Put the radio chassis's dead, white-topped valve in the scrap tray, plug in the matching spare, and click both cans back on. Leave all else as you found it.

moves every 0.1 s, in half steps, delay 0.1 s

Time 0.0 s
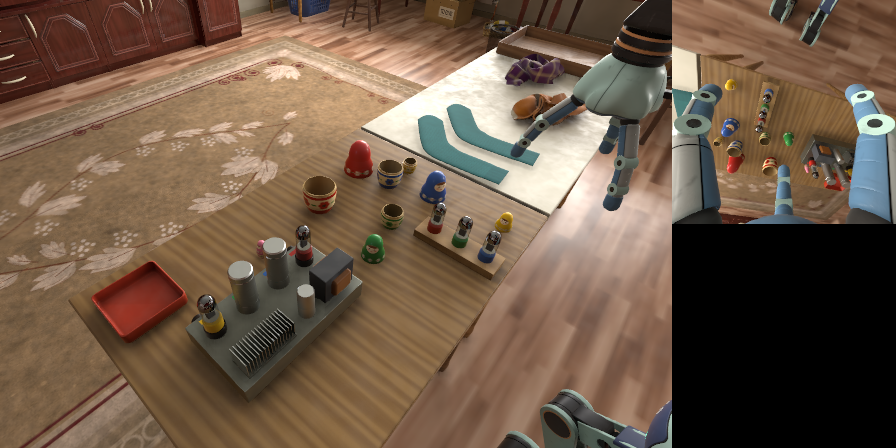C544 R589576362499600500418500442142t500418647i571541647m429541647e652498303

hold
B501501501
B503505503
B505511506
B508516509
B511521512
B513525515
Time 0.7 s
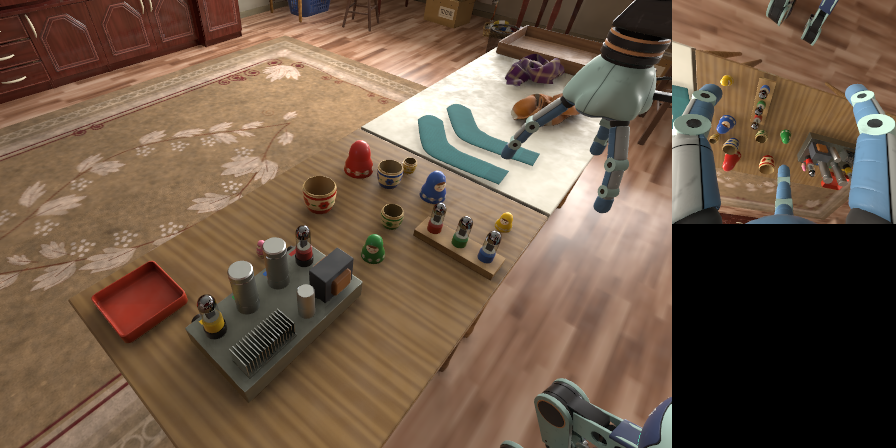C544 R582576359499600500420500441142t500418647i571541647m429541647e644498302

B514528517
B516531519
B517534520
B518536521
B519536521
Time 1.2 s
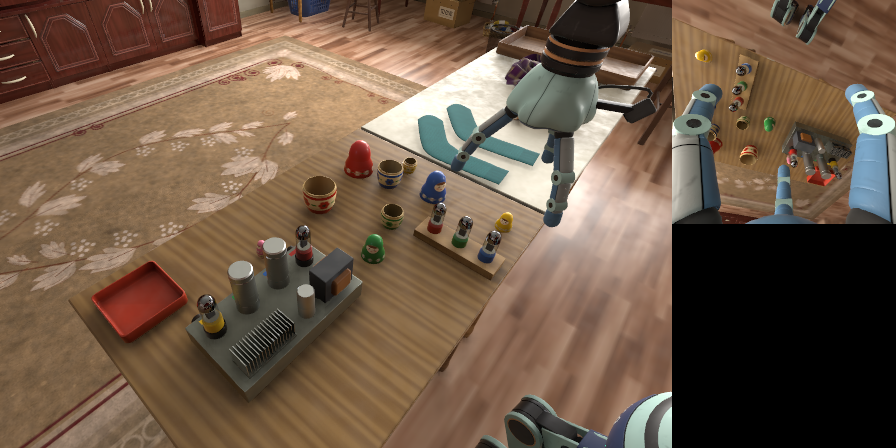C544 R560576351499600500424500435142t500418647i571541647m429541647e625498298

B519536522
B518536521
B518535521
B517533520
B515530518
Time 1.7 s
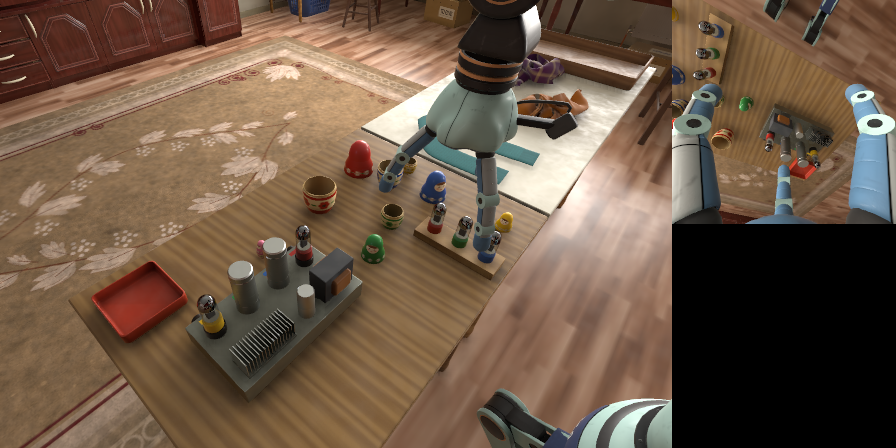C544 R534576340500600500429500429142t500418647i571541647m429541647e604498292

B513527515
B512523513
B510518511
B507513508
B504508505
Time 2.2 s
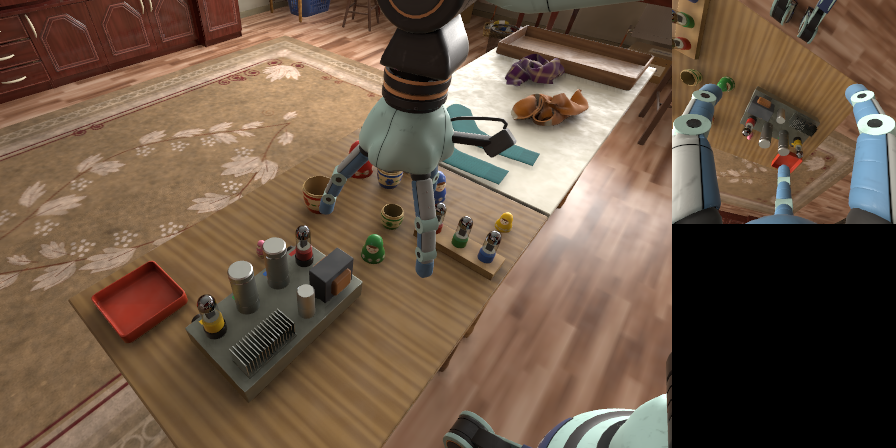C544 R518576332500600500433500426142t500418647i571541647m429541647e593498288

hold
hold
hold
R486512509500506500500t500512500i490494500m510494500
R468524520500512500500
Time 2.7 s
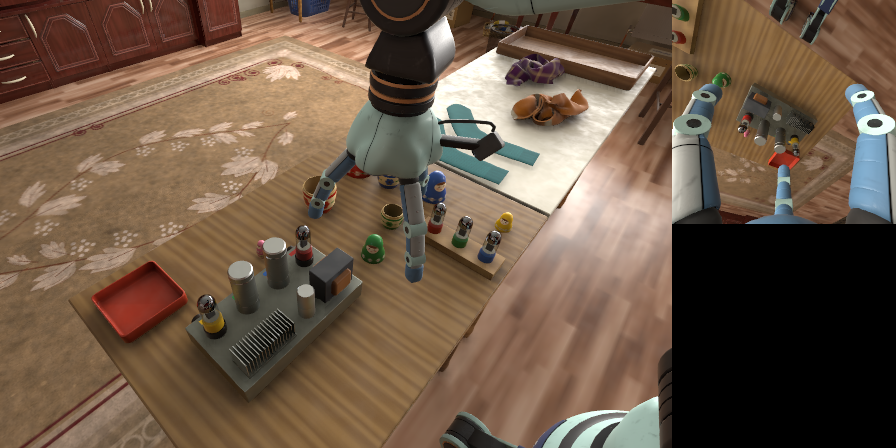C544 R516576331499600500433500426142t500419647i570540647m430540647e590498288

R452538532500516500500t500510499i491495499m509495499
R439548539500522500500t500506499i491495499m509495499
R434552542500524500500t500506500i490495500m510495500
R433552544501524501500t500506500i490494500m510494500
R434552542501524501500t500506500i489494500m511494500
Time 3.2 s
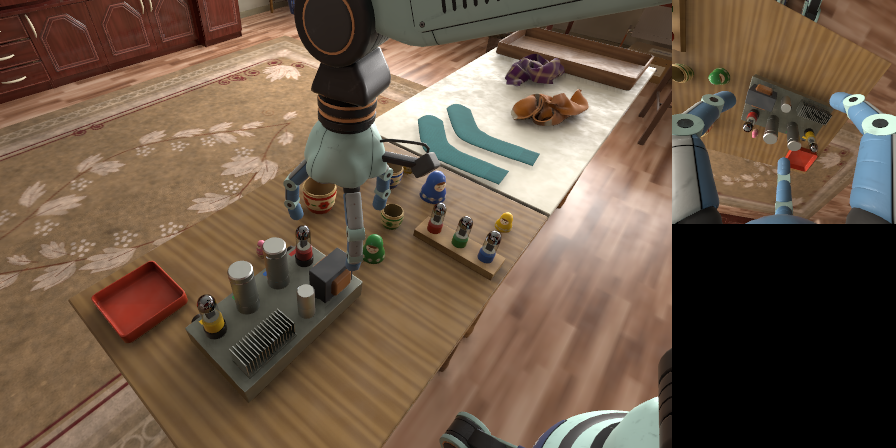C544 R503587339500600499422500438112t500434646i554531647m446531647e575502297

R434552542501524501500t500507500i490494500m510494500
R433552544501526501500t500508500i490494500m510494500
R435552544501524501500t500509500i490494500m510494500
R442546539501522501500t500509500i490494500m510494500
R450538533501518501500t500509500i491495500m509495500
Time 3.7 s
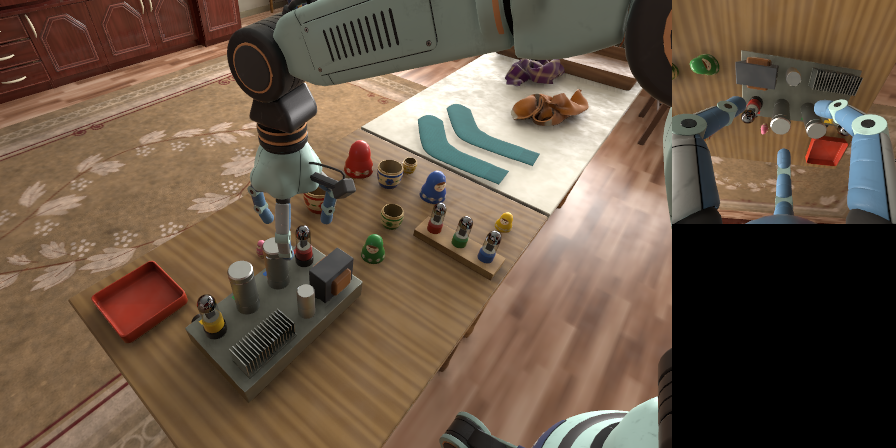C544 R483603351501600500409500459077t500447646i537522647m463522647e553515310

R464528524501514501500t500511500i496497500m504497500
R478518515500508503500t500512500i497498500m503498500
R489508506500504503500t500502500i496497499m505497499
R496502502t500511497i482490494m518490494
Rt500504499i496498499m504498499
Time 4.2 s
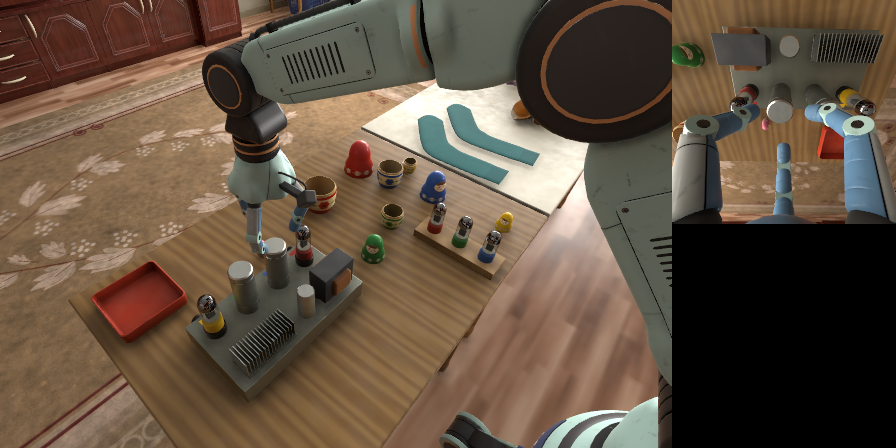C544 R476608356500600500405500468055t500460646i529516646m471516646e547520314

Rt500514497i489494496m511494496
Rt500499502i509506503m490506503
Rt500497502i509505503m491505503
hold
hold
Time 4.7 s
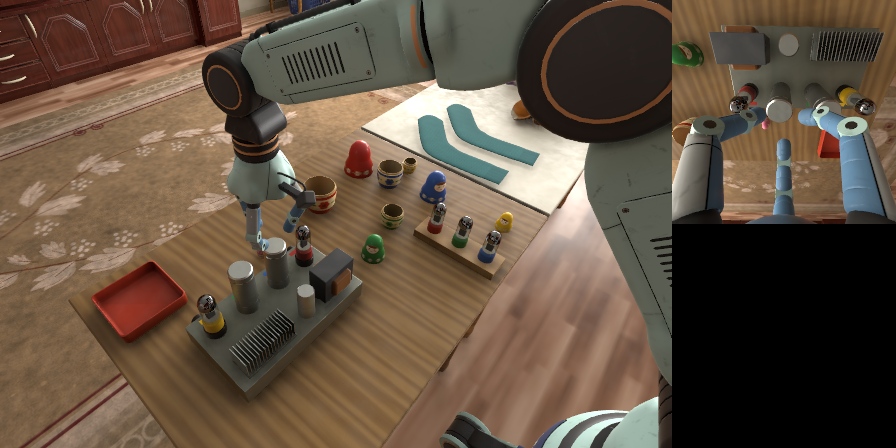C544 R476608356500600500405499468046t500467646i526515646m474515646e547520314

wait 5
R499500499
hold
hold
hold
R503518506t500503499i496498499m504498499
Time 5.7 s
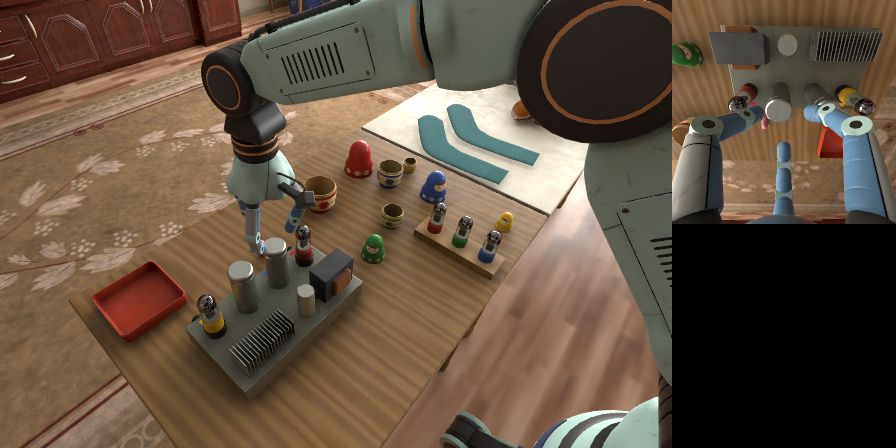C544 R475608356500600500405499468053t500465647i530517647m470517647e547520313

R506536508t500507498i491495497m509495497
R506546505t500503499i496498499m504498499
R501546501t500499501i502501501m498501501
R500538500
R500528500
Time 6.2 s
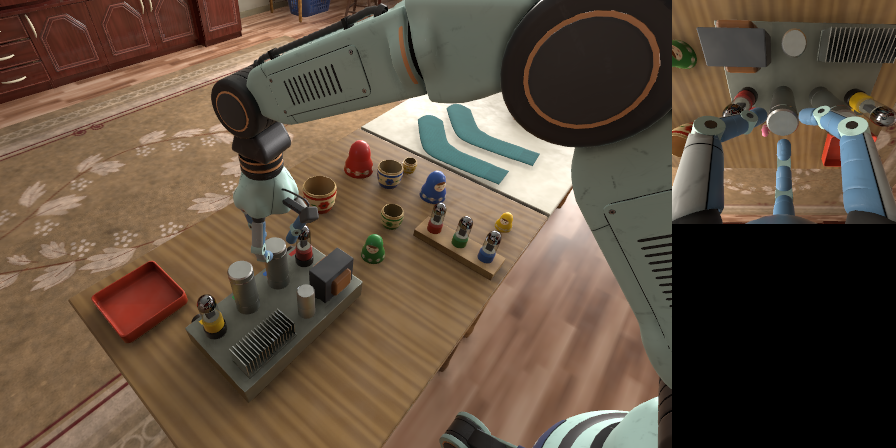C544 R476618357500600500405500468045t500468646i526515646m474515646e545523316

R500516500
hold
hold
hold
Rt500505500i496498500m504497500
hold
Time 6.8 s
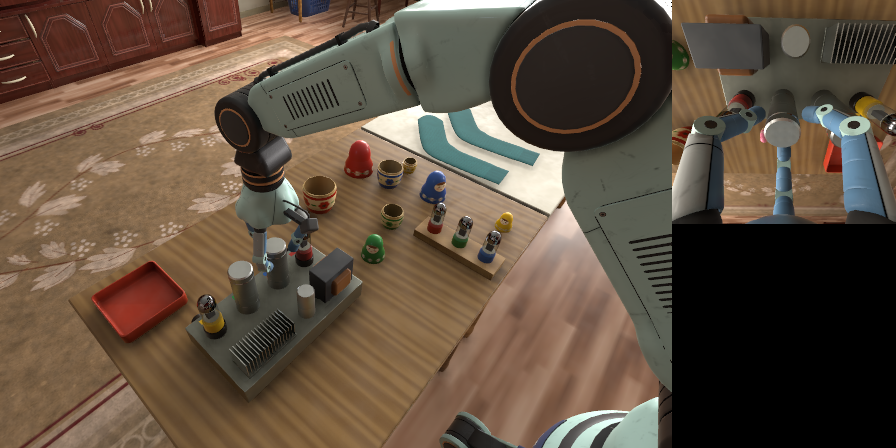C544 R476621357500600500405500468047t500469647i527516647m473515647e545523316

Rt500505500i496497500m505498500
Rt500501500i496497500m505498500
Ri496498500m505498500
Ri495498500m500500499
Rt500513495i486492493m514492493
Rt500525489i473485483m528484483
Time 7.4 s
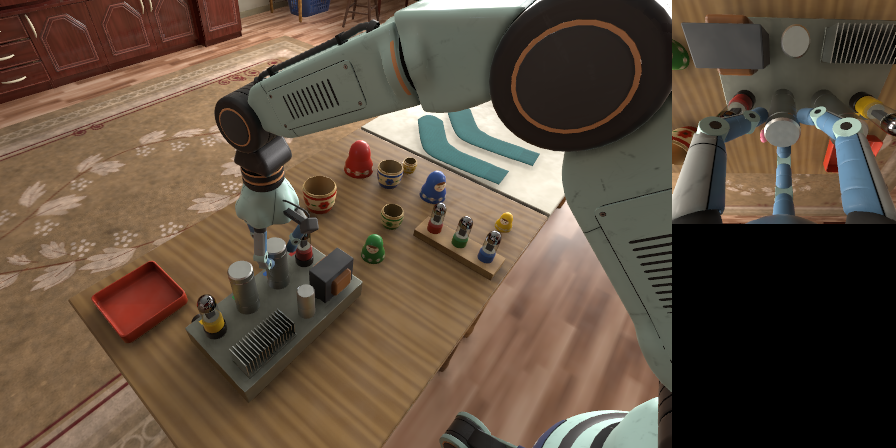C544 R476621357500600500405499468038t500471647i522512647m477513647e545523316

Rt500527488i471483481m531482481
Rt500523489i474485484m527484484
R500496500
R500492500
R500490500t500524488i473483482m529483482
R500490500t500523489i474483483m528484483
R500492500t500522490i475484484m527484484
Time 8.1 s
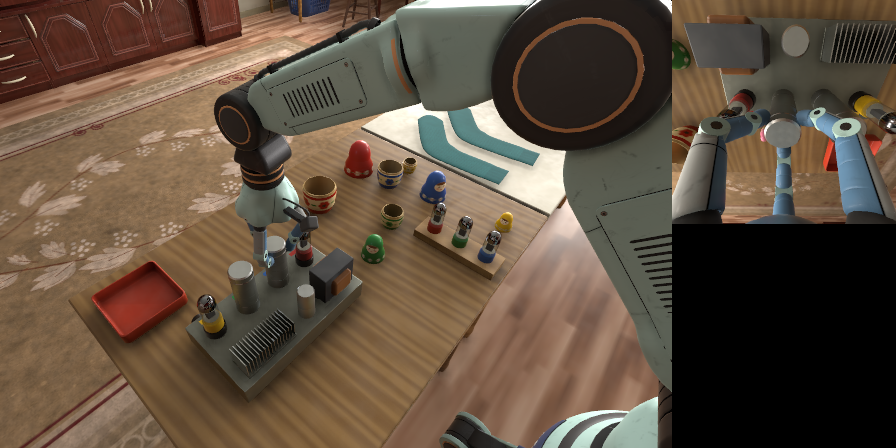C544 R476620357499600500405499468034t500474646i521512646m479512646e545523316

R500492500
R500484500
R500470500
R500452500
R501436499
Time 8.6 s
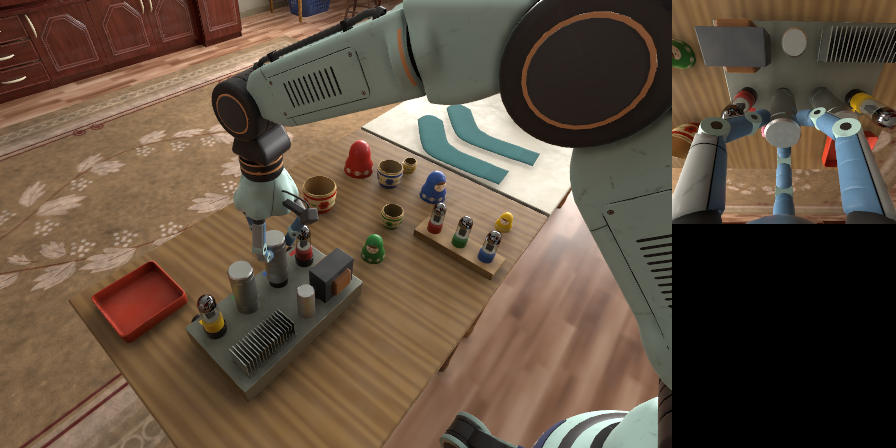C544 R476614357500600500405499468034t500474646i521512646m479513646e547521314

R500426500
R500424500
R500436500t500524489i473482482m528483483
R500454500t500523489i474483483m527484483
R499474501t500522490i475483484m527484484
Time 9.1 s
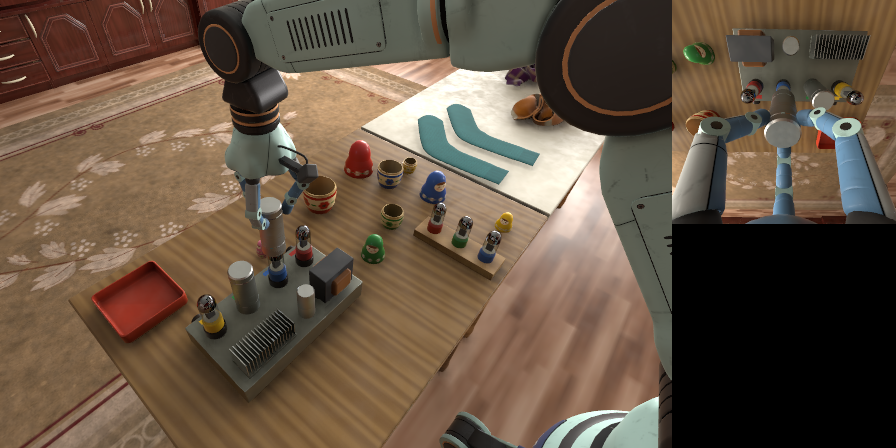C544 R476597357499600500405499468034t500474646i521512646m479513646e550518312

R500490500
Rm526484484
hold
hold
hold
R500524500
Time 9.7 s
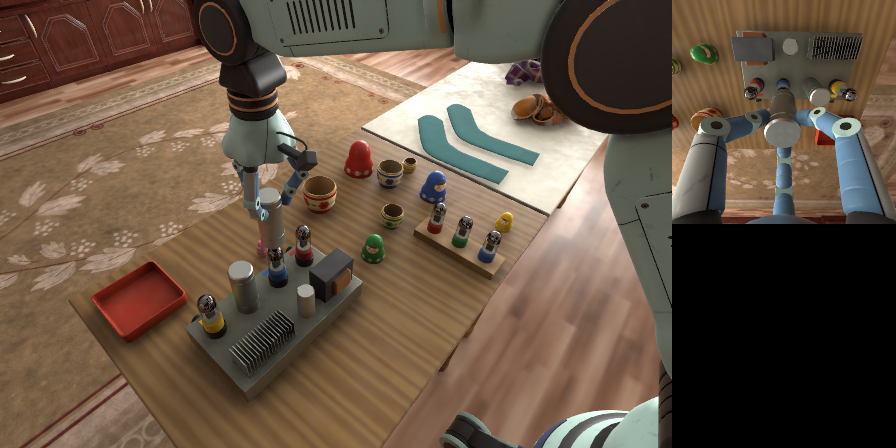C544 R476594357500600500405499468034t500474646i521512646m479513646e550518312

R499550499
R497566500
R500572500
R501566501t500525488i471481480m529482481
R500554500t500528486i468479477m533480478
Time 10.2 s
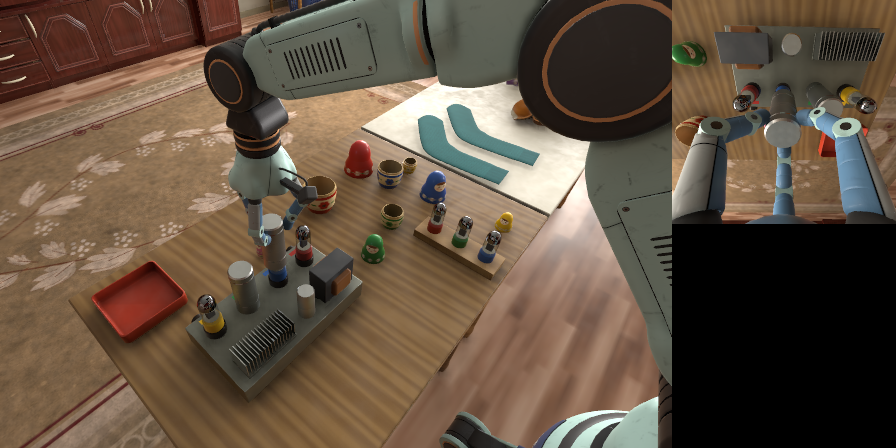C544 R476610357500600500405500468034t500474646i521512646m479513646e547521314

R501550499t500531483i465478473m535478474
R501546499t500526487i471481479m530481480
R500534500t500522490i475483484m525484485
R500522500
R500518500
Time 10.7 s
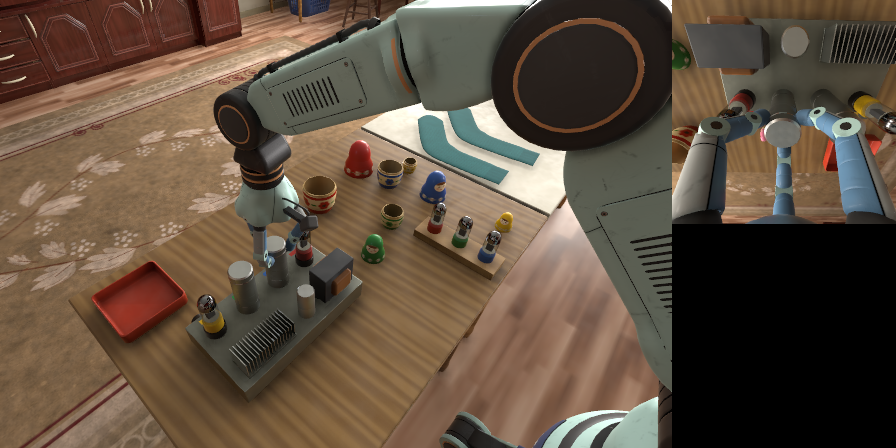C544 R476621357500600500405500468034t500474646i521512646m479512646e545523316

R500518500
R500524500t500526488i471481480m529482482
R500528500t500529485i467482477m533481477
Rt500531483i465480474m536479474
hold
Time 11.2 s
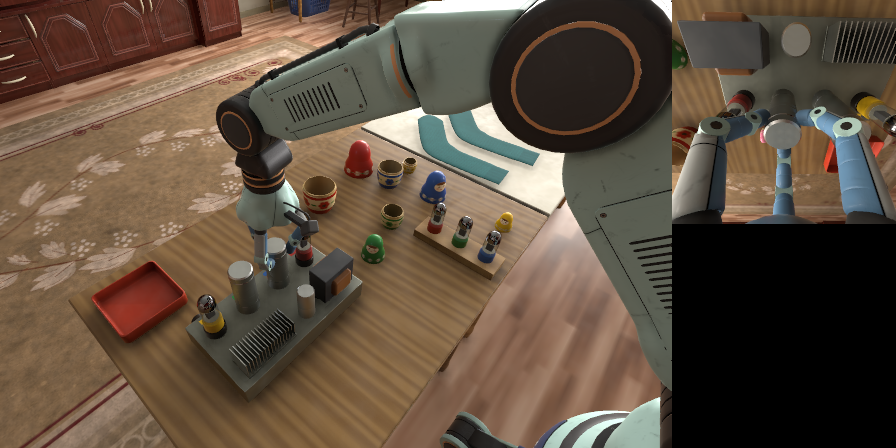C544 R476622357499600500405499468033t500474646i521512645m480512645e544524316

hold
R500514497m535479475
R500504497
R500500500
R500496500
hold
Rt500526488i470483481m530482481
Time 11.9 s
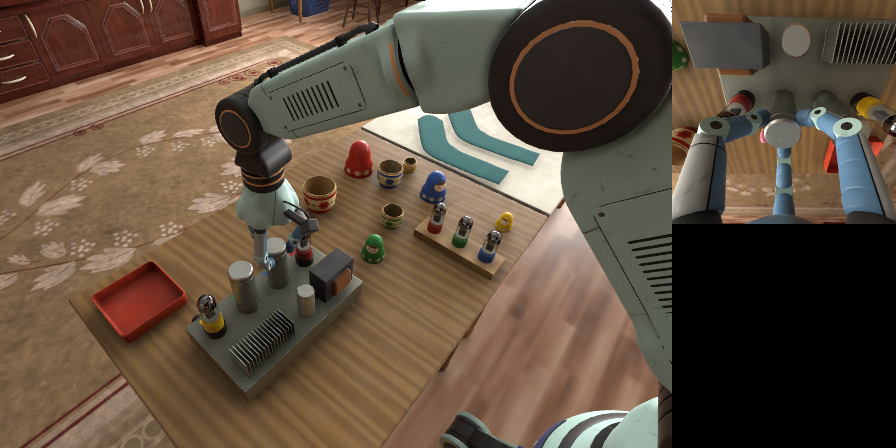C544 R476621357499600500405499468035t500473646i521512646m479512646e545523316

Rt500525488m529483481
Rt500528486i467481478m533481478
Rt500523490i473484484m527484484
Rt500508497i490494496m510494496
R500500497t500499500i501500500m499500500
Rt500497500i502502500m498502500
R500502500t500496500i504503500m496502500
R500502500t500493500i508505500m493505500
Rm493504500
Rt500498500i504502500
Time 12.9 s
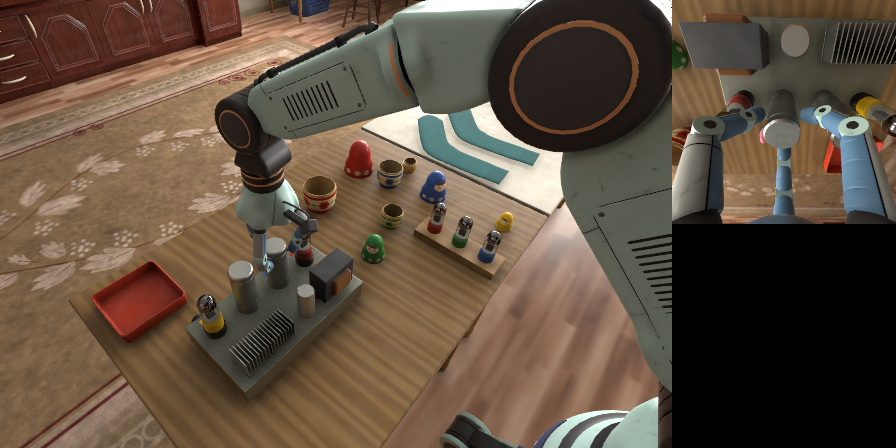C544 R476622357500600500405499468049t500466646i528516646m473516646e545523316

R500496500
R500478500
R497456497
R484442482
R469440466
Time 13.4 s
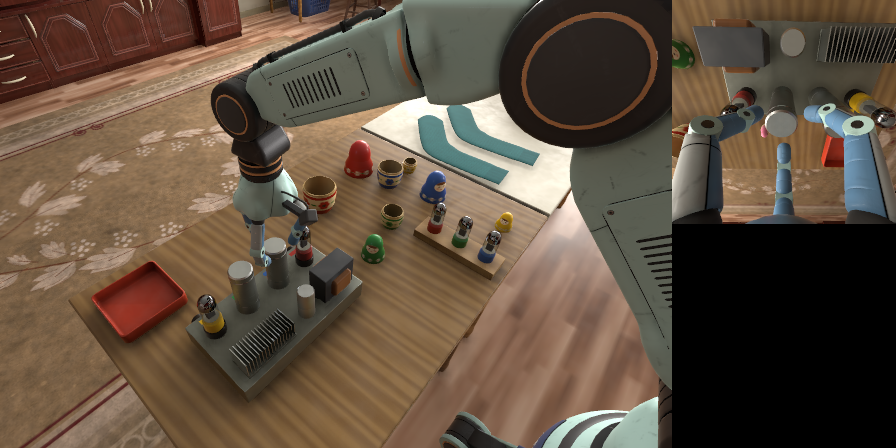C544 R475613355499600500405499468054t500465646i530517646m469518646e546521314

R457462452
R452486448
R461500459
R476500473
R490500488500500500500
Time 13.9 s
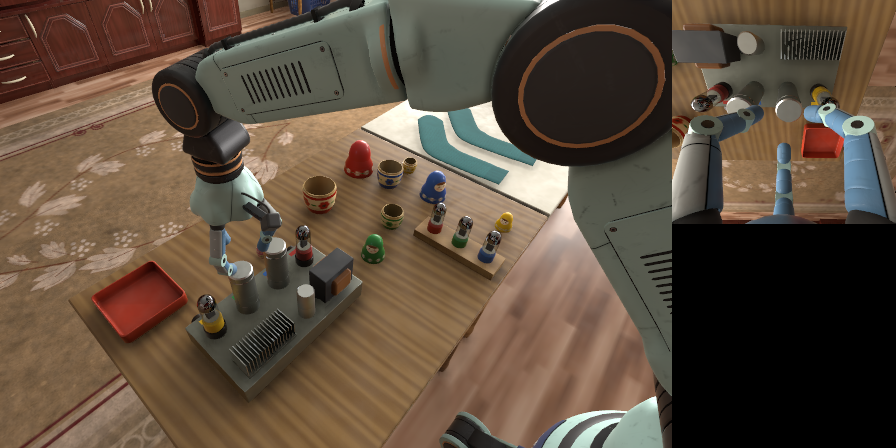C544 R465608344500600500405500468054t500465646i530517646m469518646e543522310

hold
hold
hold
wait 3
R501520499t500502500i498499500m502499500
R501538499t500509498i489494497m511494497
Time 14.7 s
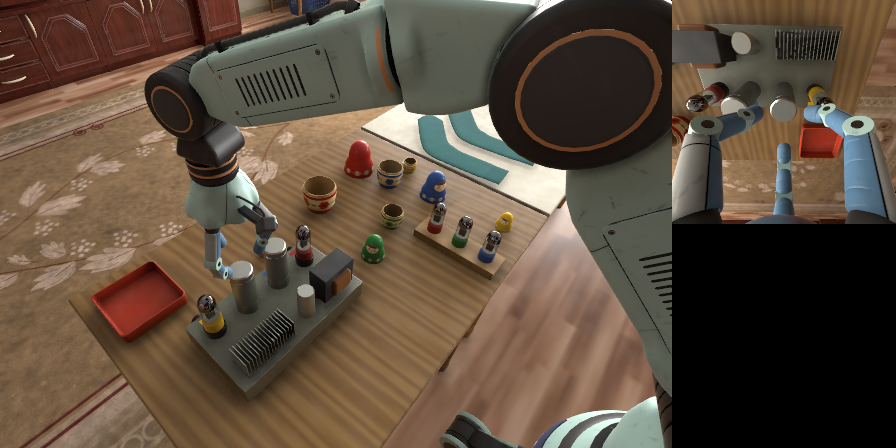C544 R464608344500600500405500468054t500465646i530517646m469518646e541523310

R500546500t500503499i497498499m503498499
R500544500t500510497i488493496m512493496
R500536500t500497501i504503502m496502502
R500528500
R500520500t500494502i507504503m494503503
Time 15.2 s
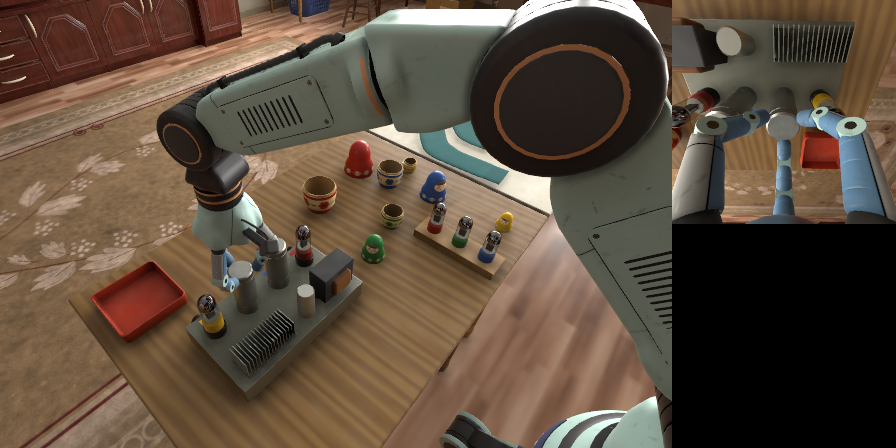C544 R465619343500600500405500468041t500471645i524514645m475514645e539526311

Rt500497501i503501501
Rt500499500m499500500
hold
Rt500505500i495497500m505497500
hold
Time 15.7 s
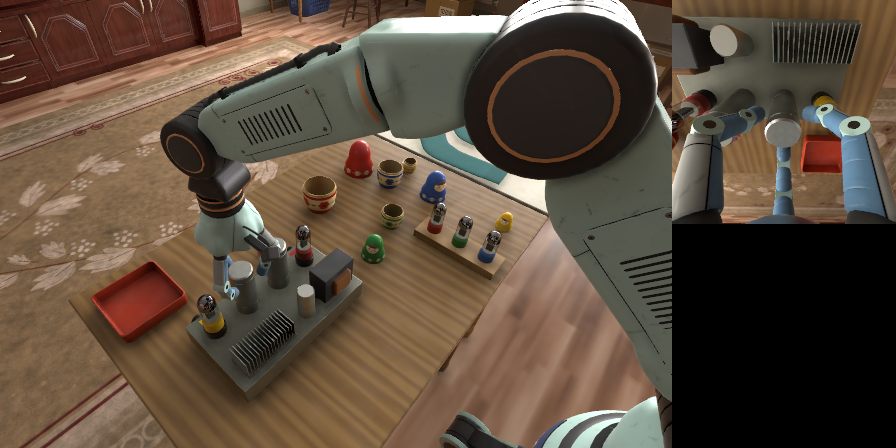C544 R465621343500600500405500468049t500467646i528516647m472516647e539526311

Rt500505500i495497500m505498500
Rt500505500i495497500m505497500
Rt500501500i495497500m505497500
Rt500506498i492496497m508496497
Rt500518492i478487488m522487488
Rt500529485i466481476m534481476
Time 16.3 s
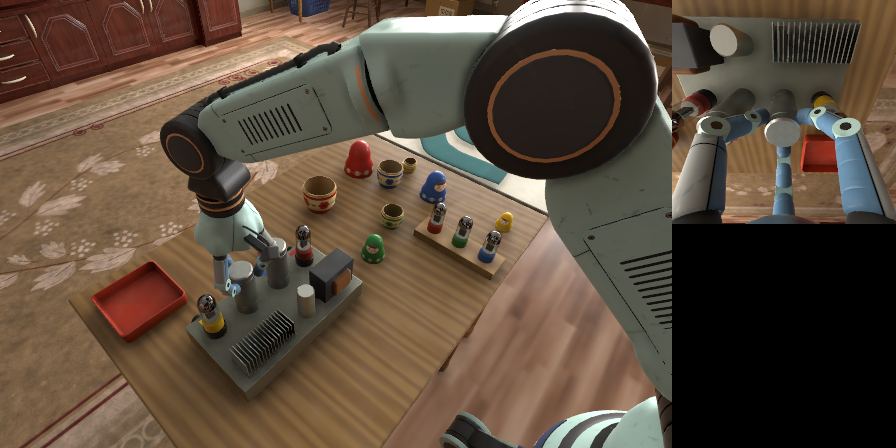C544 R464621343500600500405500468035t500473646i522512647m478512647e539526311

Rt500531483i463479472m537479472
R500496500
R500492500i464478473
R500490500
R500490500
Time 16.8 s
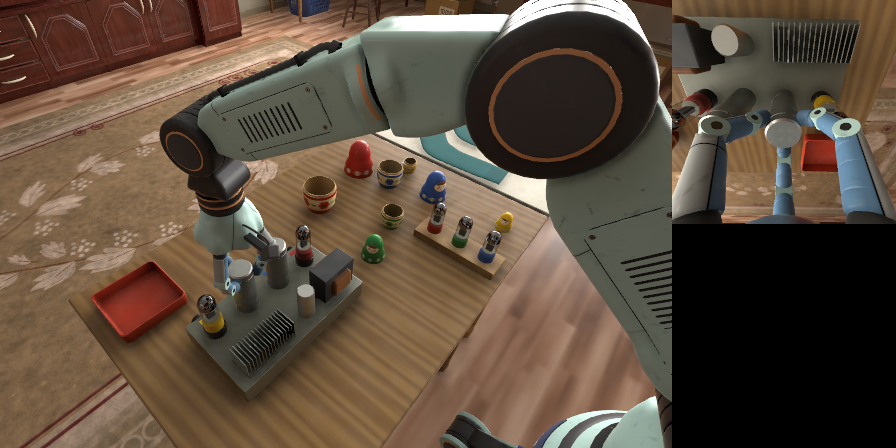C544 R465620343500600500405500468033t500475646i521513646m479512646e539526311

R500492500
R500490500
R500476500
R500462500
R501444499
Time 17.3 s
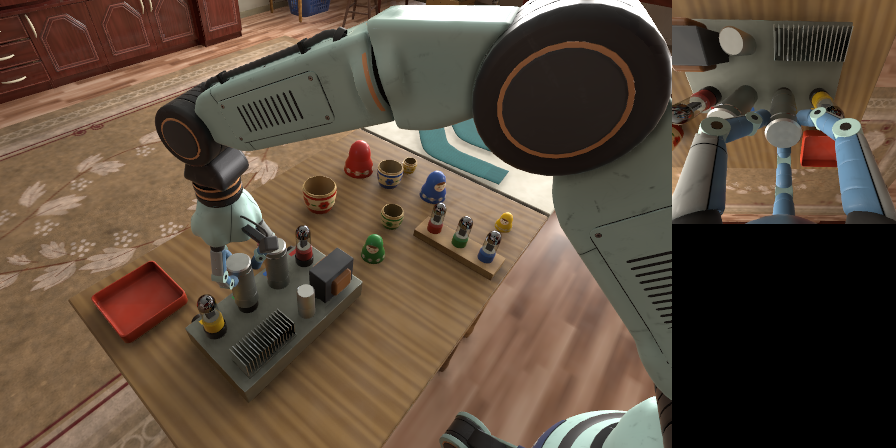C544 R464615344500600500405500468033t500475646i521513646m479512646e540525311

R500428500
R500424500
R500430500
R500444500
R500464500
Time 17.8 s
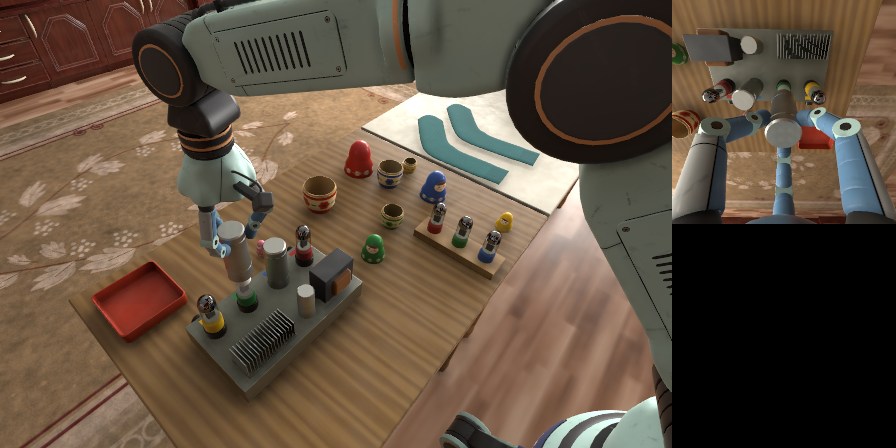C544 R465596343499600500405500468033t500475646i521513646m479512646e544521309

R500484500i465477472
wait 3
Rm535479474
hold
hold
R512490487
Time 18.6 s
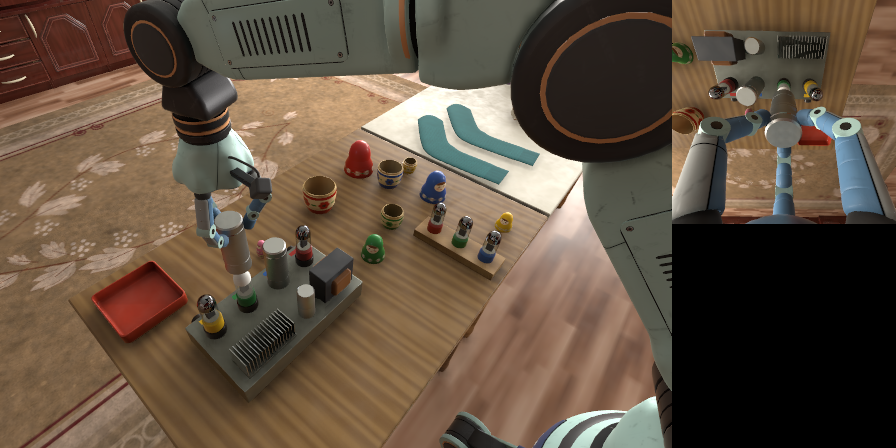C544 R465594343500600500405500468033t500474646i521512646m479512646e544520309

R526480469
R543478450
R558486434
R566494425
R568498424
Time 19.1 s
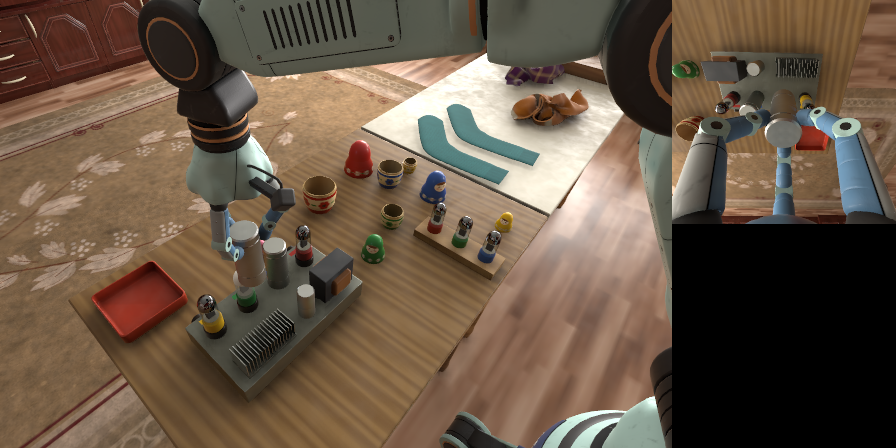C544 R475590331499600500405499468033t500474646i521512646m479512646e558509301

R568502424
R565508426
R562526429
R554548438
R539570454
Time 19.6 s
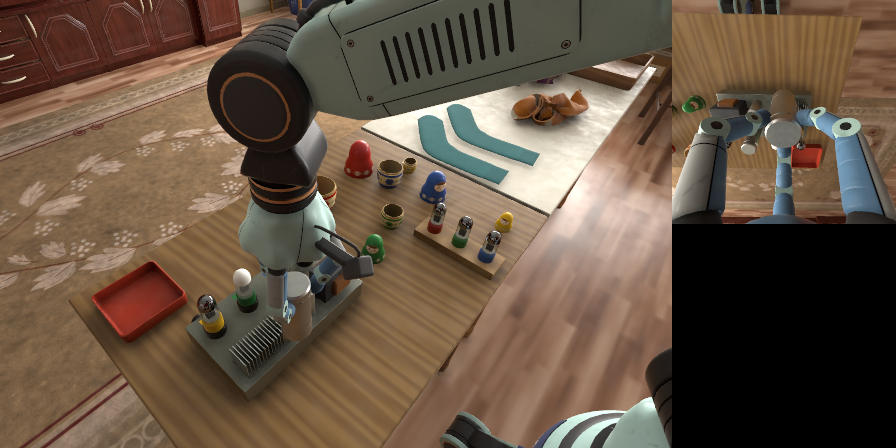C544 R493594311499600501405499468033t500474646i521512646m479512646e575502293

R526586472
R512596487
R504598496
R501590499
R500580500
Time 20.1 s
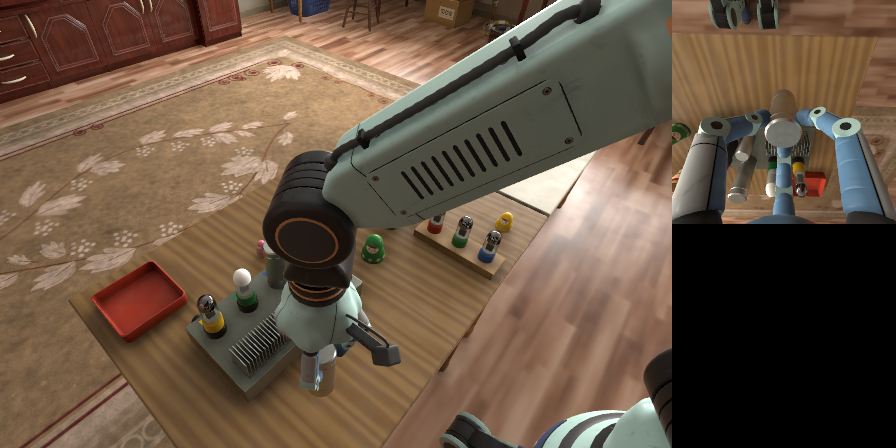C544 R498616306500600500405500468033t500474646i521512646m479512646e569504295

R500560500
R500542500
R501528501
R501520501
R500510500
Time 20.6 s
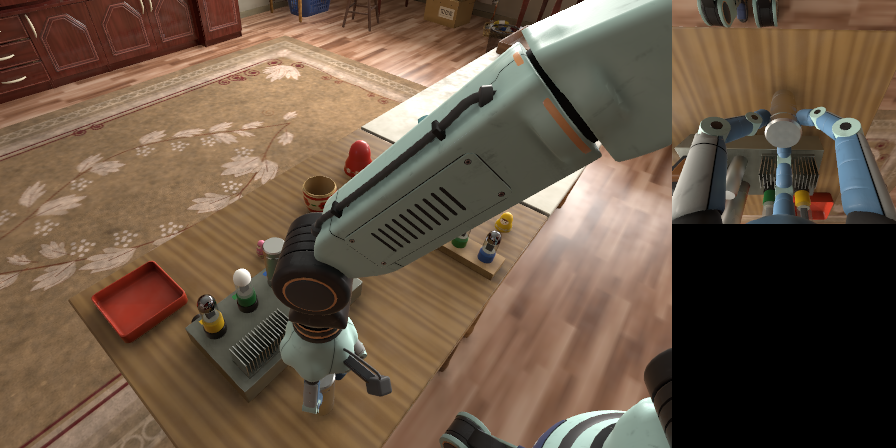C544 R498632306500600500405500468033t500474646i521512646m479512646e559508297

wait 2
Rt500516494i480487489m519488490
R500504500t500501500i499500500m501500500
Rt500498500i502501500m498501500
Rt500496500i503502500m497502500
Rt500493500i507504500m494504500
Rt500493500i507504500m493504500
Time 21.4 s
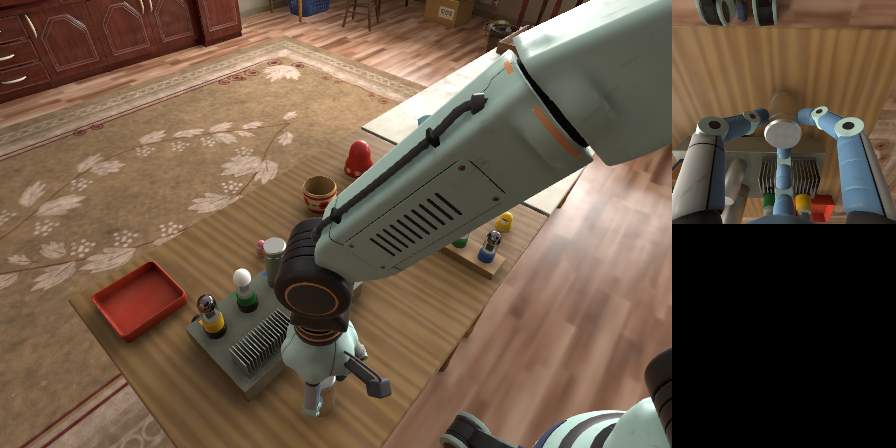C544 R498633306500600500405500468041t500470646i524514646m476514646e558508297

Rt500497500i504502500m495502500
R500496500m498501500
R499476499
R497450500
R489428512
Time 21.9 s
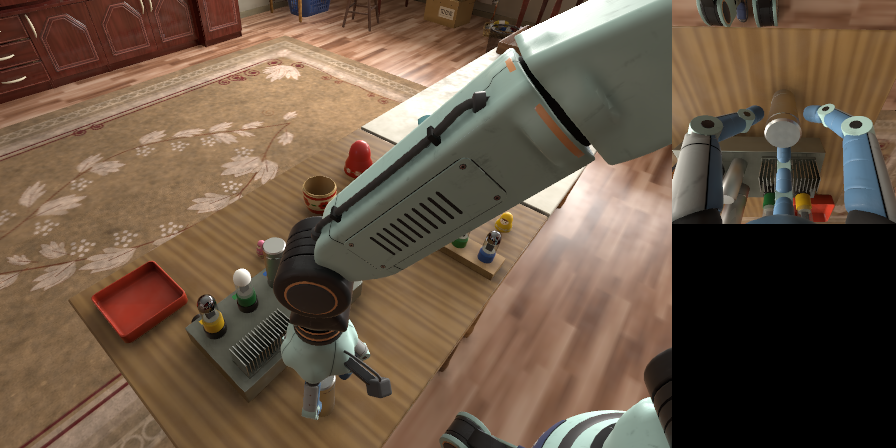C544 R498630306500600500405500468052t500466646i529517647m471517646e562507296

R478416526
R460428547
R443448565
R434468575
R431480578
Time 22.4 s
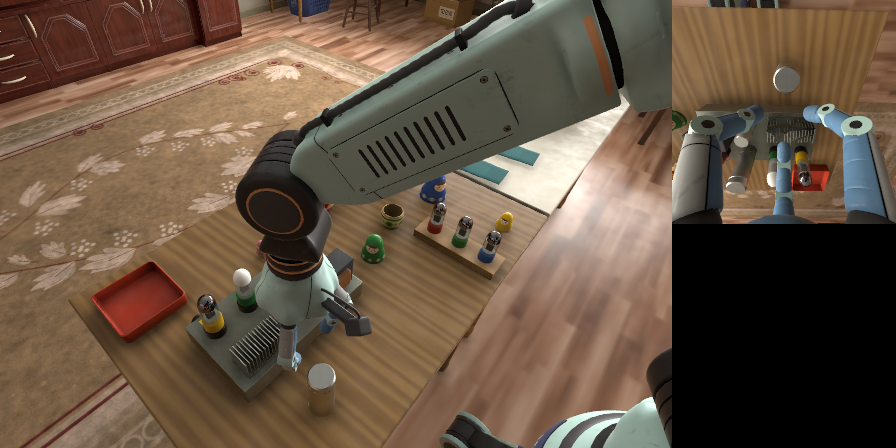C544 R488612318500600500405500468052t500466646i529517647m471517646e560508299

R430488579
R430494579
R435498574
R445500563
R459500544
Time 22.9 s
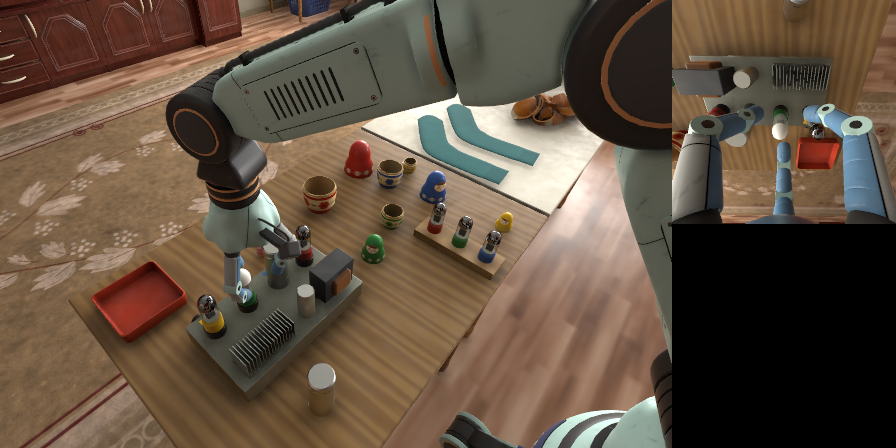C544 R469609338500600499405500468052t500466646i529517647m471517646e545520308

R474500528
R488500513
hold
R500500500
R500500500
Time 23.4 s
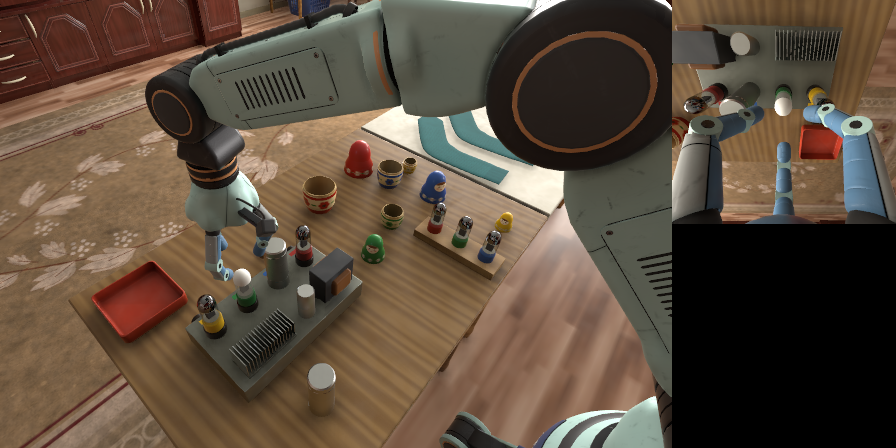C544 R465609343500600500405500468052t500466646i529517647m471517646e542523310

hold
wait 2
R500522500t500504500i496498500m504498500
R500544500
R500554500t500504500i496498500m504498500
R500552500t500499500i499500500m500499500
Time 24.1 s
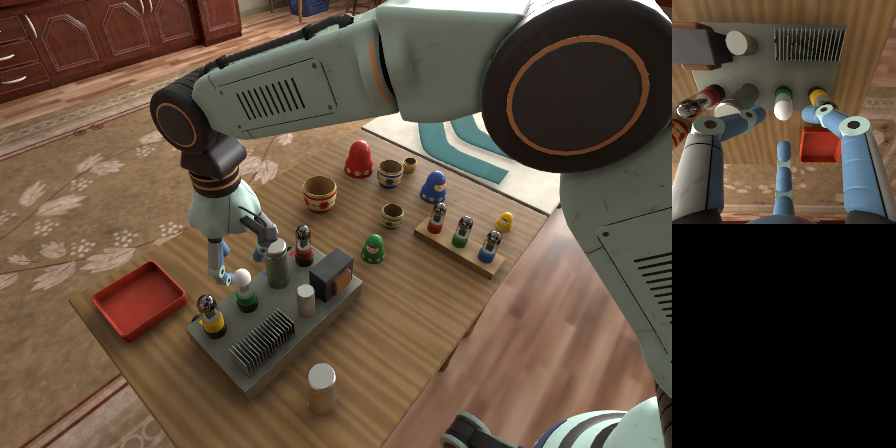C544 R464614343500600500405500468046t500469646i527516647m473516646e540524310

R500544500t500506498i491495497m509495497
R500532500t500503500i498499500m502499500
R500516500t500507498i491494497m509495497
Rt500499501i503501501m498501501
R500500500
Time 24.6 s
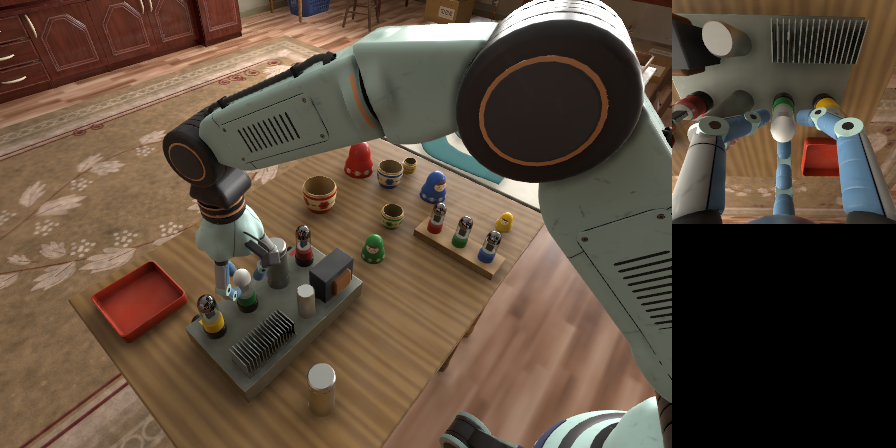C544 R464624344500600500405500468030t500475645i519511645m481511645e538527312

hold
Rt500503501i498499501m502499501
hold
Rt500504500i496498500
Rt500505500i496498500m504498500
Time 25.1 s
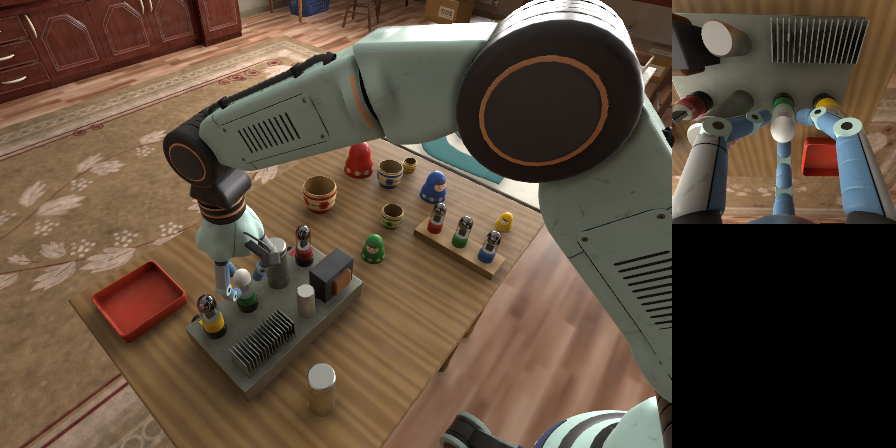C544 R464624344500600500405500468033t500475647i521512647m479512646e538527312

Rt500505500i496498500m504498500
Rt500505500i496498500m504497500
Rt500499500i496498500m504497500
Rt500501500i499500500m500499500
Rt500513494i486492492m514492492
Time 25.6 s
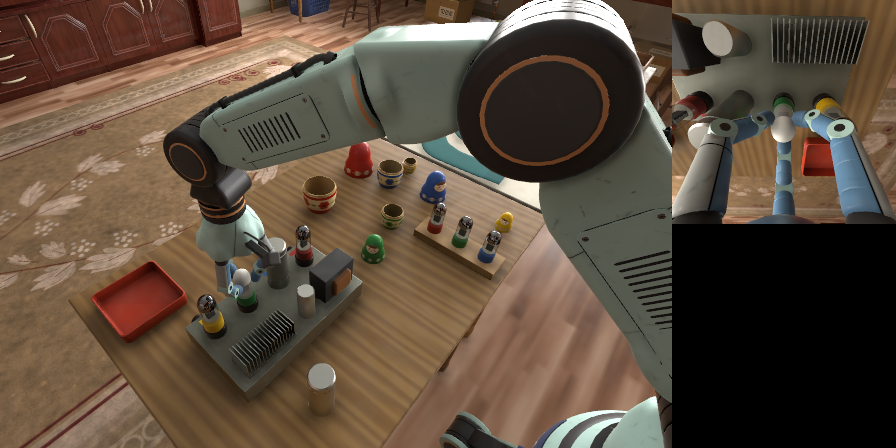C544 R464624344500600500405500468023t500479647i517510647m483509647e538527312

Rt500525487i473484481m527484481
Rt500532480i465479470m535480470
R500496500i466480471m534480471
R500492500
R500488500t500530481
R500484500
R500488500
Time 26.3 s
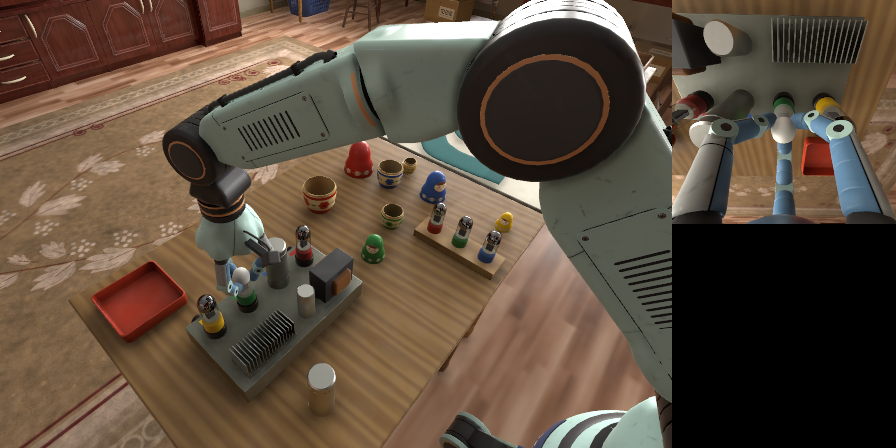C544 R464623344500600500405500468019t500482646i515509646m486509645e538526312

R497486500
R486470501503500503500
R469456501506500505500
R439458504512500511500
R408472508519500518500
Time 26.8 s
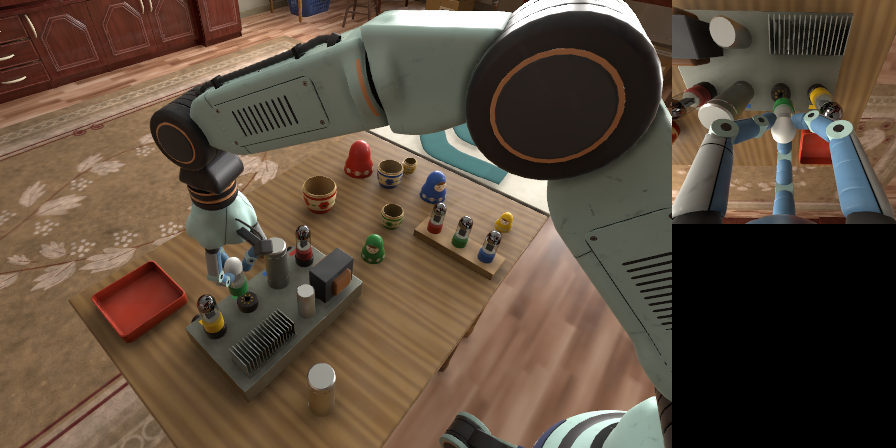C544 R459615344497600503405498468019t500482646i514509645m486509645e537527310

R394486509522500523500
R393496507522500523500i467479472m533479472
R393510507522500523500
R394526509524500524500
R406548508524500524500
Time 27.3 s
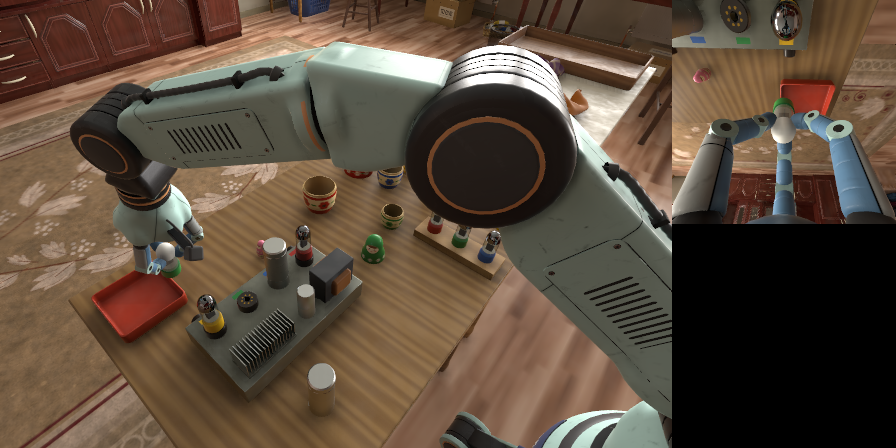C544 R433612346479596520407487467019t500482646i514509646m486509645e528536308

R422570505522498523500
R448584504521498522500
R472584501519500520500
R487568499512500514500
R496548499505498507500
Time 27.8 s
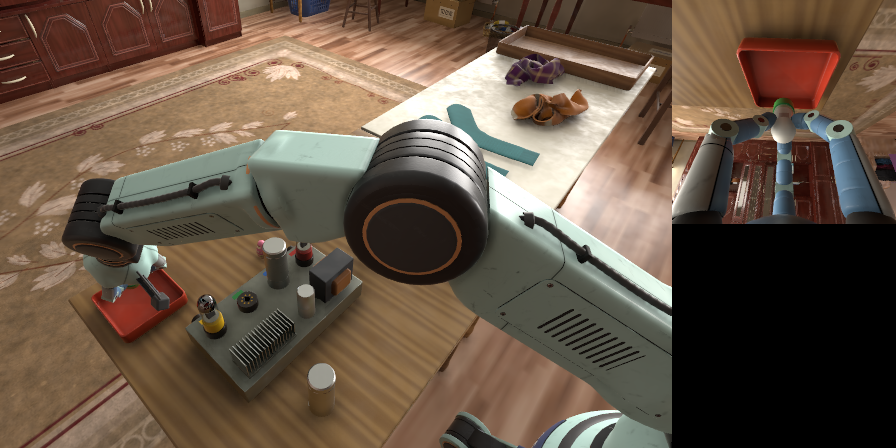C544 R415630348462584538410476463019t500482646i514509645m486509645e519548305

R501534501503500503500
R503524500501500501500i468478472m533479472
R501512499
hold
hold
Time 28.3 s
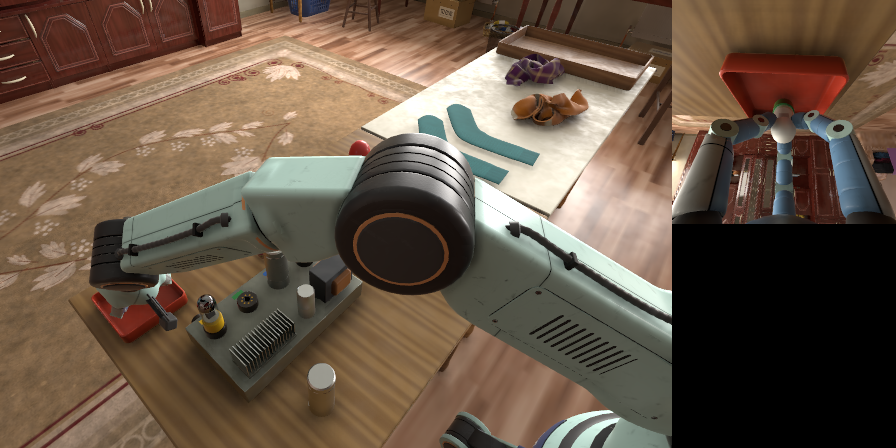C544 R414638347459582540411474462019t500482646i515509645m486509645e517551305

Rt500523487i474482481m526483481
R500502500t500508496i490493495m510494495
Rt500499500i501500500m499500500
Rt500497500i502502500m498502500
Rt500496500i504502500m496503500
Rt500489500i511506500m489506501
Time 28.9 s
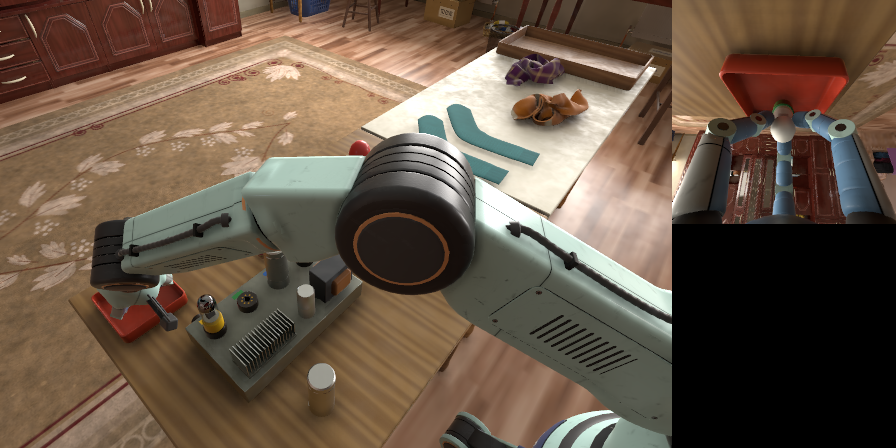C544 R414638347459582540411474462025t500478646i517510646m483510646e517551305

hold
R500498500t500494500i506504500
Rt500499500m498501500
hold
hold
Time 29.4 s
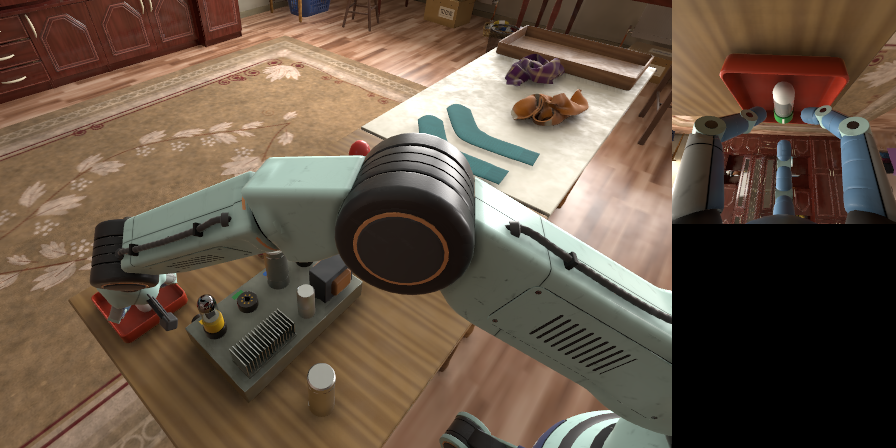C544 R414638347459582540411474462046t500469647i526516646m473516647e517551305

R500496500
R506476497
R511452491499502499500
R524428489494504497500
R536412490491506498500
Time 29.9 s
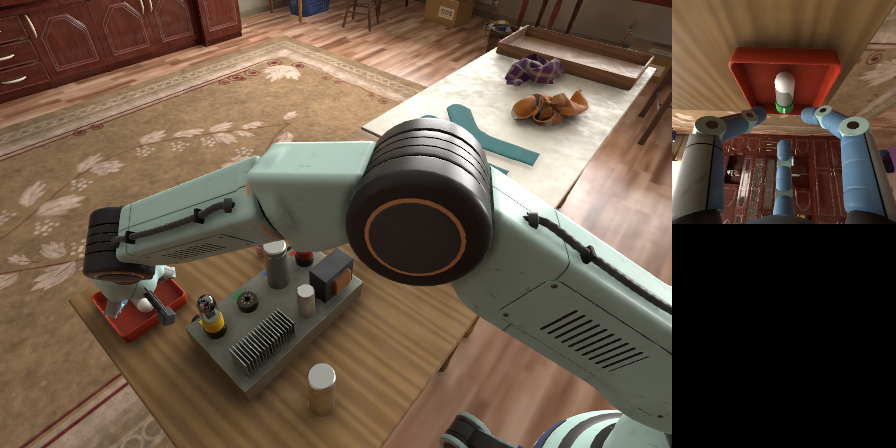C544 R416631346460583539411474463046t500469647i526516646m474516647e519547305

R556414495490508496500
R571426503488508495500
R587440512487508493500
R594454519487508493500
R599470523490508493500
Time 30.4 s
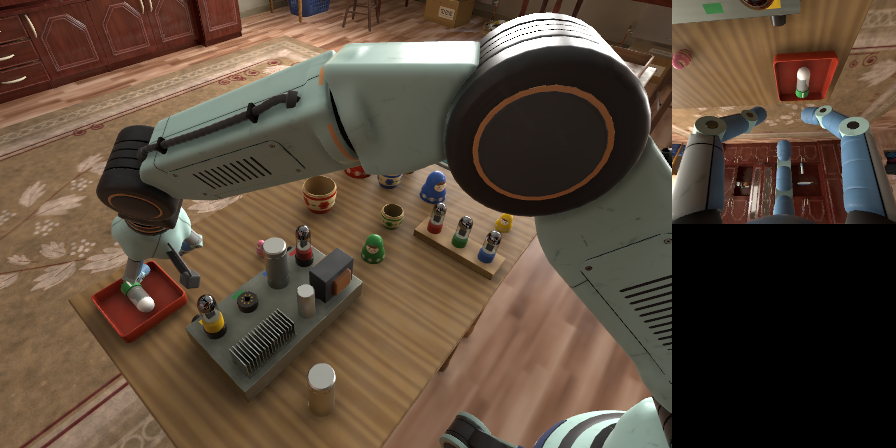C544 R437610348465588533407474473046t500469647i526516646m474516647e537524305

R603480527490508493500
R605490531488508492500
R602496531488508492500
R603500532490510493500
R603500532490510493500
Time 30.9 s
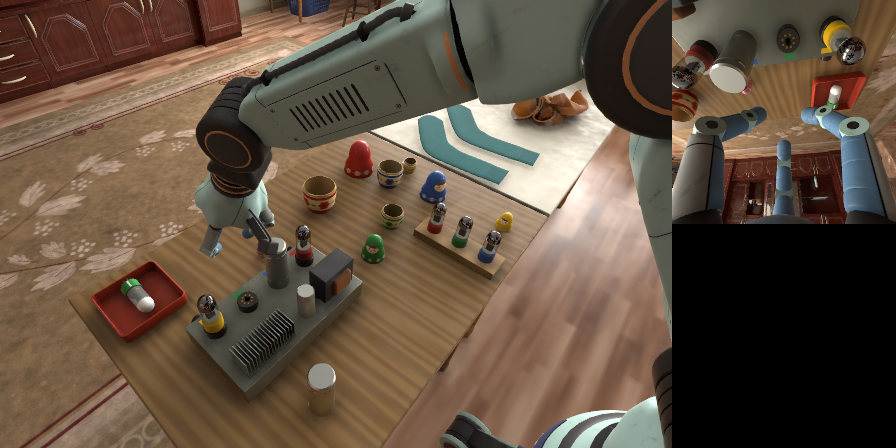C544 R465607356472592527405476482046t500469647i526516646m474516647e554513306

R603500532490510493500
R602500531490508493500
R602500531490508493500
R600500533490510493500
R602500531488510492500
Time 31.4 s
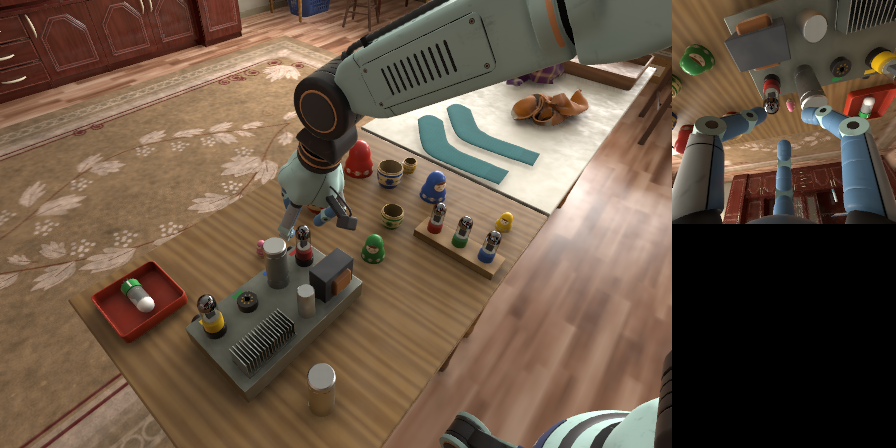C544 R491607364478595521403479491046t500469647i526516646m474516647e565507305

R600500530491508492500
R600500533491508492500
R602500534491510492500
R600500533491510492500
R600500530491508492500
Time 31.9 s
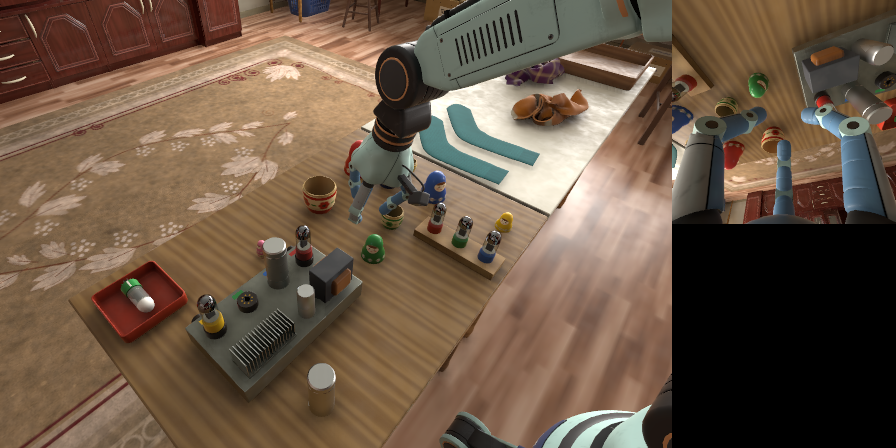C544 R519607373485598513401485501046t500469647i526516646m474516647e574504304

R602500531491508492500
R600500533493510490500
R600504533493510490500
R600508533493510490500
R600514533493510490500
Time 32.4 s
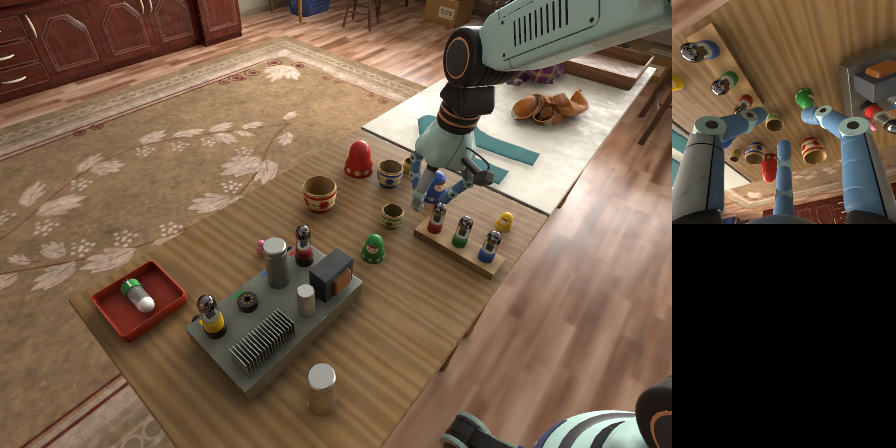C544 R549608382493600506401492511046t500469647i526516646m474516647e579504307

R596520531493508490500
R585532529494508492500
R567542521494508492500
R543540512
R519532506498502496500
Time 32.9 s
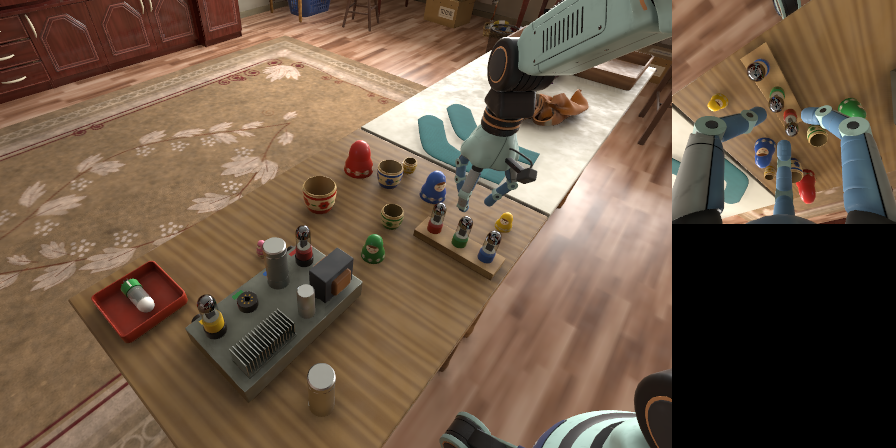C544 R570617389499600500402499518046t500469647i526516646m474516647e580507316

R504518501
hold
hold
R500500500
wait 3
R499522507t500503499i498498499m503498499
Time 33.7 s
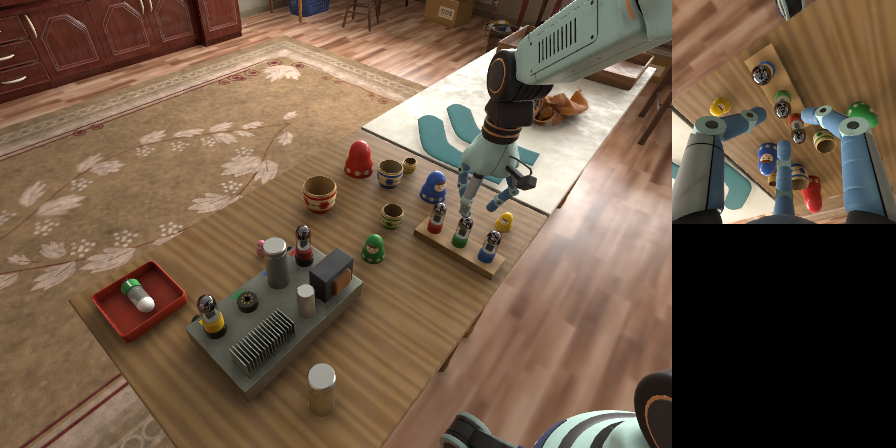C544 R570619389500600500402500519046t500469647i526516646m474516647e580508318

R498544511t500511497i487492496m514492495
R499554510t500503499i496497499m504497499
R500554503t500511497i487492495m513492495
R500544500t500497502i505503503m494503503
R500532500t500496502
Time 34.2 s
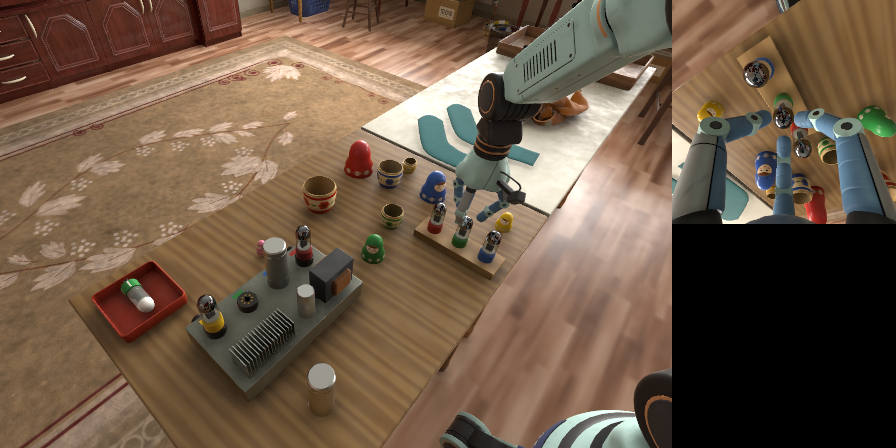C544 R570631391500600499402500519022t500479644i516509643m485509643e578512326

R500518500t500493502i508505503
R500506500t500497501
Rt500499500
hold
Rt500505500i496498500m505497500
hold
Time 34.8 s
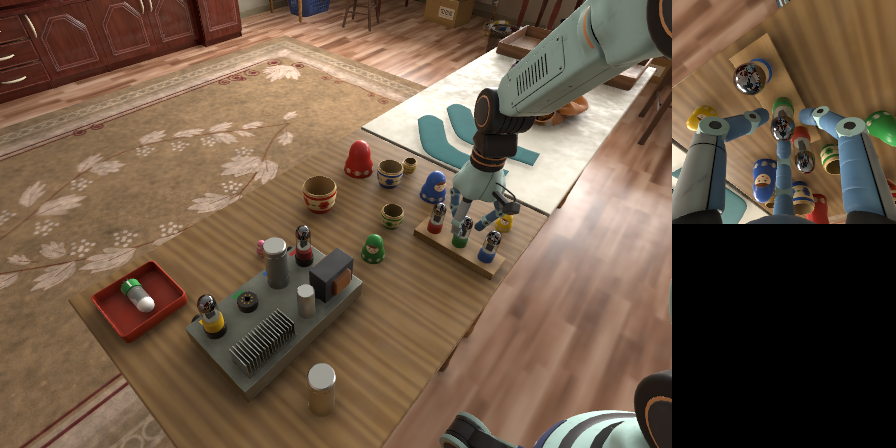C544 R570635391500600500402500519039t500472646i524514646m476514647e578513327

Rt500505500i496497500m505497500
Rt500505500i496497500m505497500
Rt500505500i496497500m505497500
Rt500505500i496498500m505497500
Rt500501500i499499500m502499499
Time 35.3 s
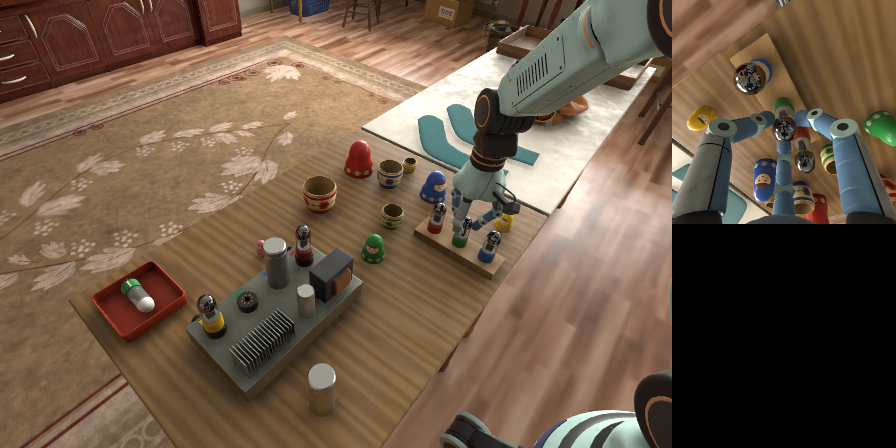C544 R570634391500600500402500519024t500480647i519511647m483510647e578513327

Rt500512494i485491492m516491491
Rt500523487i471484480m529483479
Rt500530480i464479470m536479469
R500498500t500529481
R500482500t500528482i465479472
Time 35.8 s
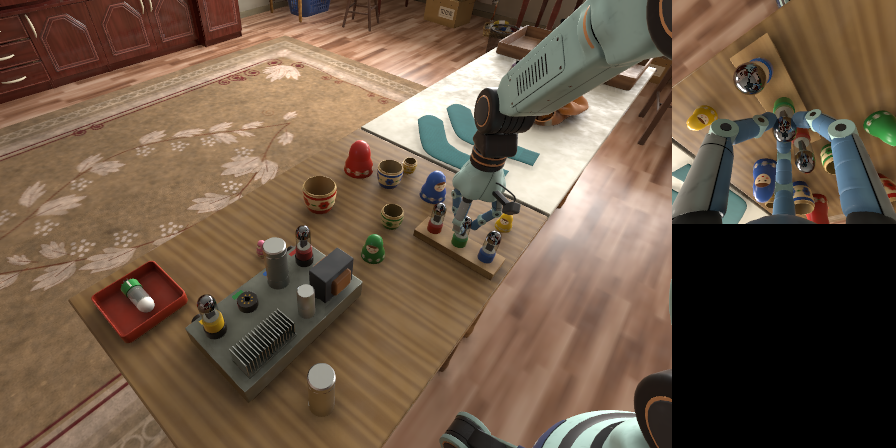C544 R570635391500600500402500519020t500482646i517510646m485509646e578513327

R500462500500498500500
R500438500500492500500
R500418500500484500500
R499402499500474500500
R493396496499468501500
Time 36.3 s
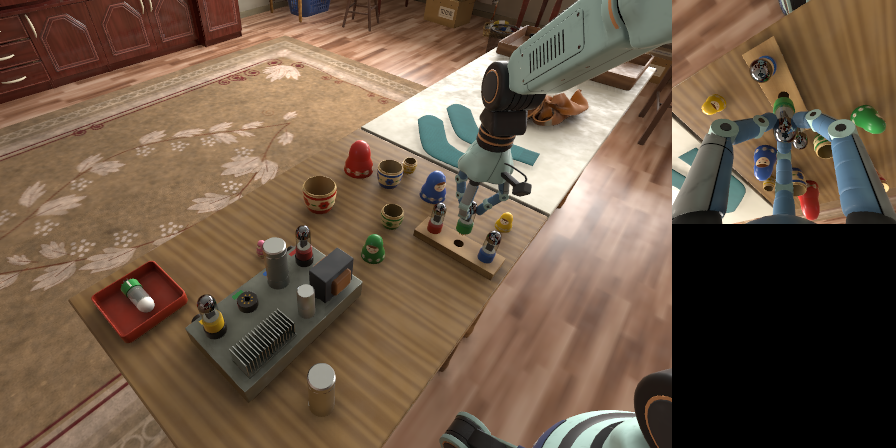C544 R570622391500600500401500512020t500483645i517510646m485509646e580509320

R474400490499466501500
R450414481499466499500
R425442469499464499500
R411470461500466500500
R402488459500466500500
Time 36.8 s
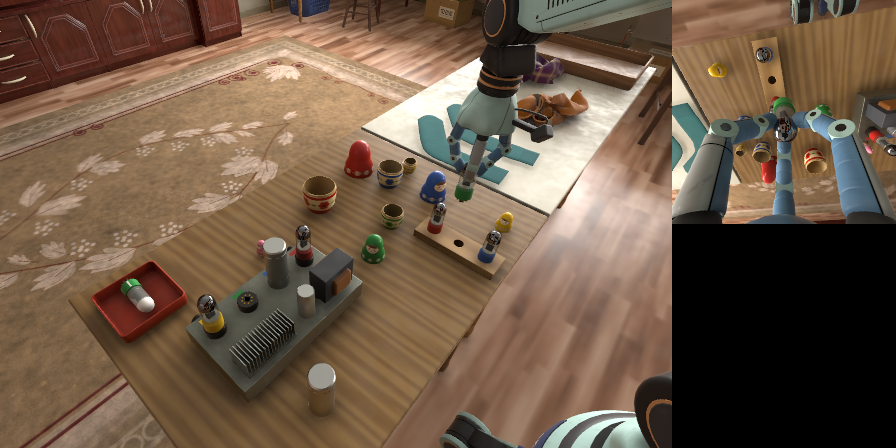C544 R557597385500600500403500477020t500483645i517510646m485509646e580503306

R399498456499466501500
R398500458499466501500
R398500458499466501500
R399502456499466501500
R401502458499466501500
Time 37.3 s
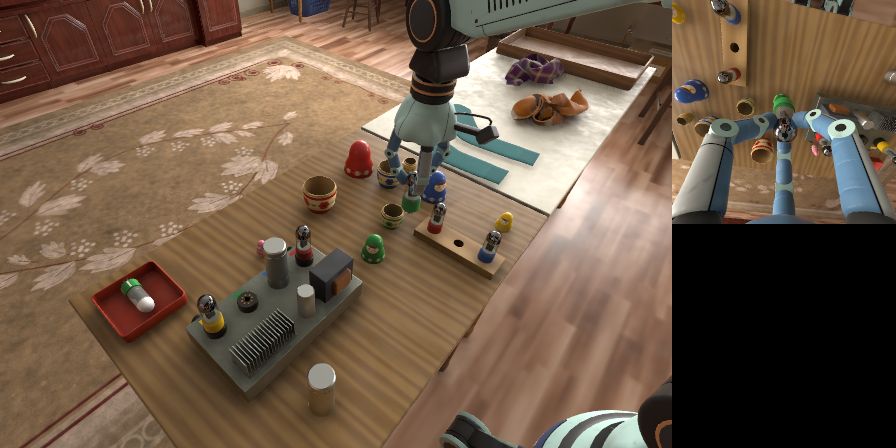C544 R530596373501600500415501447020t500483645i517510646m485509646e575504305

R401502458499466501500
R398502458499466501500
R398502458500464503500
R399500456500466503500
R399500456499466501500
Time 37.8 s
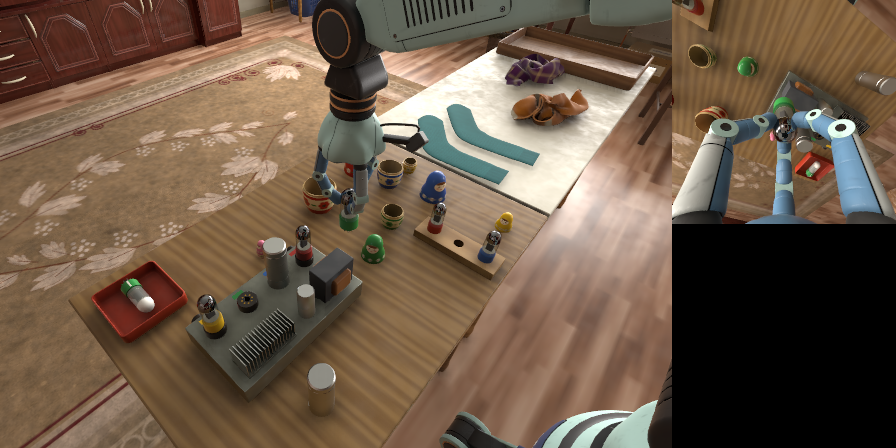C544 R502596360501600501437501422020t500483645i517510646m485509646e565508307

R399502459499466501500
R399504459499466501500
R401510458499466501500
R409530460499466501500
R419552467499466501500
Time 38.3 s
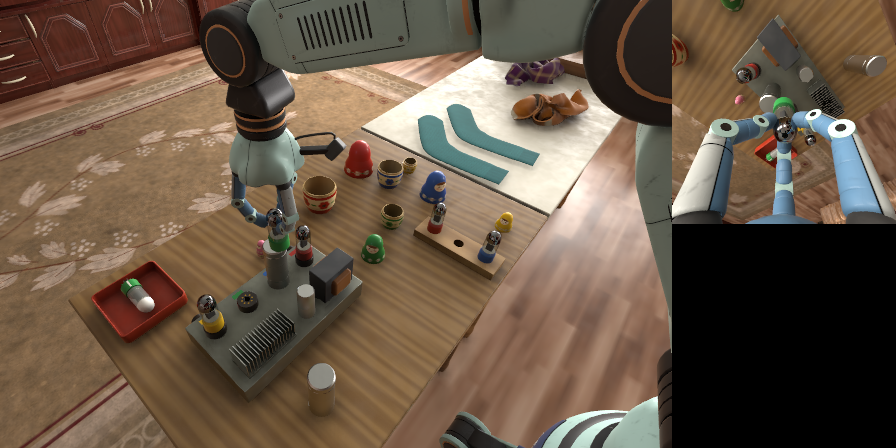C544 R477597349501600500462501408020t500483645i517510646m485509646e552515309

R447570478500474503500
R473578488500482503500
R490562496499490501500
R497542500
R501522501t500527483i466478471m535480470
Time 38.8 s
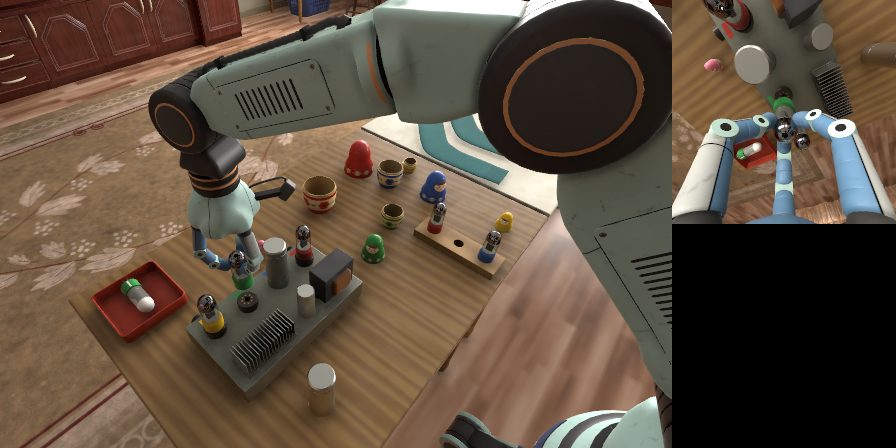C544 R464614344501600500483500401020t500483645i517510646m485509646e540525311

hold
hold
R500500500501500501500
hold
hold
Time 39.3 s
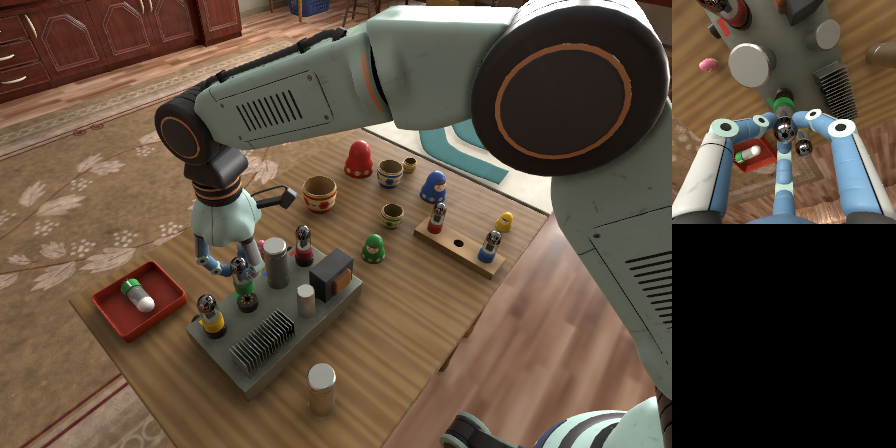C544 R464616344500600500483500401020t500483645i517510646m486509646e540525311

hold
R499510499
R500520497
R500524497
R500520500
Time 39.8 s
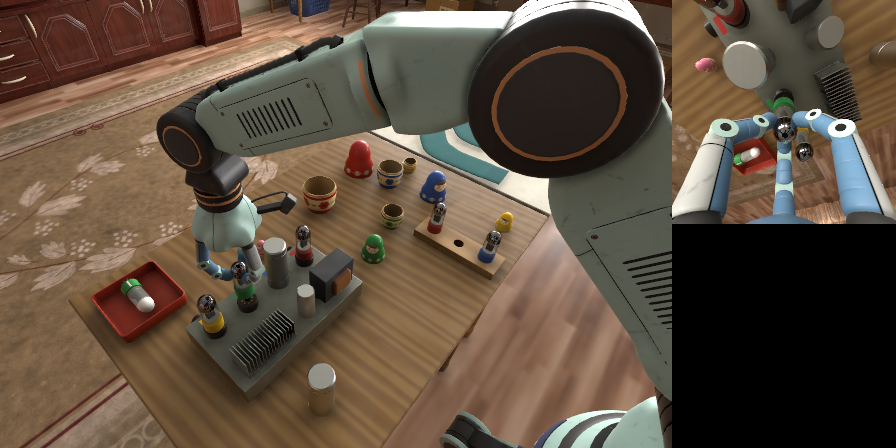C544 R464619343500600500483500401020t500483645i517510646m486509646e539525311

R500516500
R500516500
hold
hold
R500500500
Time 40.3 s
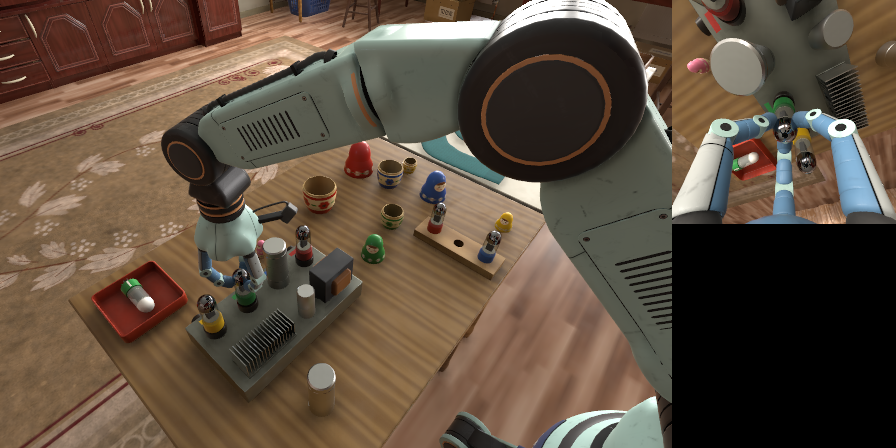C544 R464623343500600500483500401020t500483645i517510646m486509646e538527312

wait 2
R500506500
R500512500
R500514500
R500516500
R500522500
R500526500
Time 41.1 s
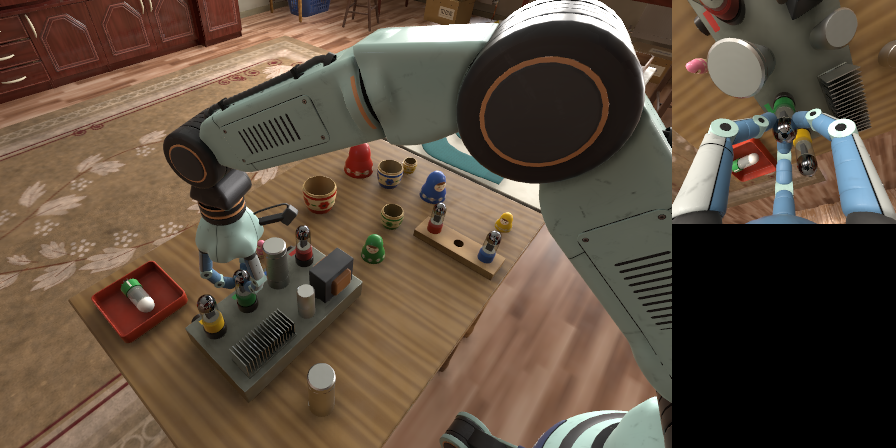C544 R464624344499600500483500401020t500482645i517509645m486509645e538527312

Ri465480473m534480471
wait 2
R499514499
R499504499
R499500499
R499496499
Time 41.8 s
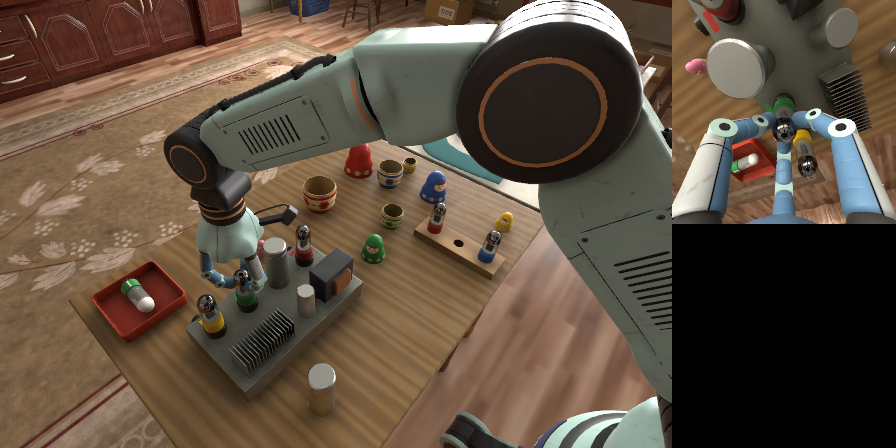C544 R464624344500600500483500401020t500482645i517509645m486508645e538527312

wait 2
Rt500515493i480489489m519489489
R499500499t500500499i499500500m501500500
Rt500498500i502501500m498501500
Rt500497500i503502500m497502500
Rt500494500i505504500m492505500
Rt500493500i506504500m492505500
Rt500496500i503503500
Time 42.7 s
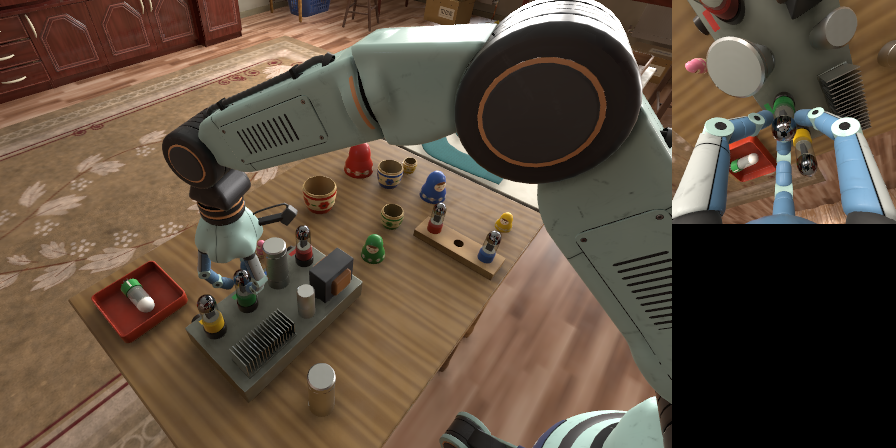C544 R464624343500600500483500401033t500475646i522512646m480511646e538527312

R501496501t500494501i505503501m494504501
R501476501t500493501i506504501m493504501
R504452496
R519440477
R538440456
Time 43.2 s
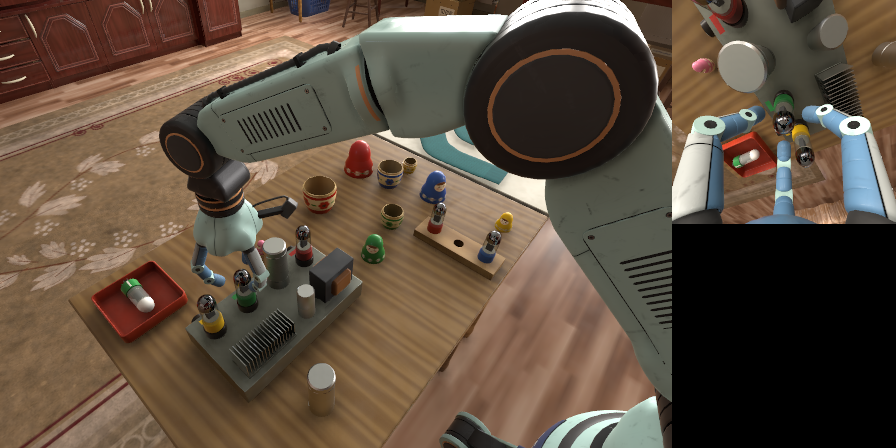C544 R465619343500600500483500401051t500466647i529517647m471517647e540525311

R557460438
R568482426
R570494421
R570500421
R570504421
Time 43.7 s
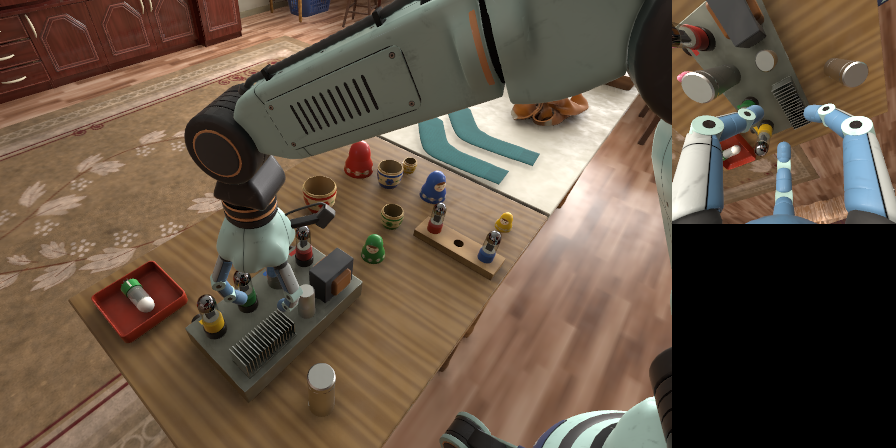C544 R480610326499600501483500401053t500465647i530517647m470517647e556511301

R569510422
R560526435
R546540450
R526542472
R512534487
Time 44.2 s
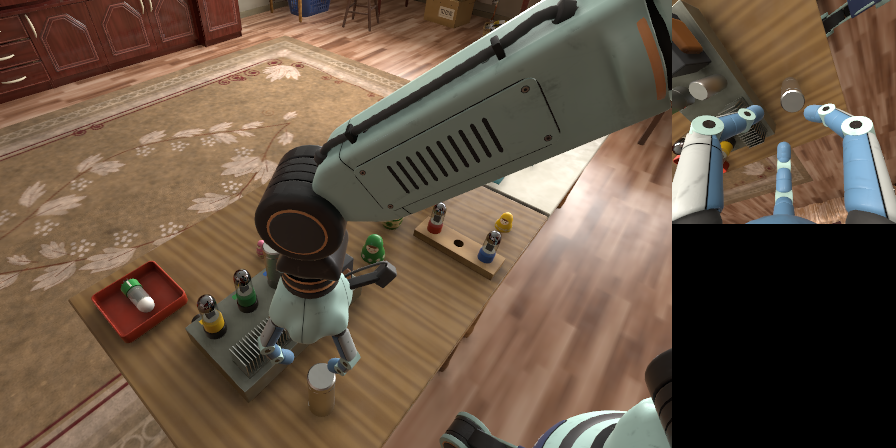C544 R498616307499600501483501401053t500465647i530517647m470517647e568504295

R503518497
R500506500
hold
hold
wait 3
R501518499t500503499i496498499m504498499
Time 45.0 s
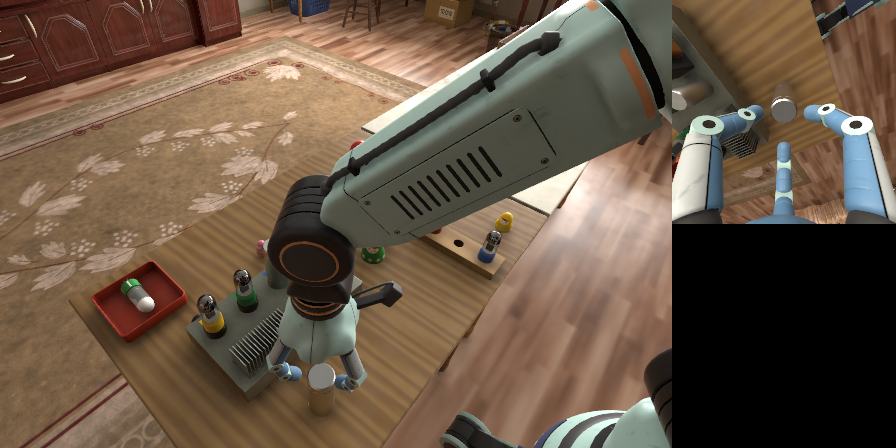C544 R498620306500600500483500401053t500465647i530517647m470517647e567504295

R501536499t500507498i492495497m508495497
R500544500t500503499i497498499m503498499
R500544500t500499501i502501501m498501501
R500536500
R500526500
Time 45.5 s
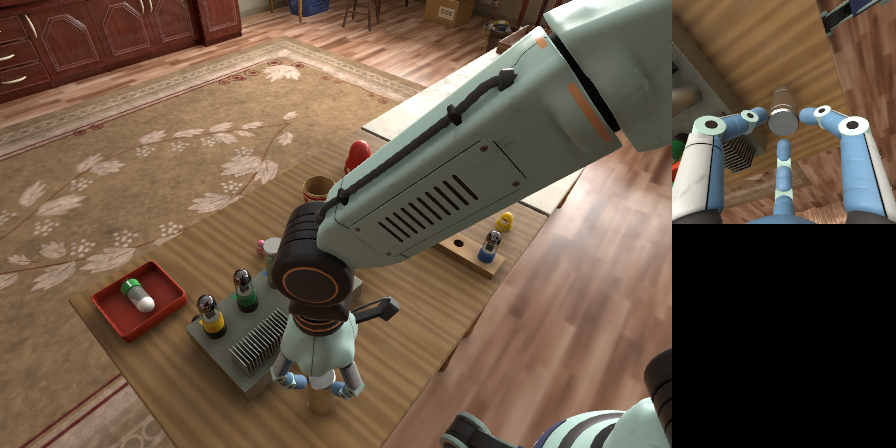C544 R498629306500600500483500401044t500469646i526515646m474515646e561507296

R501514501
hold
R500500500
hold
Rt500506500i496497500m504498500
hold
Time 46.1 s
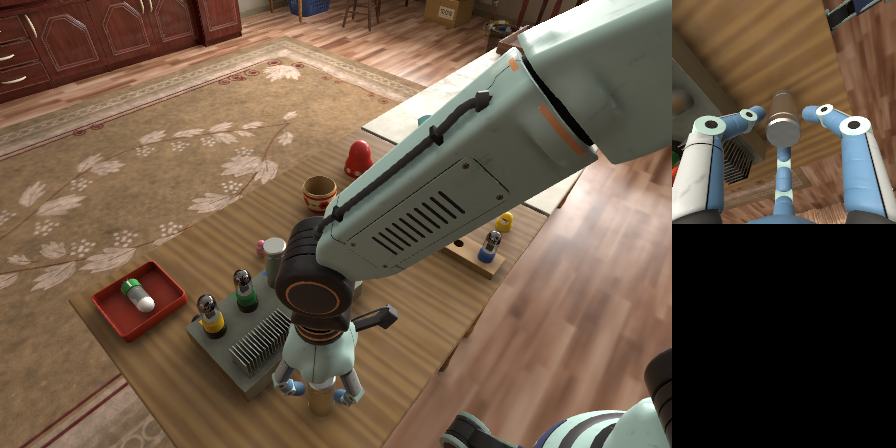C544 R499632306500600500483500401048t500468647i528516647m472516647e559508297

Rt500506500i495497500m505497500
Rt500506500i495498500m504497500
Rt500501500i495498500m501500500
Rt500507497i492495496m509495496
Rt500519491i478487487m524486487
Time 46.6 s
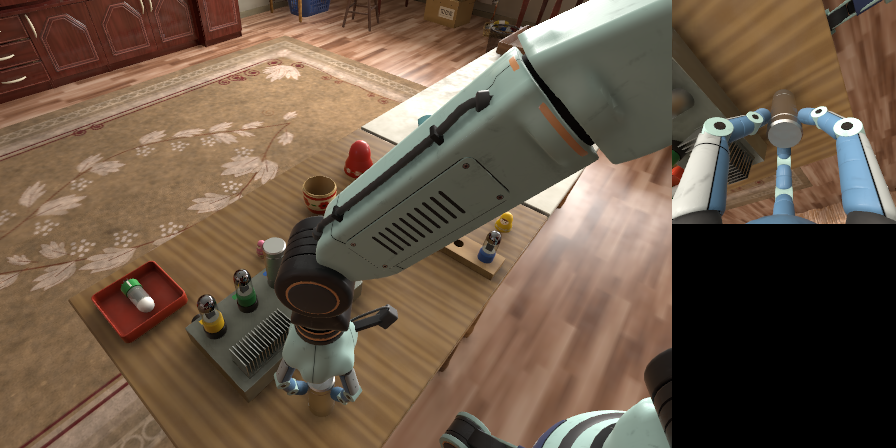C544 R499632306500600500483500401038t500474647i523513647m476514647e559508297

Rt500524488i473484483m529483483
R500496500
R500474500t500522489i474485485
R500450500
R497424503m527483484
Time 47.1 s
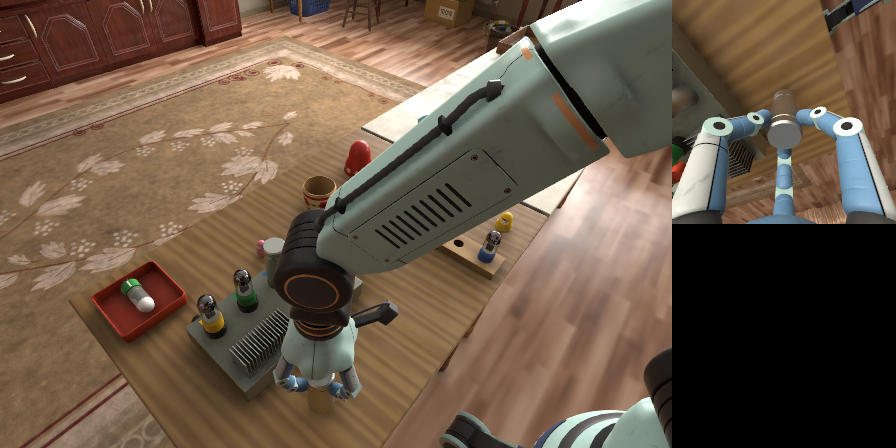C544 R498627306500600500483500401034t500476646i522512646m477514646e563506296

R492404509
R484396518t500525488i471483482m530481481
R476400527t500527485i468482478m534479477
R462412541499502499500t500530483i465480475m536478473
R450426555
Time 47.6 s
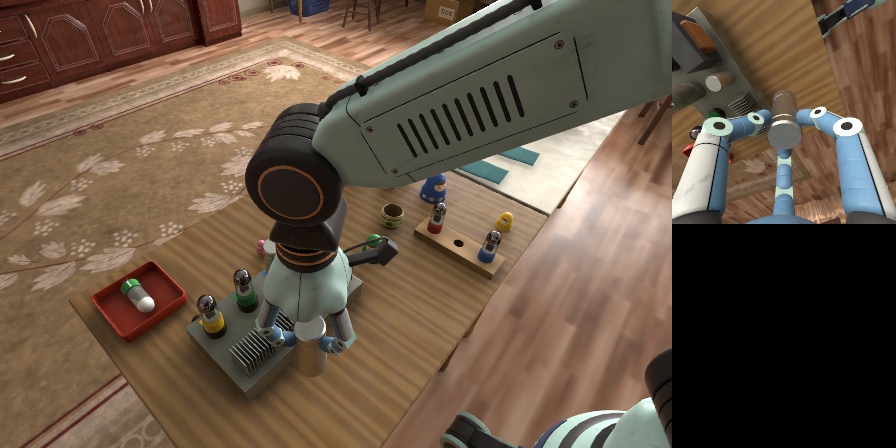C544 R493600312499600500482500402034t500476646i521512645m478514646e571503295

R439452569m536477473
R432474576
R428490581501502499500
R428498581
R435504574
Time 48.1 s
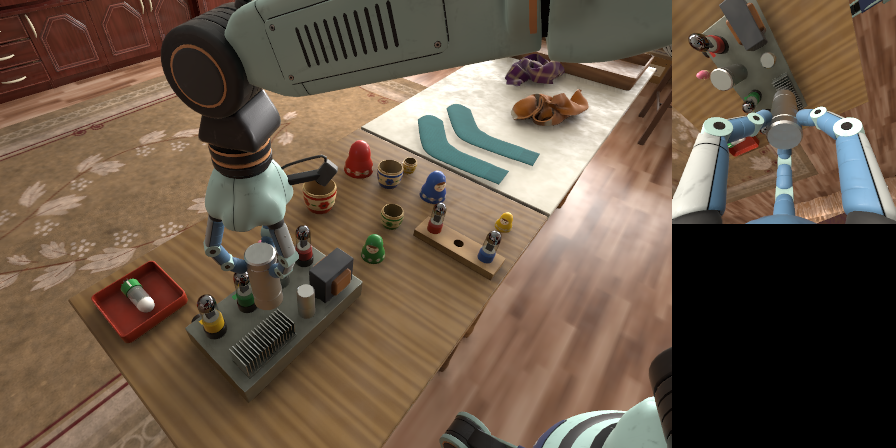C544 R477593330501600499482500402033t500476646i521512645m478514646e558509300

R443504565
R457506547
R472506531
R486504515
hold
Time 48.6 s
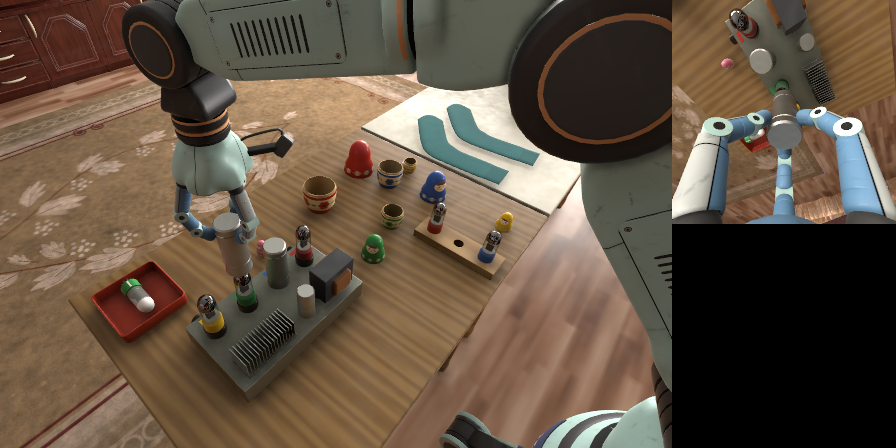C544 R465594343501600500481500402034t500476646i521512645m478514646e544521309

hold
hold
hold
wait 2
R501524501
R503550503
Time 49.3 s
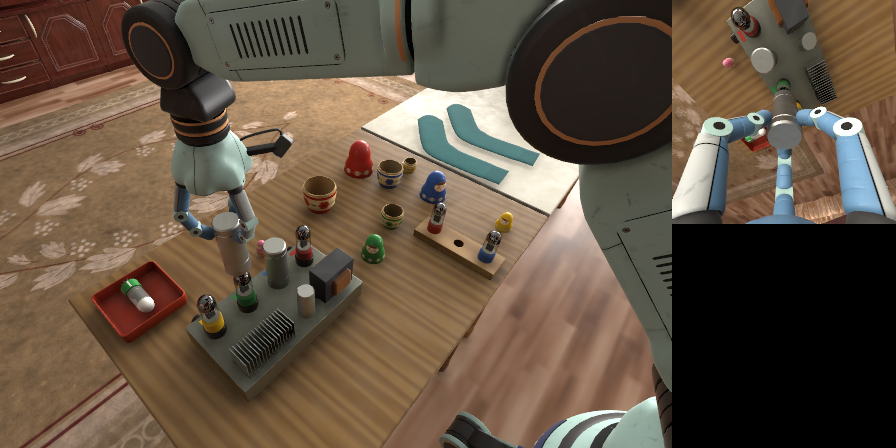C544 R464594343500600500481500402033t500476646i521512645m478514646e543521309

R502566504
R499568501
R500564500m535476473
R501556499
R501548499
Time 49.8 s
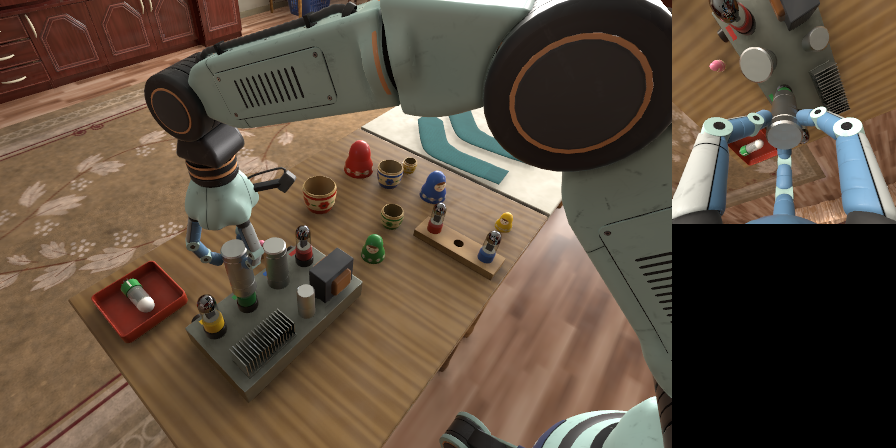C544 R465610344501600500481500402033t500476646i521512645m478514646e541524310

R500544500
R500534500
R500524500
R500518500
R500516500
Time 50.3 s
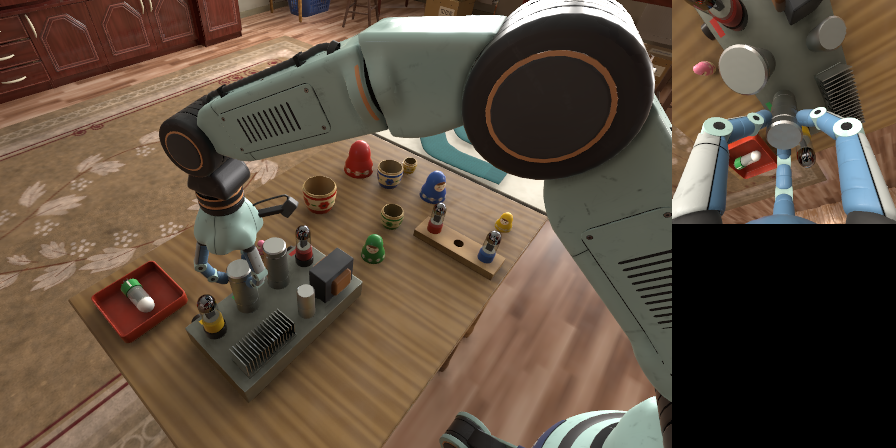C544 R465621344501600500481500402033t500476646i521512645m477513646e539526312

R500522500
R500526500500500500500
Ri465480475m536479475
R499524501
hold
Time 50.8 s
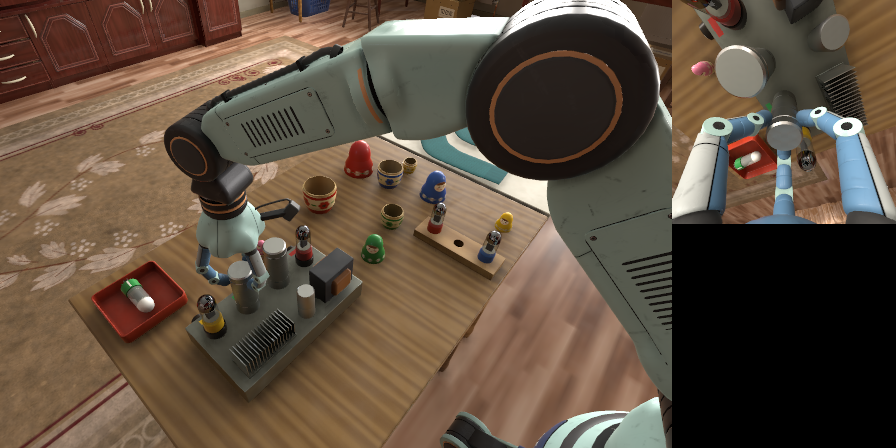C544 R465622344499600501481500402033t500477645i521513645m478514645e539526312

hold
R499514499
R499504499
R500500500
R499496501
hold
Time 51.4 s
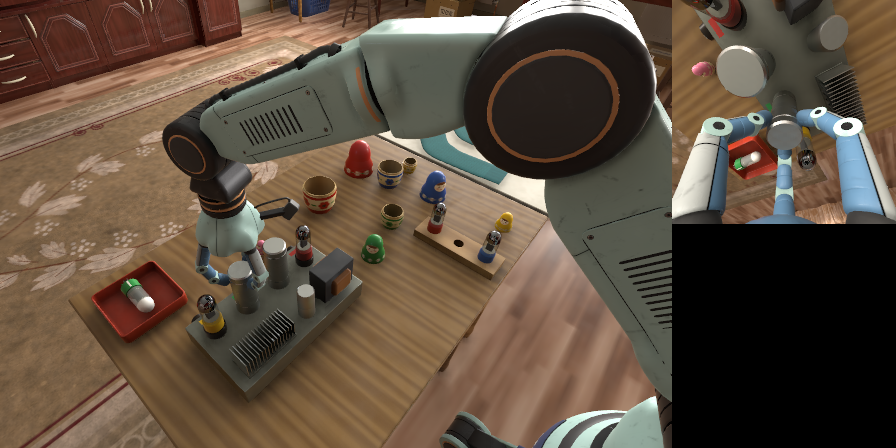C544 R465621344500600500481500402033t500477646i521512645m478514646e539526311

hold
R499498499t500516493i480488490m520488490
R499500499t500499500i499500500m501500500
Rt500498500i501501500m498501500
Rt500497500i503502500m497502500
Rt500492500i506504500m494503500
Rt500491500i507504500m493503500
Rt500494500i505503500m496502500
R500496500
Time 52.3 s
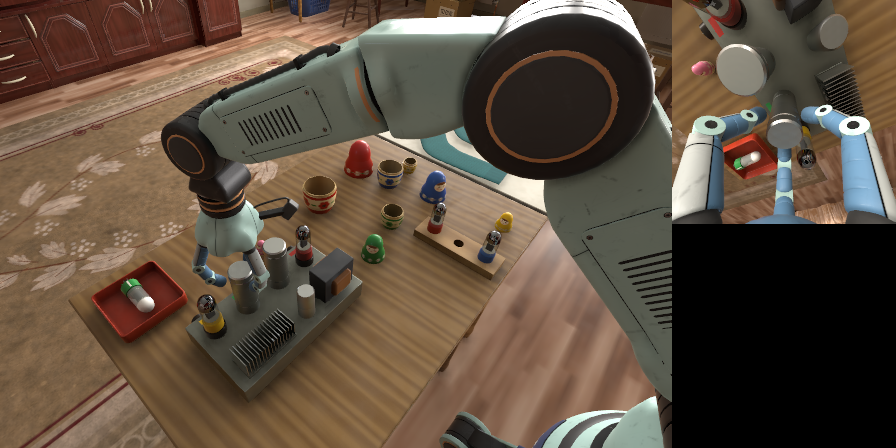C544 R465621344500600500481500402050t500467646i528516646m471517646e539526311

R500480500
R501458501
R508434497
R515420492
R528428485
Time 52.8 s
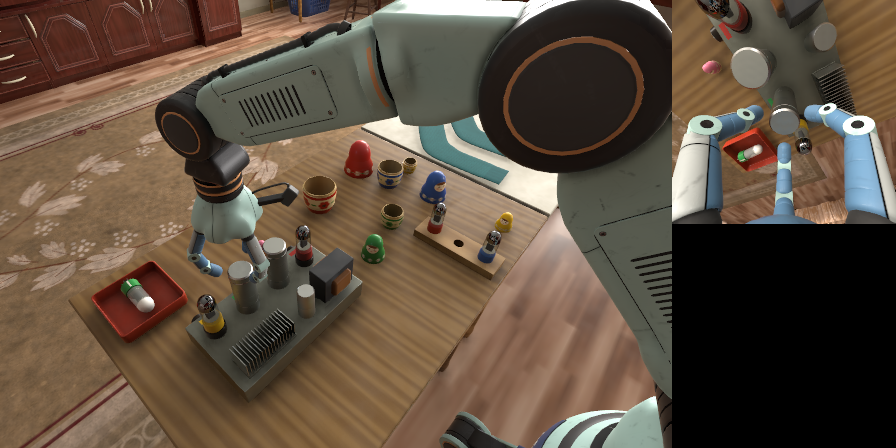C544 R466610343500600500481500402054t500465646i530518646m470518646e543521309

R537446483
R533466484
R524480489
R511490494
R504498498
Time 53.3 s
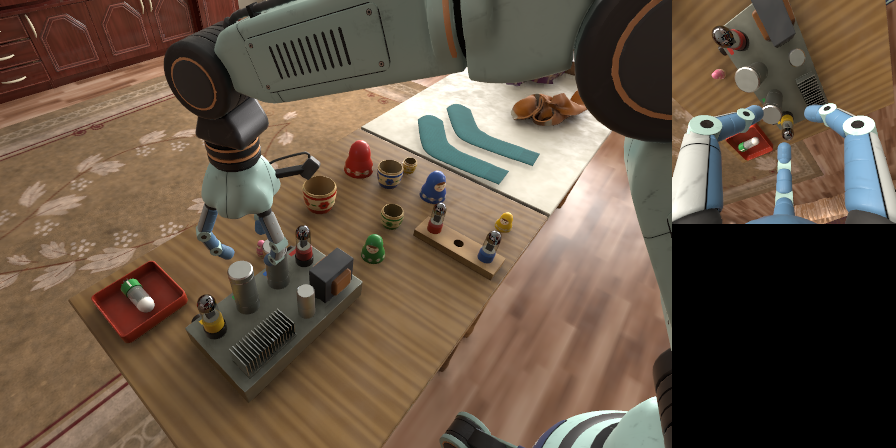C544 R474599340500600500481500402054t500465646i530518646m470518646e551514306

hold
hold
hold
hold
hold
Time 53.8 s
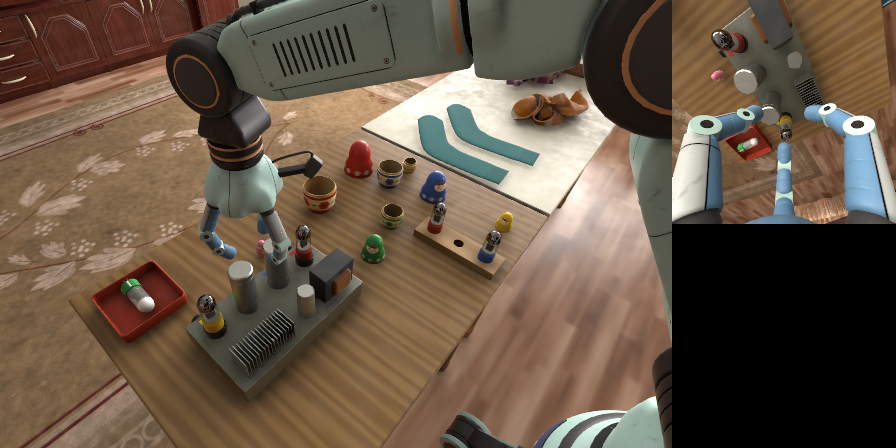C544 R474599340500600500481500402054t500465646i530518646m470518646e551515306

hold
hold
hold
hold
hold
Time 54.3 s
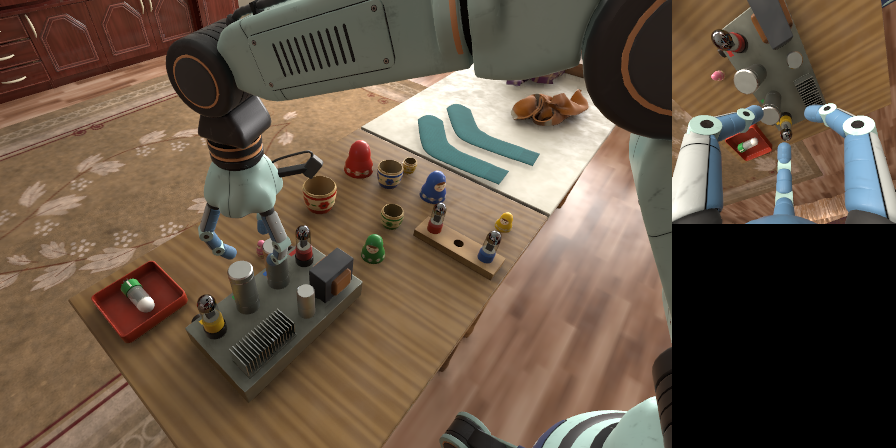C544 R474599340500600500481500402054t500465646i530518646m470518646e551515306

done
